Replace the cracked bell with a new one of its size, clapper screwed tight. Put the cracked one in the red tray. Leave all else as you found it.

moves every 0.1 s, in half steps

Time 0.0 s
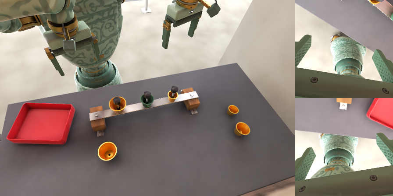C556 R449601347501600500418501443110e379557332 L530595374500600501418500442110e545557442

R499498502 L499498502
B501500500
B503499498
R500500500 L500500500 B506498496
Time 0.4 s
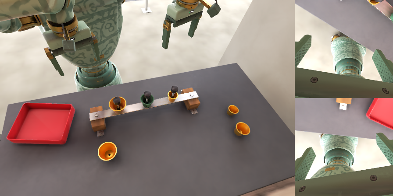C556 R449600347501600500418501443110e379557331 L530594374500600501418500443110e546557442

B509497494
B512496493
B514495492
B516494490
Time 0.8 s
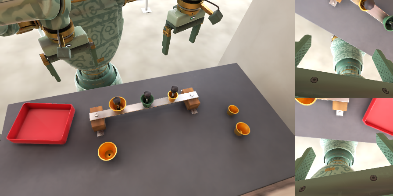C556 R448601340501600500417501445110e378557327 L530595365500600501417500445110e547557434

B518493489
B520493488
B521493487
B522492487
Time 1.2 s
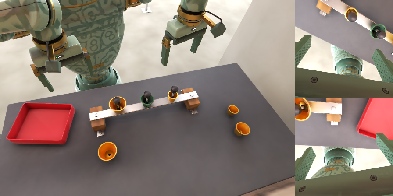C556 R446601329501600500415501448110e375557320 L529595351500600501415500448110e548557420

B522492487
B521492487
B521493487
B520493488
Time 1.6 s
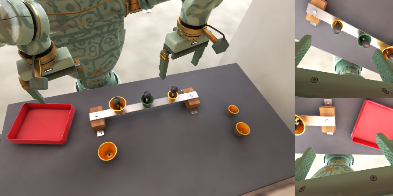C556 R443601319501600500413501452110e373557312 L527595337500600501413500451110e549557406

B518493489
B516494490
B515495491
B513496493
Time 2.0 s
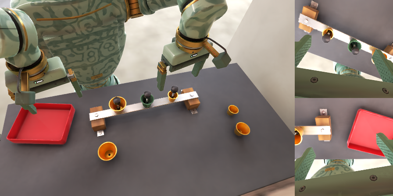C556 R441601311501600500411501454110e370557306 L525595327500600501411500454110e549557394

B510497495
B506498496
B503499497
hold
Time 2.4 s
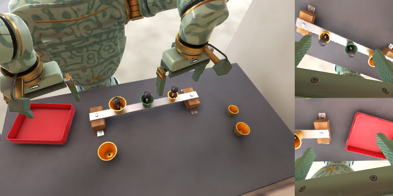C556 R440601308501600500411501455110e369557303 L525595323500600501411500455110e549557389

hold
hold
R507500505500528500460 L503502508498502499466
R516502509500558500460 L510508517494506499500
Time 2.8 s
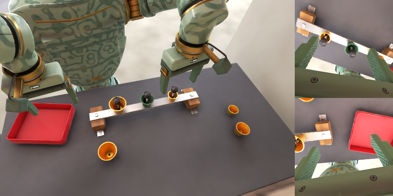C556 R441601308501600500407501463092e370557303 L525595324500600500411500455089e550557390

R525506513500584500460 L523518534488512497500
R532508516497600501472 L532526548483518495500
R542510520497608501500 L537530557478522495500
R549510523498610499500 L539532562478524495500
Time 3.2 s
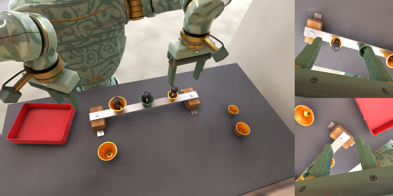C556 R448603312500600499405500533042e378558301 L531600333502599487406498467076e560565403

R556512526500610500500 L540534565478524495500
R559514529500610500500 L540534565476524494500
R561514530498610499500 L540534565476524494500
R562514528498610499500 L538534564478524495500
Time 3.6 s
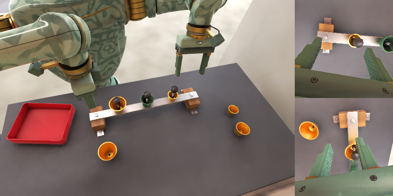C556 R463606318499600500470500596042e392561301 L541609349502594467401498488076e568579426

R560516528499610497500 L536530559480522496500
R560516528499610497500 L532526553483520495500
R561514530498610499500e570530510 L521518537486514496500
R561514530498610499500e568530514 L512512523492508499500
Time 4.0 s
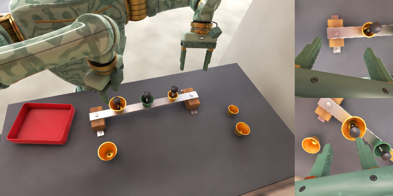C556 R477609325499600500551500586042e407566302 L547614359499589455400500501076e565587448

R562516528498610499500e564526518 L507504509
R560514528498610499500e564526523 L500500504
R562514528499610497500
R562514528499608497500 L500500500500500500500
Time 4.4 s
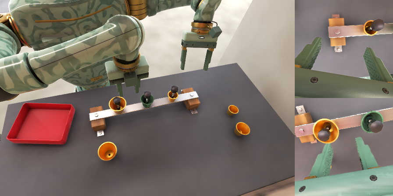C556 R490613330500600500598500520042e422572307 L548615360499589455400500502076e565587451

R556514526498608499500
R551512524498610499500
R543510521498610499500 L497498501
R536508517499606497500
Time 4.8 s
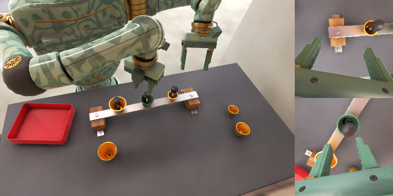C556 R501616335499600500581500441042e433577314 L548615360499589455400500502076e565587451

R527506514499590497500
R518504508500570500500
R509500504500540500500
hold
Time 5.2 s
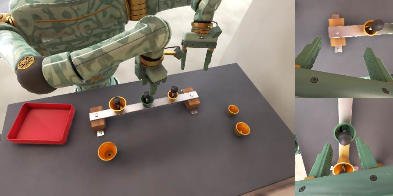C556 R505616337500600500549500413042e437579318 L548615359499589455400500502076e565587451

hold
hold
hold
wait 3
R498512499500520500500
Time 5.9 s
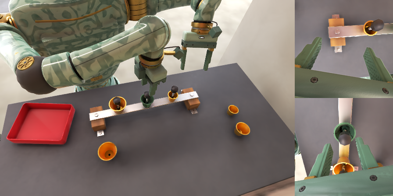C556 R505616337500600500549500413042e437579318 L547615359499589455400500502076e565587451

R498526499498542499500
R500538500498558499500
R500544500500566500500
R499536502500562500500
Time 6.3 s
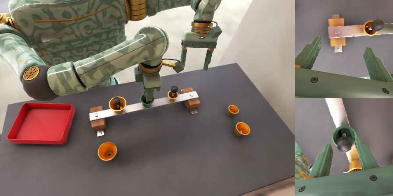C556 R505624336500600500511500401042e438587317 L547615359499589455400500502076e565587451

R499522502500548500460
R499508502501526498460
R498502504501508498474
R498502504500500500500
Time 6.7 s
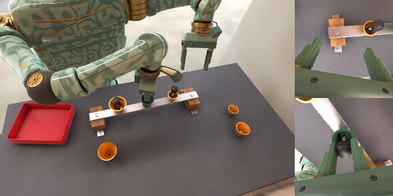C556 R505627336500600500487500401025e437590317 L547615359499589455400500502076e565587451

hold
hold
R498502504500452500500
R498502504500406500500
R498502504500390500500
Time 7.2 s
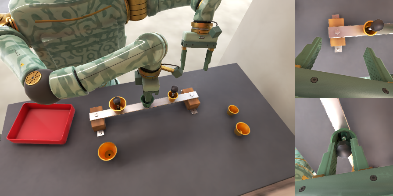C556 R505627336501600500521500402025e437588316 L547615359499589455400500502076e565587451

R497502503499388502500e496484498
R497502501499388502500
R497502501499388502500
R499502502499386502500
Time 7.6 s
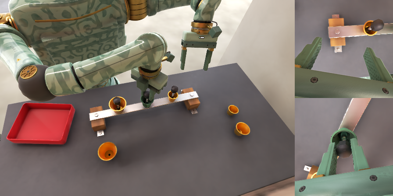C556 R505627336501600500580500440025e436584316 L547615360499589455400500502076e565587451

R499502502499386502500
R499502502499388502500
R499502502499388502500
R499502502499388502500e499488502
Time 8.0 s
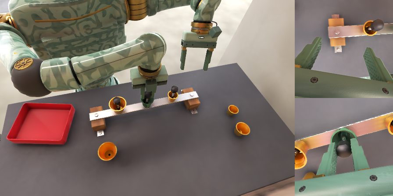C556 R504627336501600500595499530025e435579316 L547615359499589455400500502076e565587451

R499502502499388502500
R499502502499388502500
R499502502499388502500
R499502502499388502500
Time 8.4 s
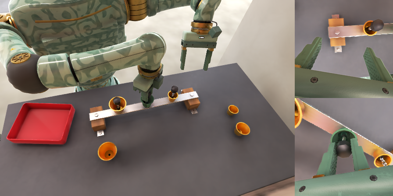C556 R504627336501600500551500586025e435576316 L547614359499589455400500502076e565588451

R499502502499388502500
R501502503499388502500
R501502503499386502500
R501502503500386500500e503494503
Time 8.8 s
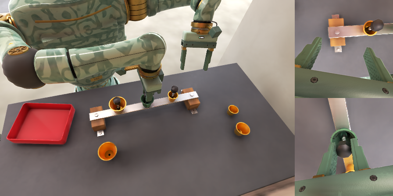C556 R504627336500600500461500592025e435572317 L547614359499589455400500502076e565588451

R501502503500388500500
R500502504502388501500
R500502504501388503500
R500502504501388503500
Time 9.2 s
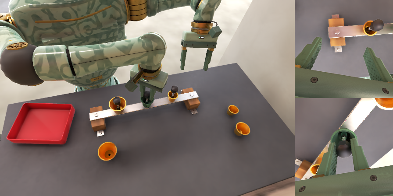C556 R505627336500600500406500533025e435570318 L547615359499589455400500502076e565588451

R498502504501388503500
R498502504501388503500
R498502504501388503500
R498502504501388503500
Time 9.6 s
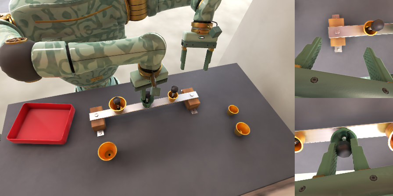C556 R505627336501600500412501452025e434568319 L547615359499589455400500502076e565588451

R498502504501396503500
R497502503499434502500
R497502503499474502500
hold
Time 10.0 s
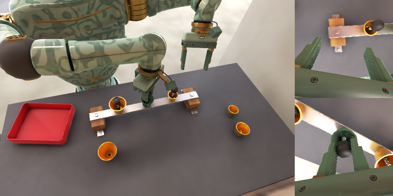C556 R505627336501600500445500416025e434567319 L548615359499589455400500502076e565588451

hold
R499498502500500500500
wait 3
R497498501500500500510
hold
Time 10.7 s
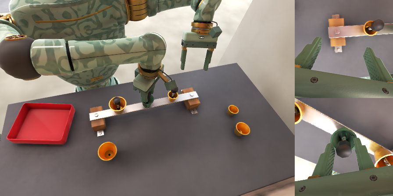C556 R505626336501600500446500416035e434567319 L547615359499589455400500502076e565588451

R500498500500502500500
R500502500499536502500
R497504503499582502500
R497502503500606500500
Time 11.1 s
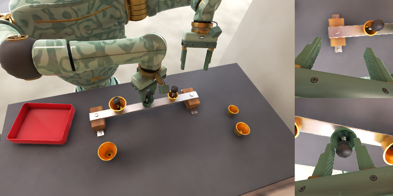C556 R505627336500600500423500436035e435567319 L548615359499589455400500502076e565588451

R497500501500610500500
R500500500498610499500
R500500500498610499500
R499498502500610500500
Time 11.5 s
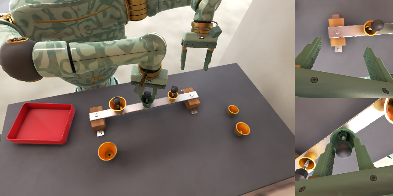C556 R505627336500600500403500524035e435568319 L547615360499589455400500502076e565588451

R497498501500610500500e501516494
R500500500498610499500
R500500500498610499500
R499500502500610500500
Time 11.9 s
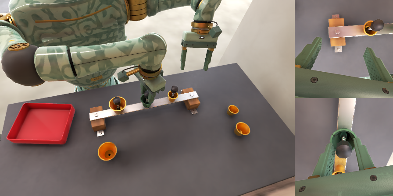C556 R505627336500600500453500588035e435571318 L547615359499589455400500502076e565587451

R499498502500610500500
R500500500498610499500
R499500502498610499500
R499500502500610500500
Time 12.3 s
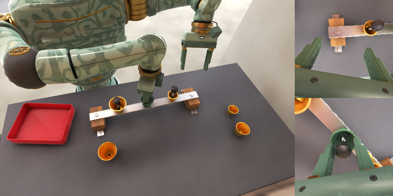C556 R505627336500600500534500594035e435573317 L547615359499589455400500502076e565587451

R498498499500610500500
R498498499498610499500e502520494
R499500502498610499500
R499500502500610500500
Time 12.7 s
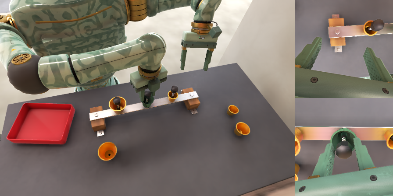C556 R505627336501600500593499538035e435577316 L547615359499589455400500502076e565588451

R500498500500610500500
R500498500500610500500
R499500502500610500500
R499500502499610502500
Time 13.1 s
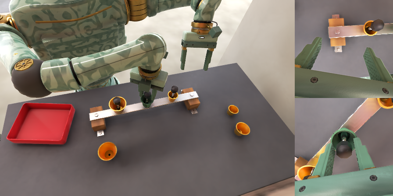C556 R504627336500600500590500457035e435580316 L547615359499589455400500502076e565588451

R499500502499610502500
R499500502498610499500
R499500502498608499500e503526499
R498498499500574500500
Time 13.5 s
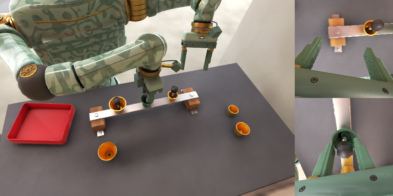C556 R504627337500600500532500405035e436584316 L547615359499589455400500502076e565588451

hold
R500498500500504500500
R499500502500500500465
hold
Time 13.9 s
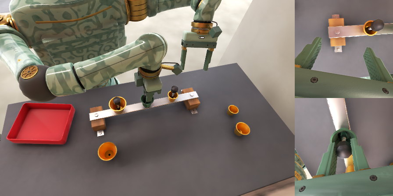C556 R505627336500600500526500404025e436585316 L547615359499589455400500502076e565588451

hold
hold
R497500501500496500500
R497500501500462500500
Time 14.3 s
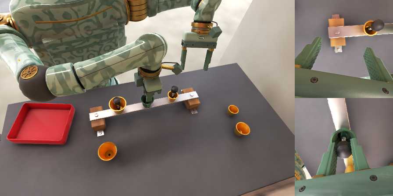C556 R505627336500600500527500404025e436585316 L547615359499589455400500502076e565588451

R497500501500418500500
R497500501502394501500
R497500501502390501500
R497500501500390500500
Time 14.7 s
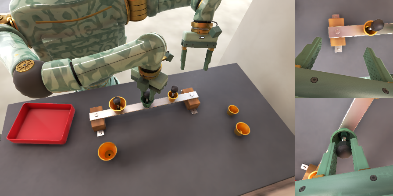C556 R505627336501600500589499454025e436581316 L547615360499589455400500502076e565588451

R497500501500390500500
R497500501499390502500
R497500501499390502500
R497500501499388502500e500488504
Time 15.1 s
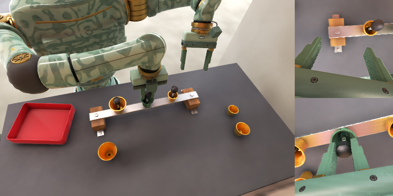C556 R505627336501600500594499535025e435576316 L547615359499589455400500502076e565588451

R499500502499388502500
R499500502499390502500
R499500502499390502500
R499500502499390502500
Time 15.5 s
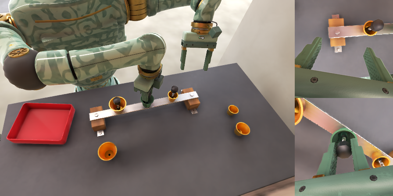C556 R504627336501600500536500593025e435573317 L547615359499589455400500502076e565587451

R499500502499390502500
R499500502499390502500
R499500502499390502500
R499500502499390502500e503498503
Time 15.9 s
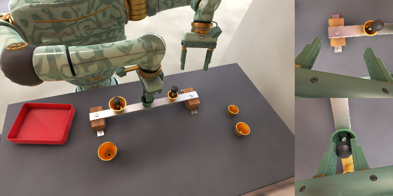C556 R504627336501600500455500590025e434570317 L547615359499589455400500502076e565587451

R499500502499388502500
R499500502501388503500
R499500502501390503500
R498500504501390503500
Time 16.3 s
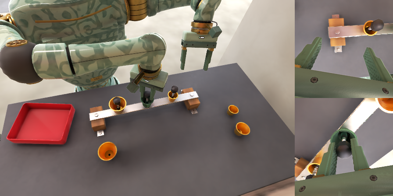C556 R505627336501600500404501526025e434569318 L547614359499589455400500502076e565588451

R498500504501390503500
R498500504501390503500
R497500503501390503500
R497500503501390503500
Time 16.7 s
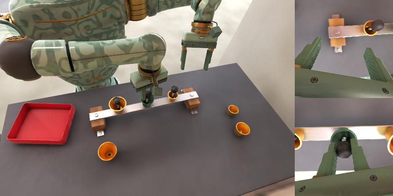C556 R505627336501600500416501446025e434567319 L548615359499589455400500502076e565588451

R497500503501392503500
R497500503499426502500
R497500503499472502500
hold
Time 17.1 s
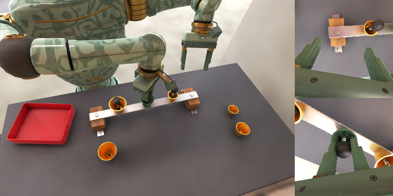C556 R505627336501600500446500416025e434566319 L548615359499589455400500502076e565588451

hold
R499498502500500500500
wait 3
R497498501500500500510
hold
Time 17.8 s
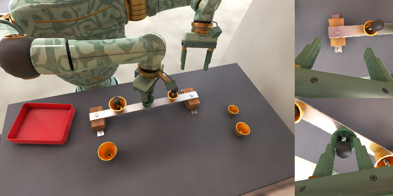C556 R505627336501600500447500415034e434566319 L547615359499589455400500502076e565588451

hold
hold
R500500500500512500500
R499500502499552502500
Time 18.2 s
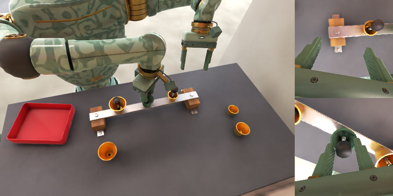C556 R505627336500600500440500420035e434566319 L547615359499589455400500502076e565588451

R497500501499592502500
R497500501500608500500
R498500499500610500500
R500500500498610499500
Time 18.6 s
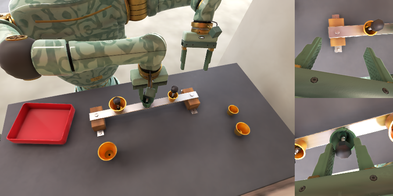C556 R504627336500600500401500488035e435567319 L547615359499589455400500502076e565588451

R499500502498610499500
R499498502500610500500
R500498500500610500500
R499500502498610499500e501516494
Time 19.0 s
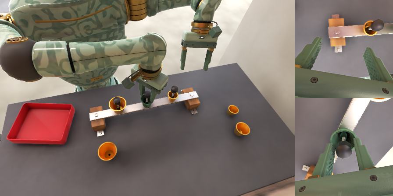C556 R505627336500600500425500566035e435568319 L547615359499589455400500502076e565588451

R499500502498610499500
R500498500500610500500
R500498500500610500500
R499500502498610499500
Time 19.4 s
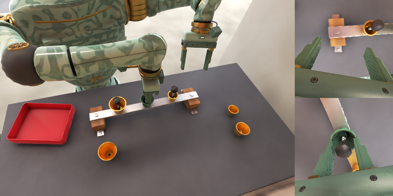C556 R505627336500600500498500600035e435571318 L547615360499589455400500502076e565588451

R497500501498610499500
R497498501500610500500
R500498500500612500500
R500498500498612499500
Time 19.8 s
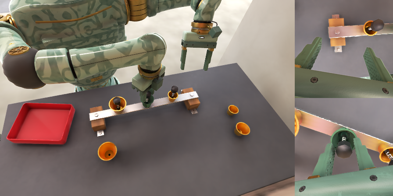C556 R505627336500600500574500568035e435573317 L547615359499589455400500502076e565588451

R499500502500610500500
R499500502500610500500e503518497
R500498500499610502500
R499498502500610500500
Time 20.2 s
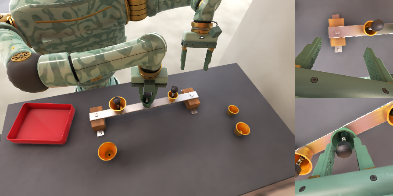C556 R505627336500600500600500501035e435576316 L547615359499589455400500502076e565588451

R499500502498610499500
R497500501498610499500
R499498502500610500500
R500498500500610500500e504522500
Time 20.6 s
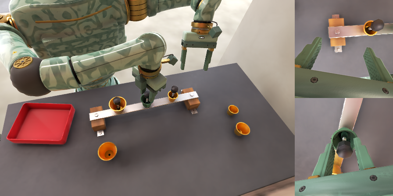C556 R505627336500600500560500420035e435579316 L547615359499589455400500502076e565588451

R500500500500598500500
R499500502500558500500
R499500502500520500500
hold
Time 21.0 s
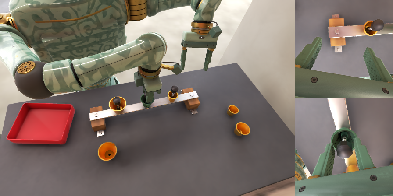C556 R505627336500600500526500404035e436582316 L547615359499589455400500502076e565588451

R498498499500500500465
hold
hold
hold
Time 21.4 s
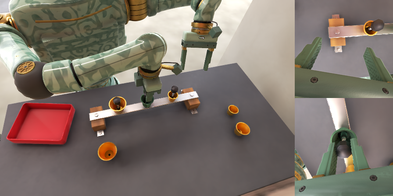C556 R505627336500600500526500404025e436582316 L547615359499589455400500502076e565588451

R499500502500488500500
R499500502500448500500
R499500502500408500500
R499500502500392500500
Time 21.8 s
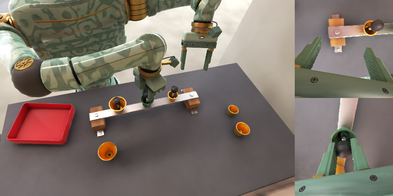C556 R505627336501600500568500427025e435580316 L547615359499589455400500502076e565588451

R499500502500390500500
R499500502500390500500
R499500502499390502500
R499500502499390502500
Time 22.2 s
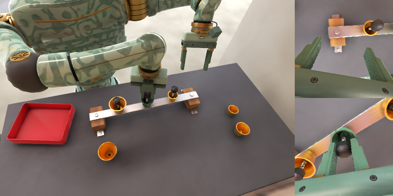C556 R505627336501600500600499501025e435575316 L547615359499589455400500502076e565588451

R499500502499390502500
R497500501499390502500e501492503
R497500501501390503500
R499500502501390503500
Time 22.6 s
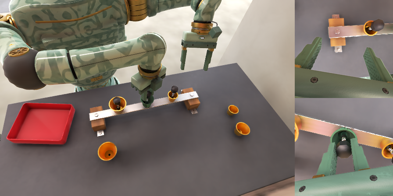C556 R505627336500600500566499575025e435573317 L547615359499589455400500502076e565588451

R499500502500390500500
R499500502500390500500
R499500502500390500500
R499500502500390500500
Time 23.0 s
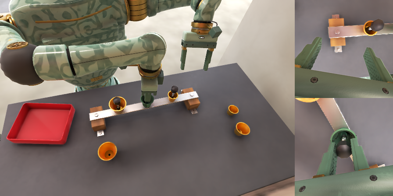C556 R505627336500600500499500600025e435570318 L547615359499589455400500502076e565588451

R499500502500390500500
R499500502502390501500
R499500502502390501500
R497500501502388501500
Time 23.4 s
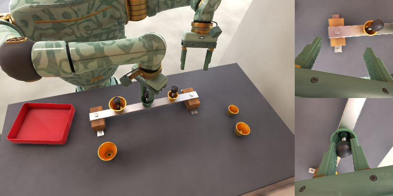C556 R505627336500600500425500567025e435568319 L547615359499589455400500502076e565588451

R497500501502388501500
R497500501502390501500
R497500501501390503500
R497500501501390503500
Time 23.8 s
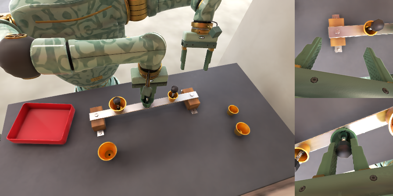C556 R505627336501600500402501478025e434566319 L547615359499589455400500502076e565588451

R497500501501390503500
R497500501501390503500
R497500501501400503500
R497500501499440502500
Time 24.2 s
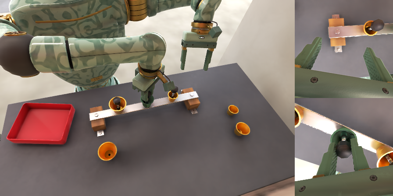C556 R505627336501600500444500417025e434565320 L547615359499589455400500502076e565588451

hold
hold
R497500501499500502510
hold
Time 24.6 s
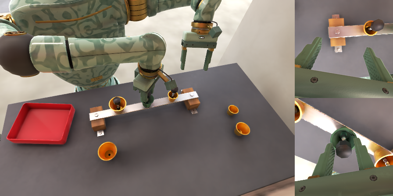C556 R505627336501600500447500415035e434565320 L547615359499589455400500502076e565588451

R497500501499502502500
R500498500500530500500e501506498
R500498500500574500500
R500498500500602500500
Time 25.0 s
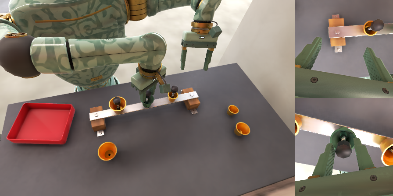C556 R504627336500600500420500440035e435566320 L547614359499589455400500502076e565587451

R499500502500610500500
R499500502498610499500
R497498501498610499500
R498498499500610500500e501514494
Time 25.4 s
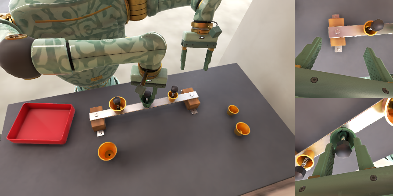C556 R504627336500600500402500519035e435566319 L547615360499589455400500502076e565587451

R500500500500610500500
R500500500498610499500
R499498502498610499500
R499498502500610500500
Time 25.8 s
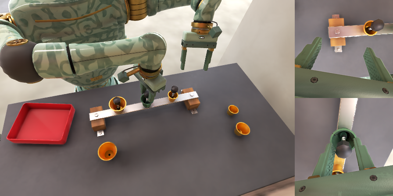C556 R504627336500600500448500586035e435569318 L547615360499589455400500502076e565587451

R499500502500610500500
R500500500498610499500
R499498502498610499500
R499498502500612500500
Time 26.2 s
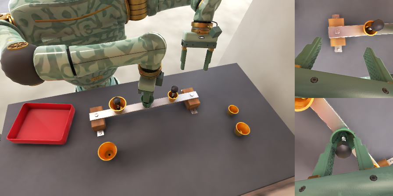C556 R505627336500600500529500596035e435570318 L547615359499589455400500502076e565587451

R500500500500610500500
R498500499500610500500
R497498501498610499500e502518494
R499498502497610501500
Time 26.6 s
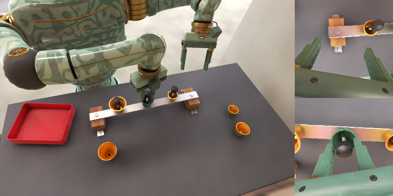C556 R504627336500600500591500542035e435573317 L547615359499589455400500502076e565587451

R500500500500610500500
R500500500500610500500
R497498501500610500500
R499498502498610499500
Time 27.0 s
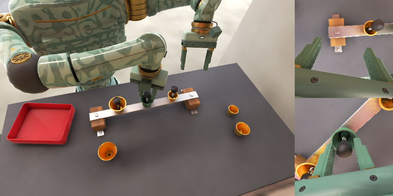C556 R504627336500600500592500461035e435576316 L547615359499589455400500502076e565587451

R499500502500610500500
R499500502500610500500
R500498500500610500500
R500498500500582500500
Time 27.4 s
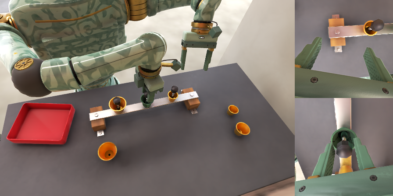C556 R505627336500600500542500409035e435579316 L547615359499589455400500502076e565587451

R499500502500536500500
R499500502500508500500
R499498502500500500465
hold
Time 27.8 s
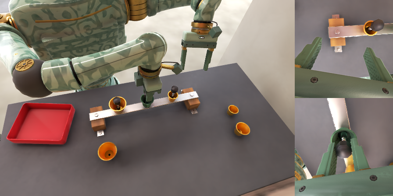C556 R505627336500600500527500404025e436580316 L547615359499589455400500502076e565587451

hold
hold
hold
R497500501500470500500
R497500501500426500500
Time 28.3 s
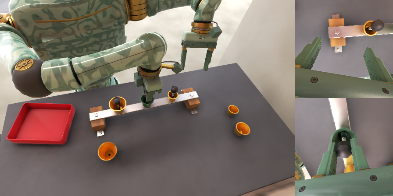C556 R505627336501600500535500406025e436580316 L547615359499589455400500502076e565587451

R497500501500398500500e500492500
R497500501500390500500
R497500501500388500500
R497500501499390502500
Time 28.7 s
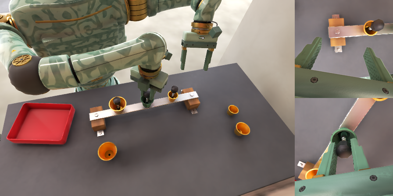C556 R505627336501600500592499460025e435577316 L547615359499589455400500502076e565588451

R497500501499390502500
R497500501500390500500
R497500501502390501500
R499500502501390503500
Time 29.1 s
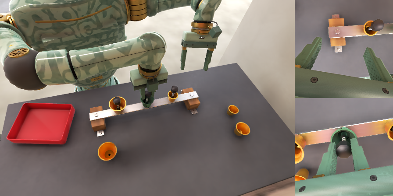C556 R505626336501600500591499541025e435573317 L547615359499589455400500502076e565588451

R499500502500390500500
R499500502500390500500
R499500502500388500500
R499500502500388500500
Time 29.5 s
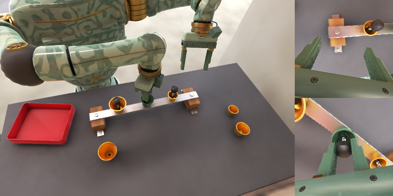C556 R504626336500600500530500595025e434570318 L547615359499589455400500502076e565588451

R499500502500390500500
R499500502502390501500
R499500502502390501500e501496503
R499500502502390501500
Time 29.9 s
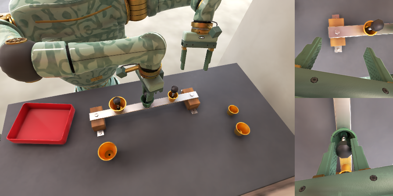C556 R505626336500600500449500586025e434568318 L547615359499589455400500502076e565588451

R499498502502390501500
R499498502502390501500
R499498502502390501500
R498496504501388503500
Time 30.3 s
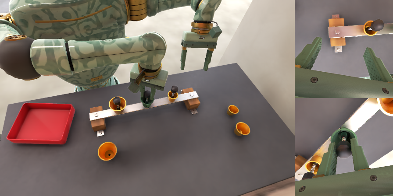C556 R505626336501600500405501530025e434566319 L547615359499589455400500502076e565588451

R498496504501390503500
R497496501501390503500
R497496501502390501500
R497496501502390501500
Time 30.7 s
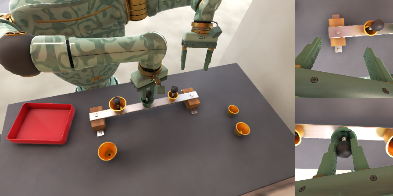C556 R505626336500600500420500440025e435565320 L548615359499589455400500502076e565588451

R497496501502418501500
R497496501500464500500
R497498501
hold
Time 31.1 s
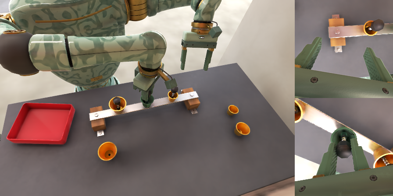C556 R505626336500600500447500415025e434564320 L548615359499589455400500502076e565588451

hold
R497490501 L493500497
R497476501 L482500492
R496452498500504500500 L464500483
R495428496500510500500 L443500471
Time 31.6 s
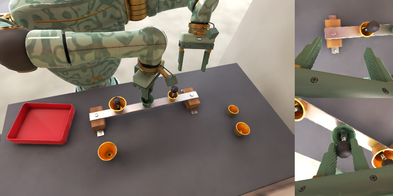C556 R504622336500600500446500416025e434561321 L545615358499589455400500502076e566587448

R481422479500518500500 L426500464
R459432454499526502500e455466483 L416500458
R441450434500528500500e439478463 L411500454
R430466425500528500500 L408502455
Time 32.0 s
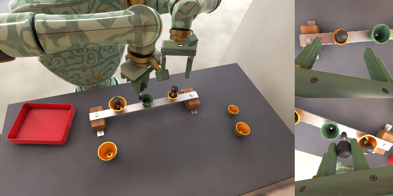C556 R497606327500600500432500427025e425554318 L526615348500589455400500502076e568584429

R425480420500528500500 L410502455
R426490419499528502500 L413504459
R426496419499528502500 L431516464499502502500
R426498419499528502500 L453532473
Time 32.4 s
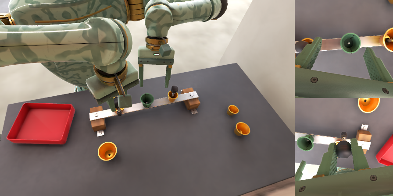C556 R480603309500600500418500443025e408552309 L508617339500589455400500502076e565580407

R426498419500528500500 L473538486
R426498419500528500500 L489532495
R424498418499528502500 L496520498
R426498419499528502500
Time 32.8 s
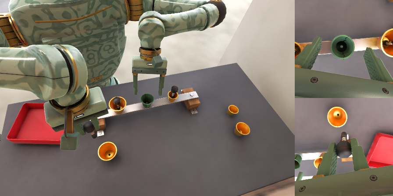C556 R464603291500600500408500462025e393553304 L505624337499589455400500502076e564583403

R429498422499528502500
R433498428500528500500
R446498442500524500500
R464498461497520501500
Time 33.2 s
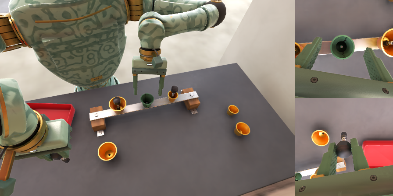C556 R451603277500600501402501480025e383555303 L505624337499589455400500502076e564583403

R483498480497514501500
hold
R499498502
L499500502
R499498502
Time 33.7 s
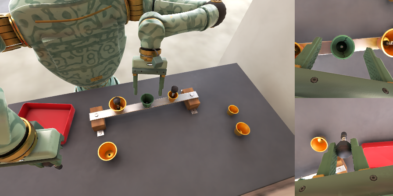C556 R447603273500600500401500488025e382555303 L505624337499589455400500502076e564584403

hold
L500502500
L498514499
L499528497
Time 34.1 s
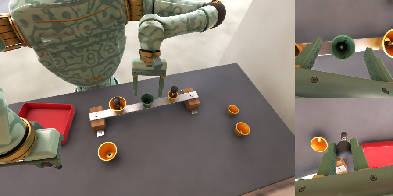C556 R447603273500600500401500488025e382555303 L505627337499589455400500502076e564584403

L498542495
L497546492
L499536493
L500522496
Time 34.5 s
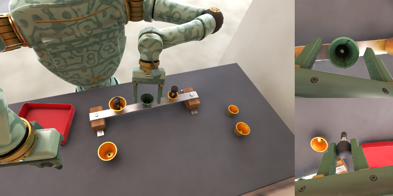C556 R447603273500600500401500488025e382555303 L504635335499589455400500502076e564590401

hold
hold
L499498502500500500460
L499498502500500500460
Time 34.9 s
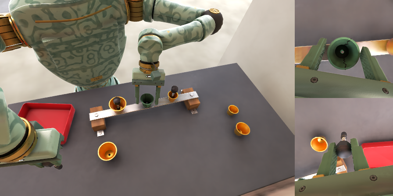C556 R447603273500600500401500488025e382555303 L504636335499589455400500502049e564591401

L499500502500500500460
L499500502500500500490
L499500502500500500490
L499500502500500500490
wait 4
L500486500
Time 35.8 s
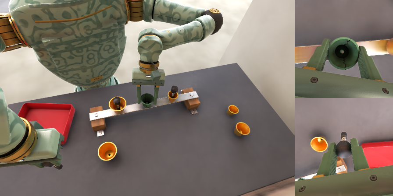C556 R447603273500600500401500488025e382555303 L504636335499589455400500502049e564591401

L500468500
L497440501
L491418501
L477408497500504500500
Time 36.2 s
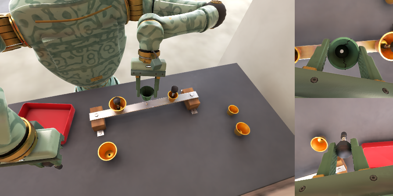C556 R447603273500600500401500488025e382555303 L504624335499589455400500502049e563583400

L461414494500512500500
L437440489500520500500
L417470485498526499500
L401490482498532499500
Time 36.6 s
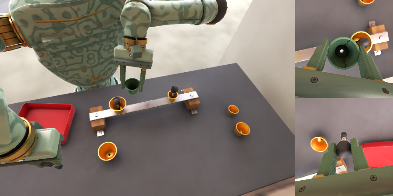C556 R447603273500600500401500488025e382555303 L488611332492589456402500519049e557573391

L393496481500534500500
L389500481500534500500
L389500481499536502500
L389504481499536502500
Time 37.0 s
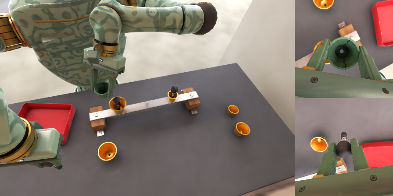C556 R447603273500600500401500488025e382555303 L464611327481590460410500544049e544572374

L391512480499534502500
L391520480499534502500e428540435
L393526481497536501500e427548441
L396532484497536501500
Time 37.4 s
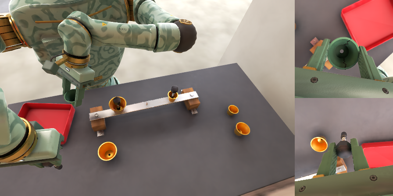C556 R447603272500600500401500488025e382555303 L441616323471590466425500566049e528579360

L396534484499534502500
L397536482499534502500
L399536483499534502500
L405536483497534501500
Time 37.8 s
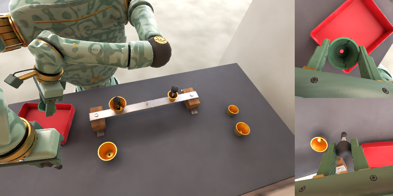C556 R447603272500600500401500488025e382555303 L418624319463590476445500583049e510587351

L415536486497530501500
L439538489499518502500e444544494
L464536493500508500500
L484528497
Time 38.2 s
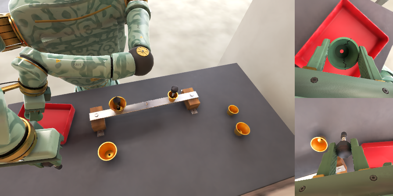C556 R447603273500600500401500488025e382555303 L406632317460590480456500590049e497596349

L496518498
L500508500
hold
hold
hold
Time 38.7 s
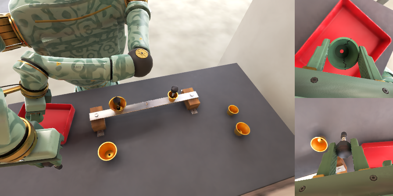C556 R447603273500600500401500488025e382555303 L406634317460589480455500590049e496597349

L502510501
L502524501
L499534502
L499540502
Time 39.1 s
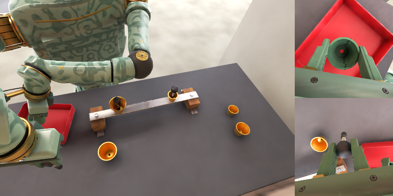C556 R447603273500600500401500488025e382555303 L406639317460590480455500590049e496600350

L499536502499500502500
L502528501
L502520501
L499516502
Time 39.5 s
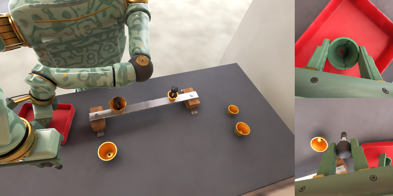C556 R447603273500600500401500488025e382555303 L406645317459589480456500590049e497605350

L499510502
L499506502
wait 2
L499498502
hold
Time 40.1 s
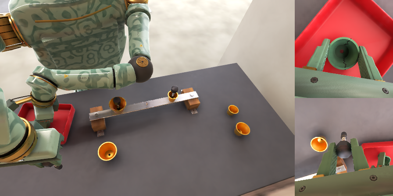C556 R447603273500600500401500488025e382555303 L406647317459589480456500590049e497606351

hold
hold
L500498500500500500515
hold
hold
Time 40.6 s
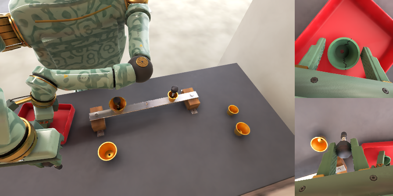C556 R447603273500600500401500488025e382555303 L406647317459589480456500590064e497606351

L499500502
L499496502
L501484503
L502464501
L506438501
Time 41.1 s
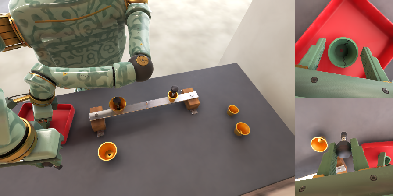C556 R447603273500600500401500488025e382555303 L407643317459589480455500590064e497604350

L519422502500496500500
L548426501500486500500
L574440499500476500512
L593452496500470500500
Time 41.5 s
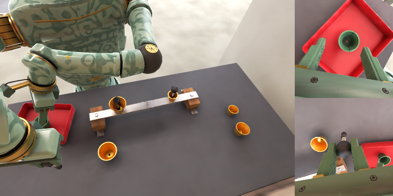C556 R447603273500600500401500488025e382555303 L414629316461589477449500586064e505592350

L602462495501466498500
L606466497501464498500
L607468498500464500500
L610472497500466500500e579476540
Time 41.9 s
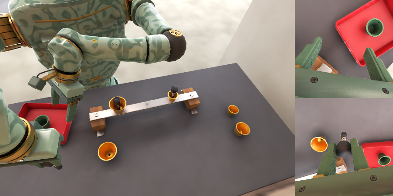C556 R447603273500600500401500488025e382555303 L439620315469589466427500568076e523584357

L613478496500466500500e574482545
L612486498503464499500e571484548
L612494498503464499500
L614500496501464498500
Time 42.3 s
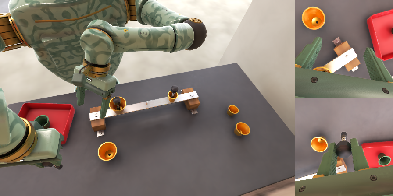C556 R447603273500600500401500488025e382555303 L463617314479589460411500546076e539581367

L614500496500464500500
L614500498500464500500
L613500500501466498500
L613498500501466498500
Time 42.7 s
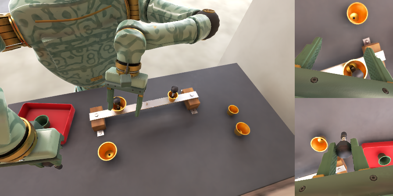C556 R447603273500600500401500488025e382555303 L488617314490589456402500521076e552580380

L614498498500464500500
L611500499500464500500
L611500499501466498500
L611498499501466498500
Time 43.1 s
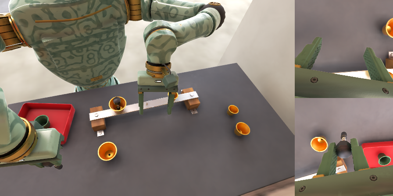C556 R447603273500600500401500488025e382555303 L513617313502589455400500495076e559580392

L613498500500464500500
L613500500500464500500
L612504502501466498500
L610508501499466497500
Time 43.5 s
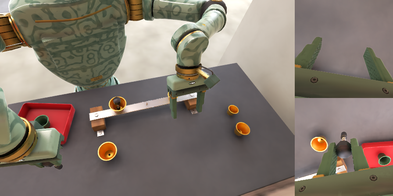C556 R447603273500600500401500488025e382555303 L538618313514590458405500469076e563581400

L608514500498464499500
L608522500500464500500
L608528502500466500500
L606530502500466500500
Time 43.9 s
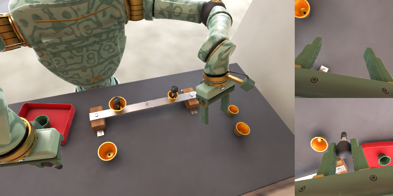C556 R447603273500600500401500488025e382555303 L562622314524590463417500445076e565584404

L606532502499464497500
L604530501499464497500
L600534501500468500500
L587542500500474500500
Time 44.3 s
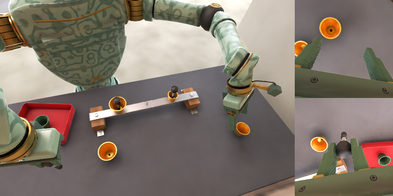C556 R447603273500600500401500488025e382555303 L585630314533590471434500425076e564588402

L565544500499480497500
L536536498499490497500
L512526497
hold
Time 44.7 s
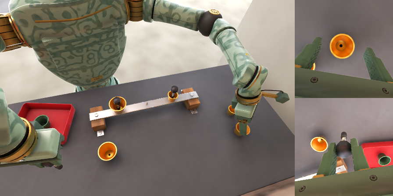C556 R447603273500600500401500488025e382555303 L595637314536589474441500419076e564592400

L500502500
hold
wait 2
L497498501
hold
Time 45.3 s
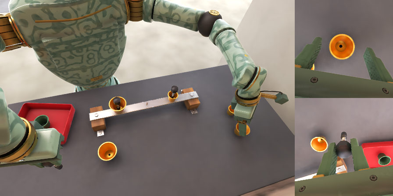C556 R447603273500600500401500488025e382555303 L595638314537589474441500419076e564592400

L497496501
hold
L499498502
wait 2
L502508501
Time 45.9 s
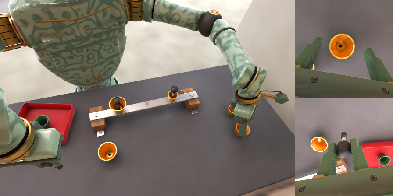C556 R447603273500600500401500488025e382555303 L595638314537589474441500419076e564592400

L504520500
L505532498
L508540497
L505536498
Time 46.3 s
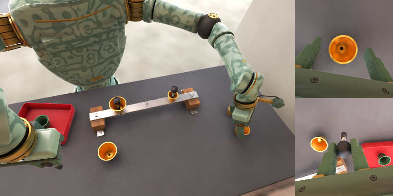C556 R447603273500600500401500488025e382555303 L597645313536589474441500419076e563595399

L503522499
L500508500
L500500500
hold
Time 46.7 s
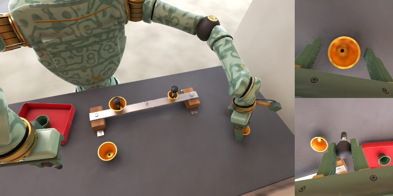C556 R447603273500600500401500488025e382555303 L597648313537589474441501419076e563596398

L500500500500500500460
L500498500500500500460
L499498502500500500460
L499498502500500500490
L499498502500500500490
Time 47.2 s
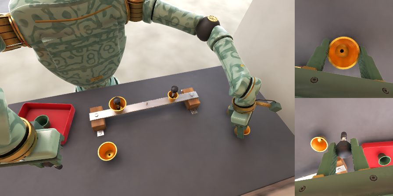C556 R447603273500600500401500488025e382555303 L597648313536589474441501419049e563596398

L499498502498500499490
hold
hold
hold
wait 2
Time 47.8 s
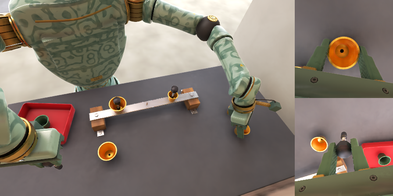C556 R447603273500600500401500488025e382555303 L597648313537589473441500419049e563596399

L498484499
L497466501
L495436502
L490414504
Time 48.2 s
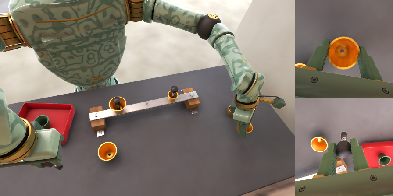C556 R447603272500600500401500488025e382555303 L597644313537589473441500419049e563594399

L470414509502508501500
L446428514502518501500
L422444519500526500500e511472535
L403456524500530500500
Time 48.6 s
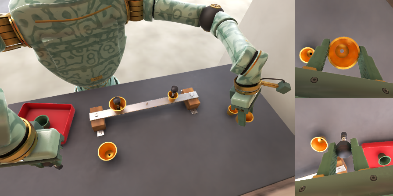C556 R447603273500600500401500488025e382555303 L586625315533589469432500427049e565587404

L395462527501532503500
L393464526501534503500
L393464526502532501500
L393466526502532501500
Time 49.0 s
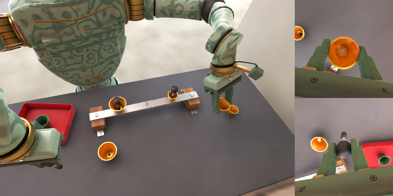C556 R447603273500600500401500488025e382555303 L566618320526589463418500443049e566583410

L391468526500534500500
L391472527500534500500
L388480528501532503500
L386488528501532503500
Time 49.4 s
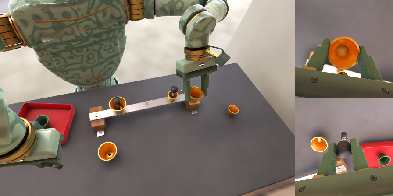C556 R447603273500600500401500488025e382555303 L540611326515589457405500467049e566580411

L386496528500534500500
L388500528500534500500
L392506528502532501500
L403516524502528501500
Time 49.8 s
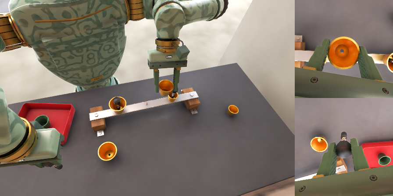C556 R447603273500600500401500488025e382555303 L516611332505589455400501491049e564577406

L427542519501520503500
L451566514501512503500
L475566509499506502500
L490552504
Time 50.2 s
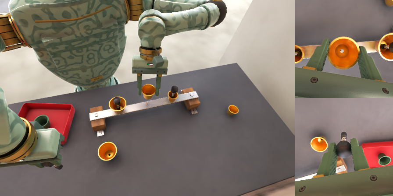C556 R447603273500600500401500488025e382555303 L505623335499589455400500502049e564583401

L497534503
L499518502
L499508502
hold
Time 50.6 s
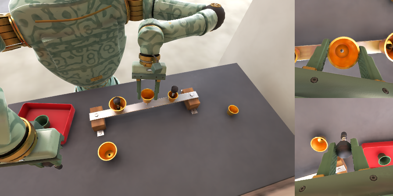C556 R447603273500600500401500488025e382555303 L504629335499589455400500502049e564586401

hold
hold
L499500502
L500504500
L500508500
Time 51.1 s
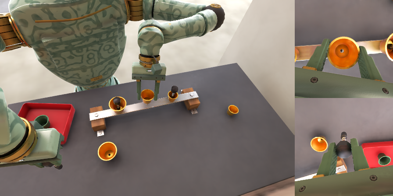C556 R447603273500600500401500488025e382555303 L504629335499589455400500502049e564587401

L499508502
L499508502
L499508502
L499508502
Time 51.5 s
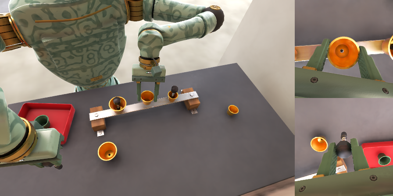C556 R447603273500600500401500488025e382555303 L504632335499589455400500502049e564588401

L499508502
L499508502
L499508502
L500508500
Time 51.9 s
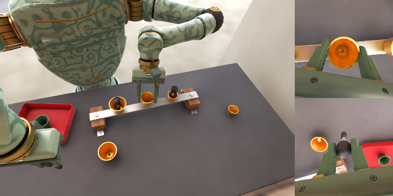C556 R447603273500600500401500488025e382555303 L504634335499589455400500502049e564590401

L500508500
L499508502
L499508502
L499506502
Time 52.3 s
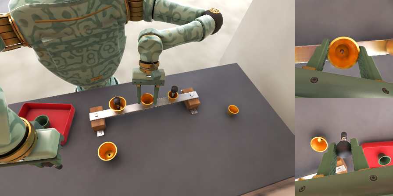C556 R447603273500600500401500488025e382555303 L504636335499589455400500502049e564591401

hold
hold
L499498502500500500500
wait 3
R509498510500494500500 L500498500500500500517
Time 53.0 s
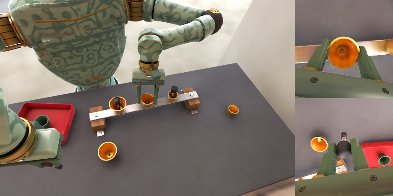C556 R447603273500600500401500488025e382555303 L504636335499589455400500502049e564591401

R518498523500488500500
R536498543500484500500 L499490502
R553498559500482500500 L498476504
R563498572500480500500 L500450504
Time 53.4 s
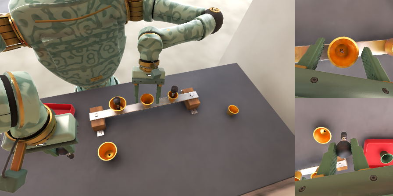C556 R455603281500600500403500476025e387554303 L504634335499589455400500502066e564590401

R567498576500480500500 L507428505
R569498579501480498500 L517424512
R570498580501480498500 L531434520
R570500580500478500500 L551458528
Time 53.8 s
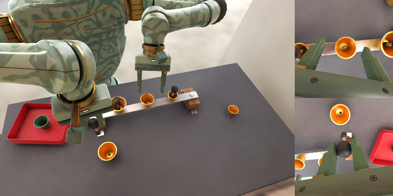C556 R470603298500600500408500462025e399553306 L508619337499589455400500502066e565581406

R570500580500478500500 L569480538
R570498580501480498500 L580494547
R569498579501480498500 L585498551
R569504579500480500500 L588498553501500498500
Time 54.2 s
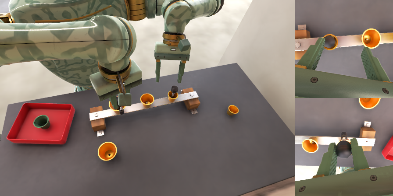C556 R484603313500600500414500449025e414552312 L523616345499589454400499502066e568584428

R569512579500480500500 L589496551
R566524576501480498500 L583496546
R561534571501478498500 L572498541
R546546554501478498500 L550498530
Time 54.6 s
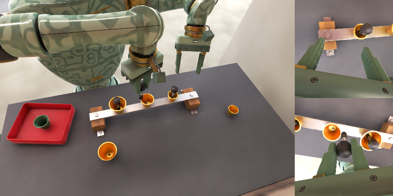C556 R499608330500600500423499436025e430556321 L541616356499589455400499502066e566587447

R529554534501480498500 L531498520
R512552514501480498500 L512500507
R501544503500480500500
R498530499500484500500
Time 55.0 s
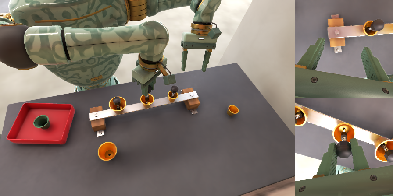C556 R505620336500600500435500424025e434562321 L547616359499589455400500502066e565588451

R498518499500486500500 L499498502
R498506499
hold
hold
R500500500
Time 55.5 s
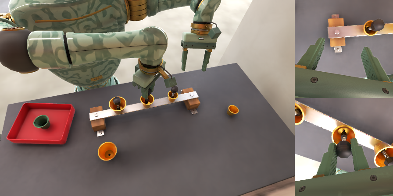C556 R505622336500600500440500420025e434563321 L547615359499589455400500502066e565588451

R500504500
R500508500
R498508499
R498508499
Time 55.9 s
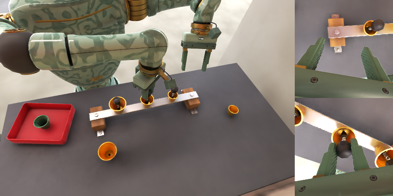C556 R505624336500600500440500420025e435564320 L547615359499589455400500502066e565588451

R500508500
R499508502
R499508502
R498506499
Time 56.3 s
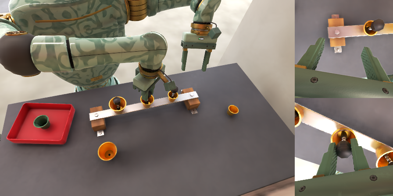C556 R505626336500600500440500420025e435565320 L547615359499589455400500502066e565588451

hold
hold
hold
R500504500500544500500
R500504500498588499500
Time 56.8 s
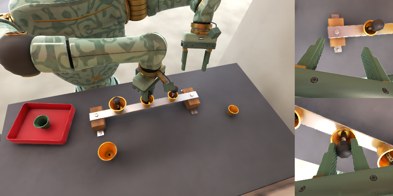C556 R505626336500600500437500422025e435565320 L547615359499589455400500502066e565588451

R500504500498604499500
R500504500500604500500
R500504500498606499500
R500504500497606501500
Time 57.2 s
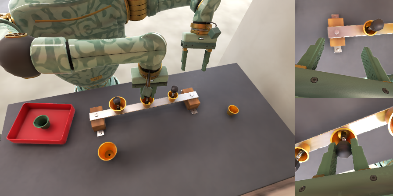C556 R505626336500600500401500488025e435566319 L547615359499589455400500502066e565588451

R500504500499606502500e502514496
R500504500497606501500
R500504500497606501500
R500504500500606500500
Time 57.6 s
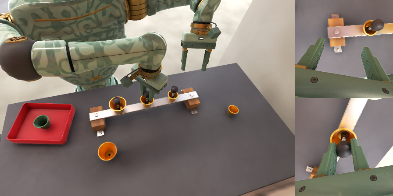C556 R505626336500600500429500570025e435568319 L547615359499589455400500502066e565587451

R502504501500606500500
R502504501497604501500
R502504501498604499500
R502504501498606499500
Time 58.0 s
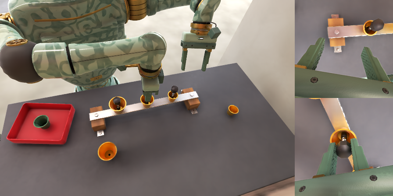C556 R504626336500600500500500600025e435569318 L547615359499589455400500502066e565587451

R503504499498606499500
R503504499498606499500e504520495
R503504499498606499500
R503504499498606499500
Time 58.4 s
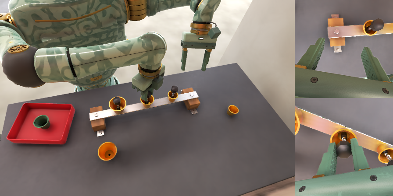C556 R504626336500600501571499570025e435572317 L547615359499589455400500502066e565588451

R503504499497606501500
R501504498497606501500
R501504498497604501500
R501504498497606501500
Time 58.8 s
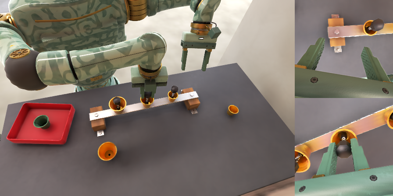C556 R505627336500600500600500508025e435574317 L547615359499589455400500502066e565588451

R501502498497606501500
R501502498500606500500
R501502498500606500500
R500502500500606500500
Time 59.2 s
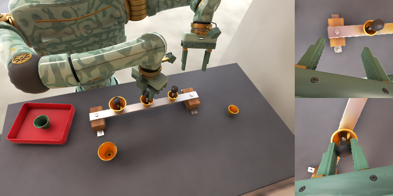C556 R505627336500600500569500428025e435577316 L547615359499589455400500502066e565588451

R500502500500606500500
R500502500500602500500
R500502500500588500500e504522500
R500502500500572500500
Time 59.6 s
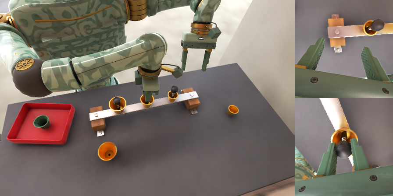C556 R505627336500600500502500400025e436581316 L547615359499589455400500502066e565588451

R500502500498564499500e510548502
R502502501498546499500e511558505
hold
R502502501501504498500
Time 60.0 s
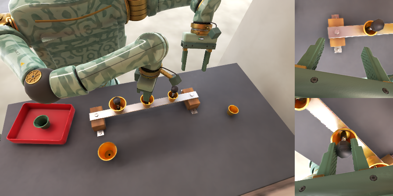C556 R505627336500600500470500405025e437588317 L547615359499589455400500502066e565588451

hold
R500500500500500500500
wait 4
R500498500
hold
hold
hold
R500500500500500500510
hold
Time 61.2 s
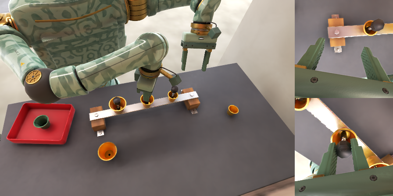C556 R505627336499600500470500405025e437588317 L547615359499589455400500502066e565588451

hold
hold
R499498502500484500500
R499500502500440500500
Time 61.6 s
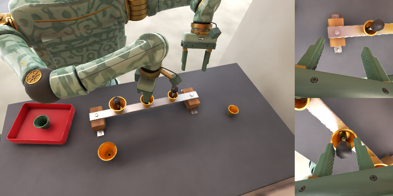C556 R505627336499600500475500403035e437588317 L547615359499589455400500502066e565588451

R499502502501404498500
R499500502501392498500
R500500500500390500500
R498500499499390502500
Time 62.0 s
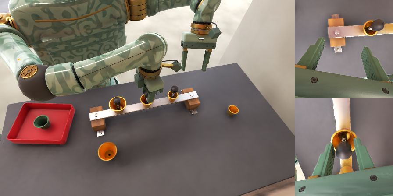C556 R505627336500600500550500413035e436584316 L547615359499589455400500502066e565588451

R497498501500390500500
R499498502502390501500
R500498500502390501500e499488502
R500500500500390500500
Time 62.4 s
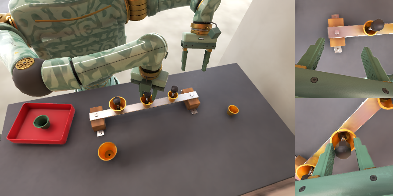C556 R505627336500600500595500469035e436579316 L547615359499589455400500502066e565588451

R497500501500390500500
R497498501500390500500
R499498502500390500500
R499498502502390501500
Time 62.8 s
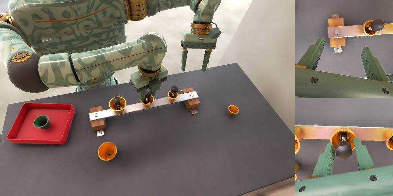C556 R505627336500600500587500549035e435576317 L547615359499589455400500502066e565588451

R499500502502390501500
R500500500501390498500
R499498502501390498500
R497498501500390500500e499492502
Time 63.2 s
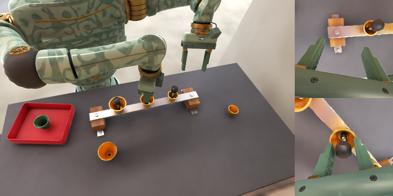C556 R505627336500600500511500599035e435572317 L547615359499589455400500502066e565588451

R498498499500390500500
R500500500502390501500
R500500500502390501500
R499498502500390500500
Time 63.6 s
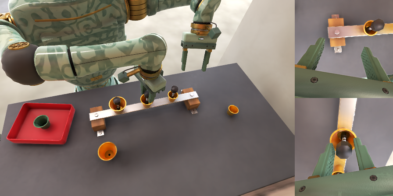C556 R505627336500600500434500575035e435570318 L547615359499589455400500502066e565587451

R497498501500390500500
R497500501502390501500
R500500500502390501500
R500498500500390500500e500500500
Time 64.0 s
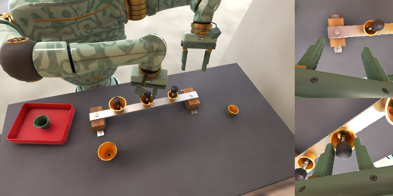C556 R505627336500600500400500501035e435568319 L547615359499589455400500502066e565587451

R499498502500406500500
R497500501500450500500
R498498499500486500500
hold
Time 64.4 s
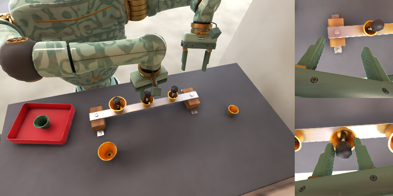C556 R505627336500600500409500459035e435568319 L547615359499589455400500502066e565588451

R499500502500500500465
R499500502
hold
hold
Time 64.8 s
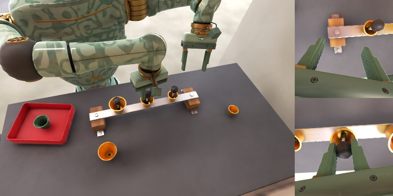C556 R505627336500600500409500458025e435568319 L547615359499589455400500502066e565588451

R499498502500518500500
R499500502500562500500
R499500502500596500500
R499500502500608500500
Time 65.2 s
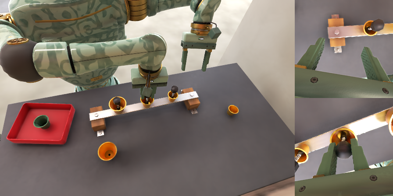C556 R505627336500600500400500498025e435569319 L547615359499589455400500502066e565588451

R499500502500610500500
R499500502498610499500
R499500502498610499500
R499500502498610499500
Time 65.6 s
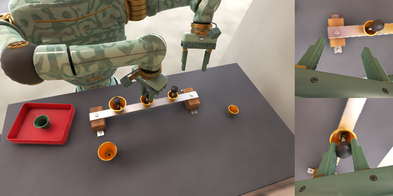C556 R505627336500600501432500573025e435570318 L547615359499589455400500502066e565588451

R499500502498610499500e502512496
R499498502497610501500
R499498502498610499500
R499498502498610499500
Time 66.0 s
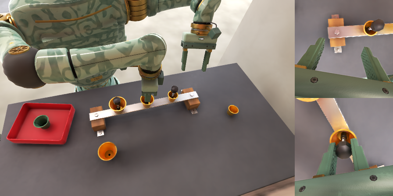C556 R505627336500600500498500600025e435572317 L547615359499589455400500502066e565588451

R499498502498610499500e503518497
R499498502497610501500
R499498502500610500500
R499498502500610500500
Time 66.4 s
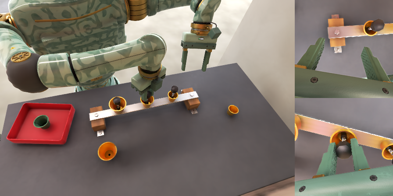C556 R505627336500600500580499561025e435576316 L547615359499589455400500502066e565588451

R499498502497612501500
R499498502497610501500
R499498502500610500500
R499498502500610500500
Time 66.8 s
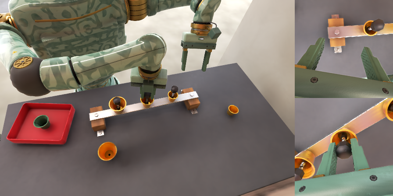C556 R505627336500600500598500481025e435579316 L547615359499589455400500502066e565588451

R499498502500610500500e506522501
R501498503500610500500
R501498503500610500500
R501498503500610500500
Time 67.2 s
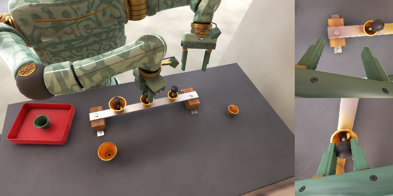C556 R504628336500600500560500420025e436584316 L547615359499589455400500502066e565588451

R501498503500610500500
R501498503500610500500
R501498503500594500500e507528505
R501498503500550500500
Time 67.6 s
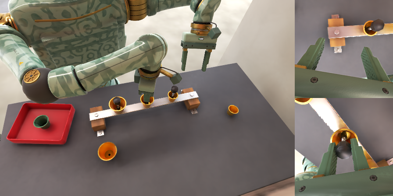C556 R504628336500600500476500403025e437588316 L547615359499589455400500502066e565587451

R501498503500514500500
hold
hold
R499498502500500500500
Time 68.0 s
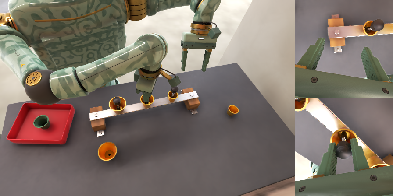C556 R504628336500600500469500405025e437589317 L547615359499589455400500502066e565587451

hold
hold
hold
R499498502500500500500
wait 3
R499498502500500500510
hold
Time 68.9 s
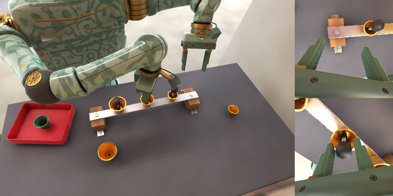C556 R504628336500600500468500405035e437589316 L547615359499589455400500502066e565587451

hold
hold
R498500499500494500500
R500500500500456500500
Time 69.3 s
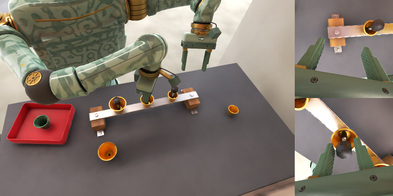C556 R504628336500600500470500405035e437589316 L547615359499589455400500502066e565587451

R502498501500412500500
R499496502500394500500
R497498501500390500500
R497500501500390500500
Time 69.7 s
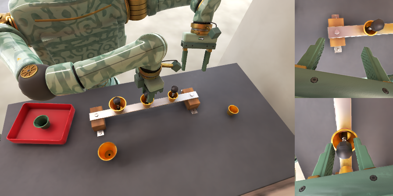C556 R504627336500600500551500414035e436584316 L547615359499589455400500502066e565587451

R500498500500390500500
R500498500500390500500
R500498500502390501500e497486501
R499498502502390501500
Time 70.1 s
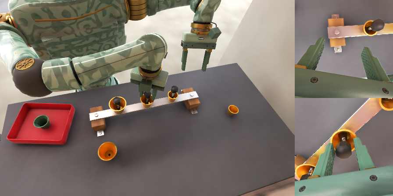C556 R505627336500600500598500481035e436580316 L547615359499589455400500502066e565587451

R499498502500390500500
R497498501500390500500
R498498499500390500500
R500500500501390498500
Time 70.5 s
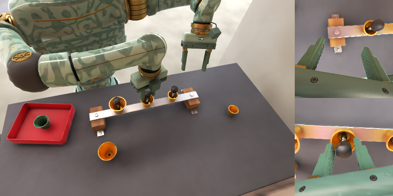C556 R504627336500600500586500551035e435576317 L547615359499589455400500502066e565587451

R499498502503390499500
R497498501502390501500e499490502
R500498500500390500500
R500500500500390500500
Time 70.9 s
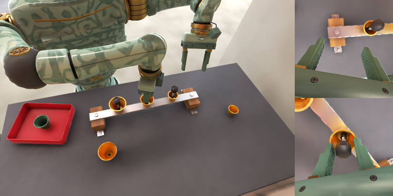C556 R505627336500600500520500598035e435573317 L547615359499589455400500502066e565587451

R500498500500390500500
R499498502500390500500
R497498501500390500500
R497498501502390501500
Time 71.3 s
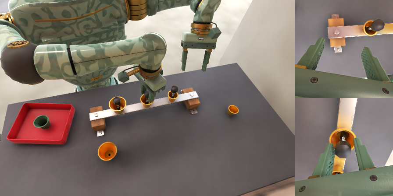C556 R505627336500600500432500574035e435570318 L547615359499589455400500502066e565587451

R500498500502390501500e499496502
R500498500502390501500
R500498500500390500500
R499498502501390498500
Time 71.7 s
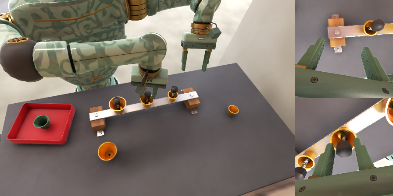C556 R505627336500600500400500510035e435568319 L547615359499589455400500502066e565587451

R497498501502394501500
R498500499502432501500
R500500500500474500500
hold
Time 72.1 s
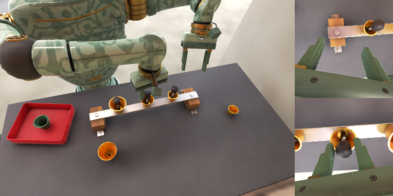C556 R505627336500600500409500458035e435567319 L547615359499589455400500502066e565587451

R499498502500500500465
R499498502500502500500
hold
hold
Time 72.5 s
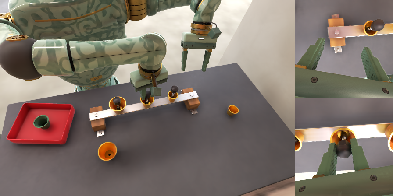C556 R505627336500600500409500459025e435567319 L547615359499589455400500502066e565587451

R499498502500506500500
R499498502500542500500
R499498502500584500500
R499498502498606499500e500510496
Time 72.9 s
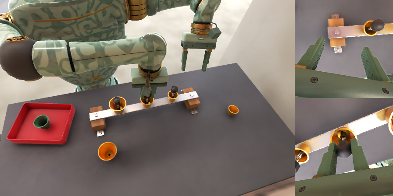C556 R505627336500600500400500501025e435568319 L547615359499589455400500502066e565587451

R499498502498610499500
R499498502498610499500
R499498502498610499500
R499498502498610499500
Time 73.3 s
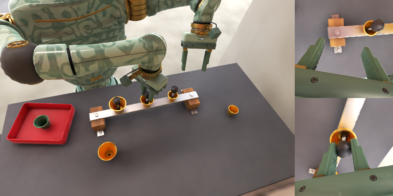C556 R505627336500600500434500575025e435570318 L547615359499589455400500502066e565588451

R499498502498610499500
R499498502498610499500e502514496
R499498502498610499500
R499498502498610499500
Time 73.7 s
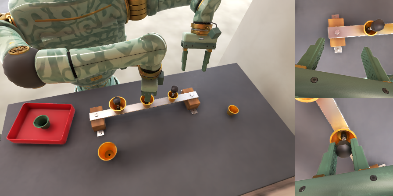C556 R505627336500600500501500600025e435572317 L547615359499589455400500502066e565587451

R499498502500610500500
R499498502500610500500
R499498502497610501500
R499498502497610501500e503518499
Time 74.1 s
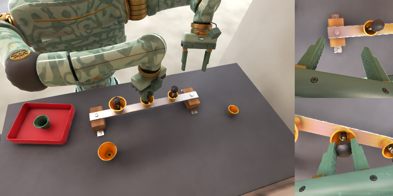C556 R505627336500600500581499559025e435575317 L547615359499589455400500502066e565587451

R499498502499610502500
R499498502500612500500
R499498502500610500500
R499498502500610500500
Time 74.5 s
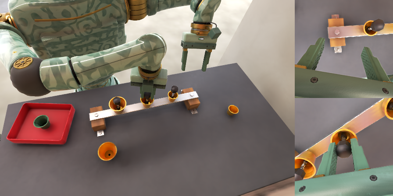C556 R505627336500600500598500479025e435579316 L547615359499589455400500502066e565587451

R499498502499610502500
R501498503499610502500
R501498503500610500500e506524501
R501498503500610500500
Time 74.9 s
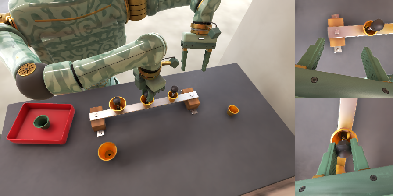C556 R504627336500600500559500419025e436583316 L547615359499589455400500502066e565587451

R501498503500610500500
R501498503500610500500
R501498503500606500500e507526505
R501498503500568500500
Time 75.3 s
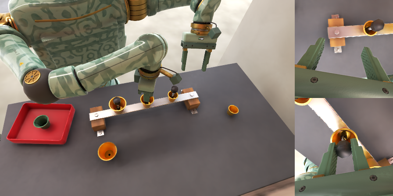C556 R504627336500600500474500403025e437588316 L547615359499589455400500502066e565588451

R501498503500526500500
hold
hold
R499498502500500500500
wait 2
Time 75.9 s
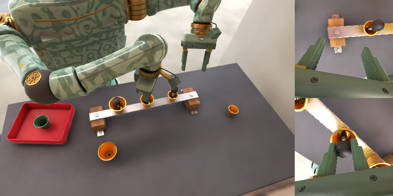C556 R504627336500600500468500405025e437589316 L547615359499589455400500502066e565587451

hold
R499498502500500500500
hold
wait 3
R499498502500500500510
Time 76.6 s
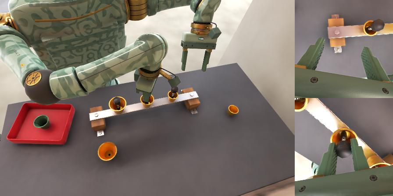C556 R504627336500600500468500405025e437589316 L547615359499589455400500502066e565587451

hold
hold
hold
R500500500500472500500
R500500500500426500500
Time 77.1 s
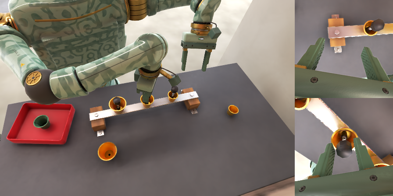C556 R504627336500600500476500403035e437589316 L547615359499589455400500502066e565587451

R500498500500398500500
R499498502500392500500
R500498500500390500500
R500498500500390500500
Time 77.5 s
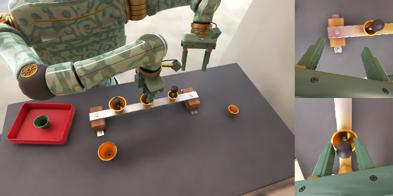C556 R505627336500600500553500415035e436583316 L547615359499589455400500502066e565587451

R498498499500390500500
R497498501500390500500
R499500502502390501500
R499500502502390501500e497490501
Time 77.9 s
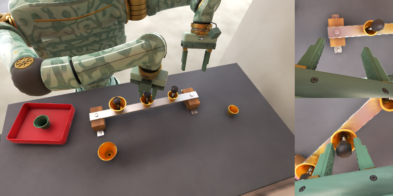C556 R505627336500600500598500482035e436579316 L547615359499589455400500502066e565587451

R499498502501390498500
R500498500501390498500
R500500500500390500500
R499500502500390500500
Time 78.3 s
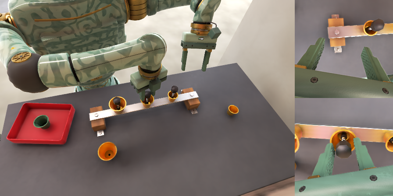C556 R505627336500600500579500561035e435576317 L547615359499589455400500502066e565587451

R499498502500390500500
R498498499500390500500
R498498499502390501500
R497500501502390501500e500496500
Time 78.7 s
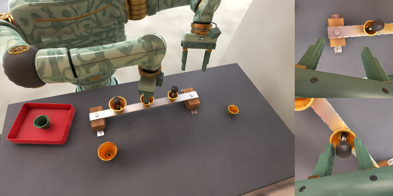C556 R505627336500600500508500600035e435572317 L547615359499589455400500502066e565587451

R499498502500390500500
R500498500500390500500
R500498500500390500500
R499498502502390501500
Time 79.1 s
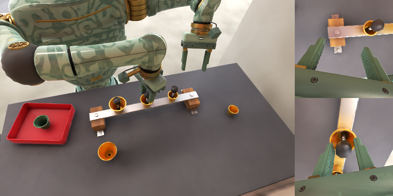C556 R505627336500600500431500573035e435570318 L547615359499589455400500502066e565588451

R497500501502390501500
R498500499502390501500
R500498500501390498500
R500498500501390498500
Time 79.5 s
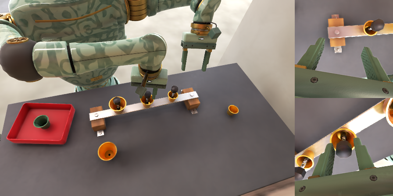C556 R505627336500600500400500508035e435568319 L547615359499589455400500502066e565588451

R497500501500414500500
R500500500500458500500
hold
hold
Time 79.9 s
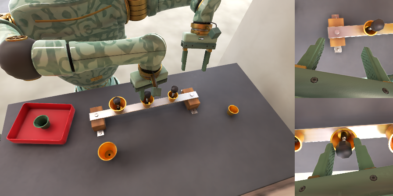C556 R505627336500600500409500459035e435567319 L547615359499589455400500502066e565588451

R497498501499502502465
hold
R499498502500500500500
hold
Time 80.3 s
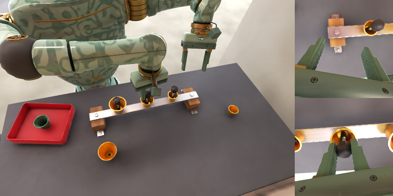C556 R505627336500600500409500459025e435567319 L547615359499589455400500502066e565588451

R499498502500524500500
R499498502500570500500e500512496
R499498502500600500500
R499498502500608500500
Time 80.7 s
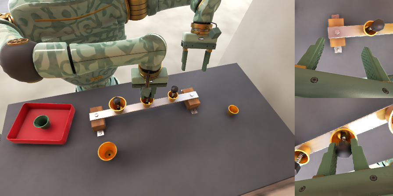C556 R505627336500600500400500503025e435569319 L547615359499589455400500502066e565587451

R499498502498610499500
R499498502498610499500
R499498502498610499500
R499498502498610499500
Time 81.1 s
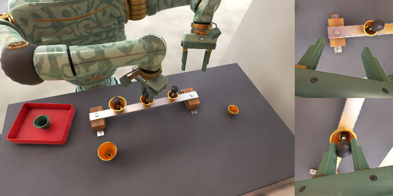C556 R505627336500600500435500576025e435570318 L547615359499589455400500502066e565587451

R499498502498610499500
R499498502498610499500
R499498502498610499500e502514496
R499498502498610499500
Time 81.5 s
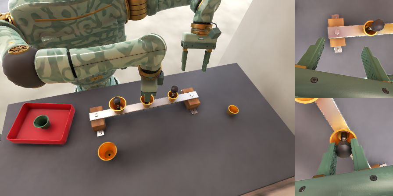C556 R505627336500600500503500600025e435573317 L547615359499589455400500502066e565587451

R499498502500610500500
R499498502500612500500
R499498502499612502500
R499498502499610502500e503518499
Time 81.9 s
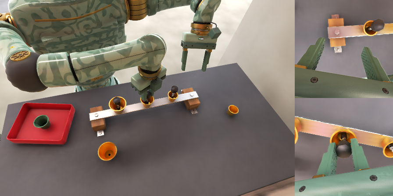C556 R505627336500600500583499556025e435575316 L547615359499589455400500502066e565587451

R499498502497610501500
R499498502499610502500
R499498502500610500500
R499498502500610500500
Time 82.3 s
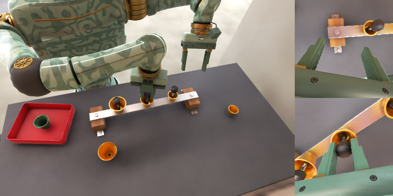C556 R505627336500600500597500476025e435579316 L547615359499589455400500502066e565587451

R499498502500610500500
R499498502500610500500e506524501
R501498503500610500500
R501498503500610500500
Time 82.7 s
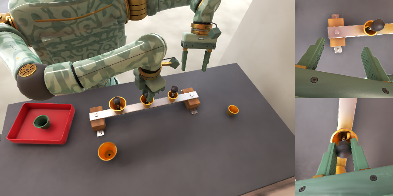C556 R504628336500600500557500418025e436584316 L547616359499589455400500502066e565587451

R499498502500596500500
R497498501500458500500
R497498501500422500500
hold
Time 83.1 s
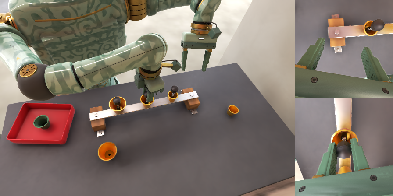C556 R505628336500600500544500410025e436584316 L547615359499589455400500502066e565587451

hold
hold
R497498501500498500517
hold
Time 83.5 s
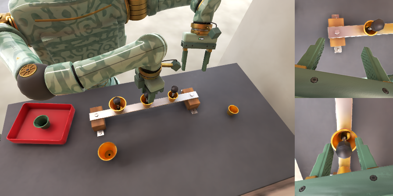C556 R505628336500600500546500411040e436584316 L547615359499589455400500502066e565587451

hold
hold
R500492500
R500480500
R497458501
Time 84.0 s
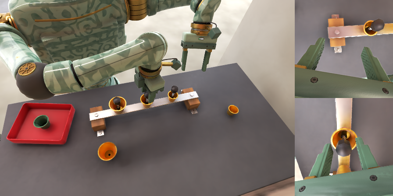C556 R505626336500600500546500411042e436582316 L547615359499589455400500502066e565587451

R493432501
R471424501500500500538
R442434504
R420450505
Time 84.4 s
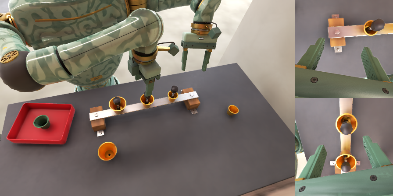C556 R498611337500600500547500411080e431573314 L547615359499589455400500502066e565587451

R411464506e439488459
R422476504e448500465
R445486503499500502500
R469494502
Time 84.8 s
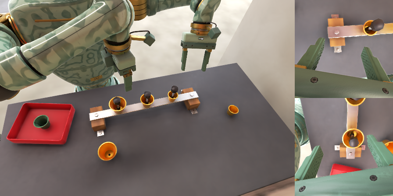C556 R483605337501600500547499411080e420571307 L547615359499589455400500502066e565588451

hold
hold
hold
hold
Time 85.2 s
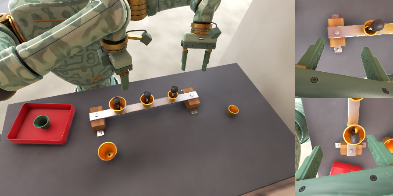C556 R481605338500600500547500411080e419571306 L547615359499589455400500502066e565588451

hold
hold
hold
hold
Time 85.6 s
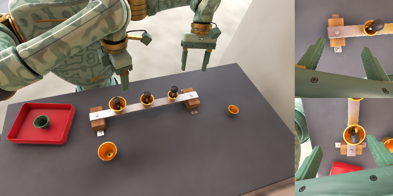C556 R481605338500600500547500411080e419571306 L547615359499589455400500502066e565588451

hold
hold
hold
hold
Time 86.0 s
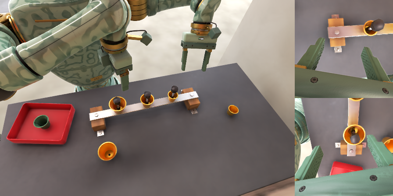C556 R481605338500600500547500411080e419571306 L547615359499589455400500502066e565588451

done
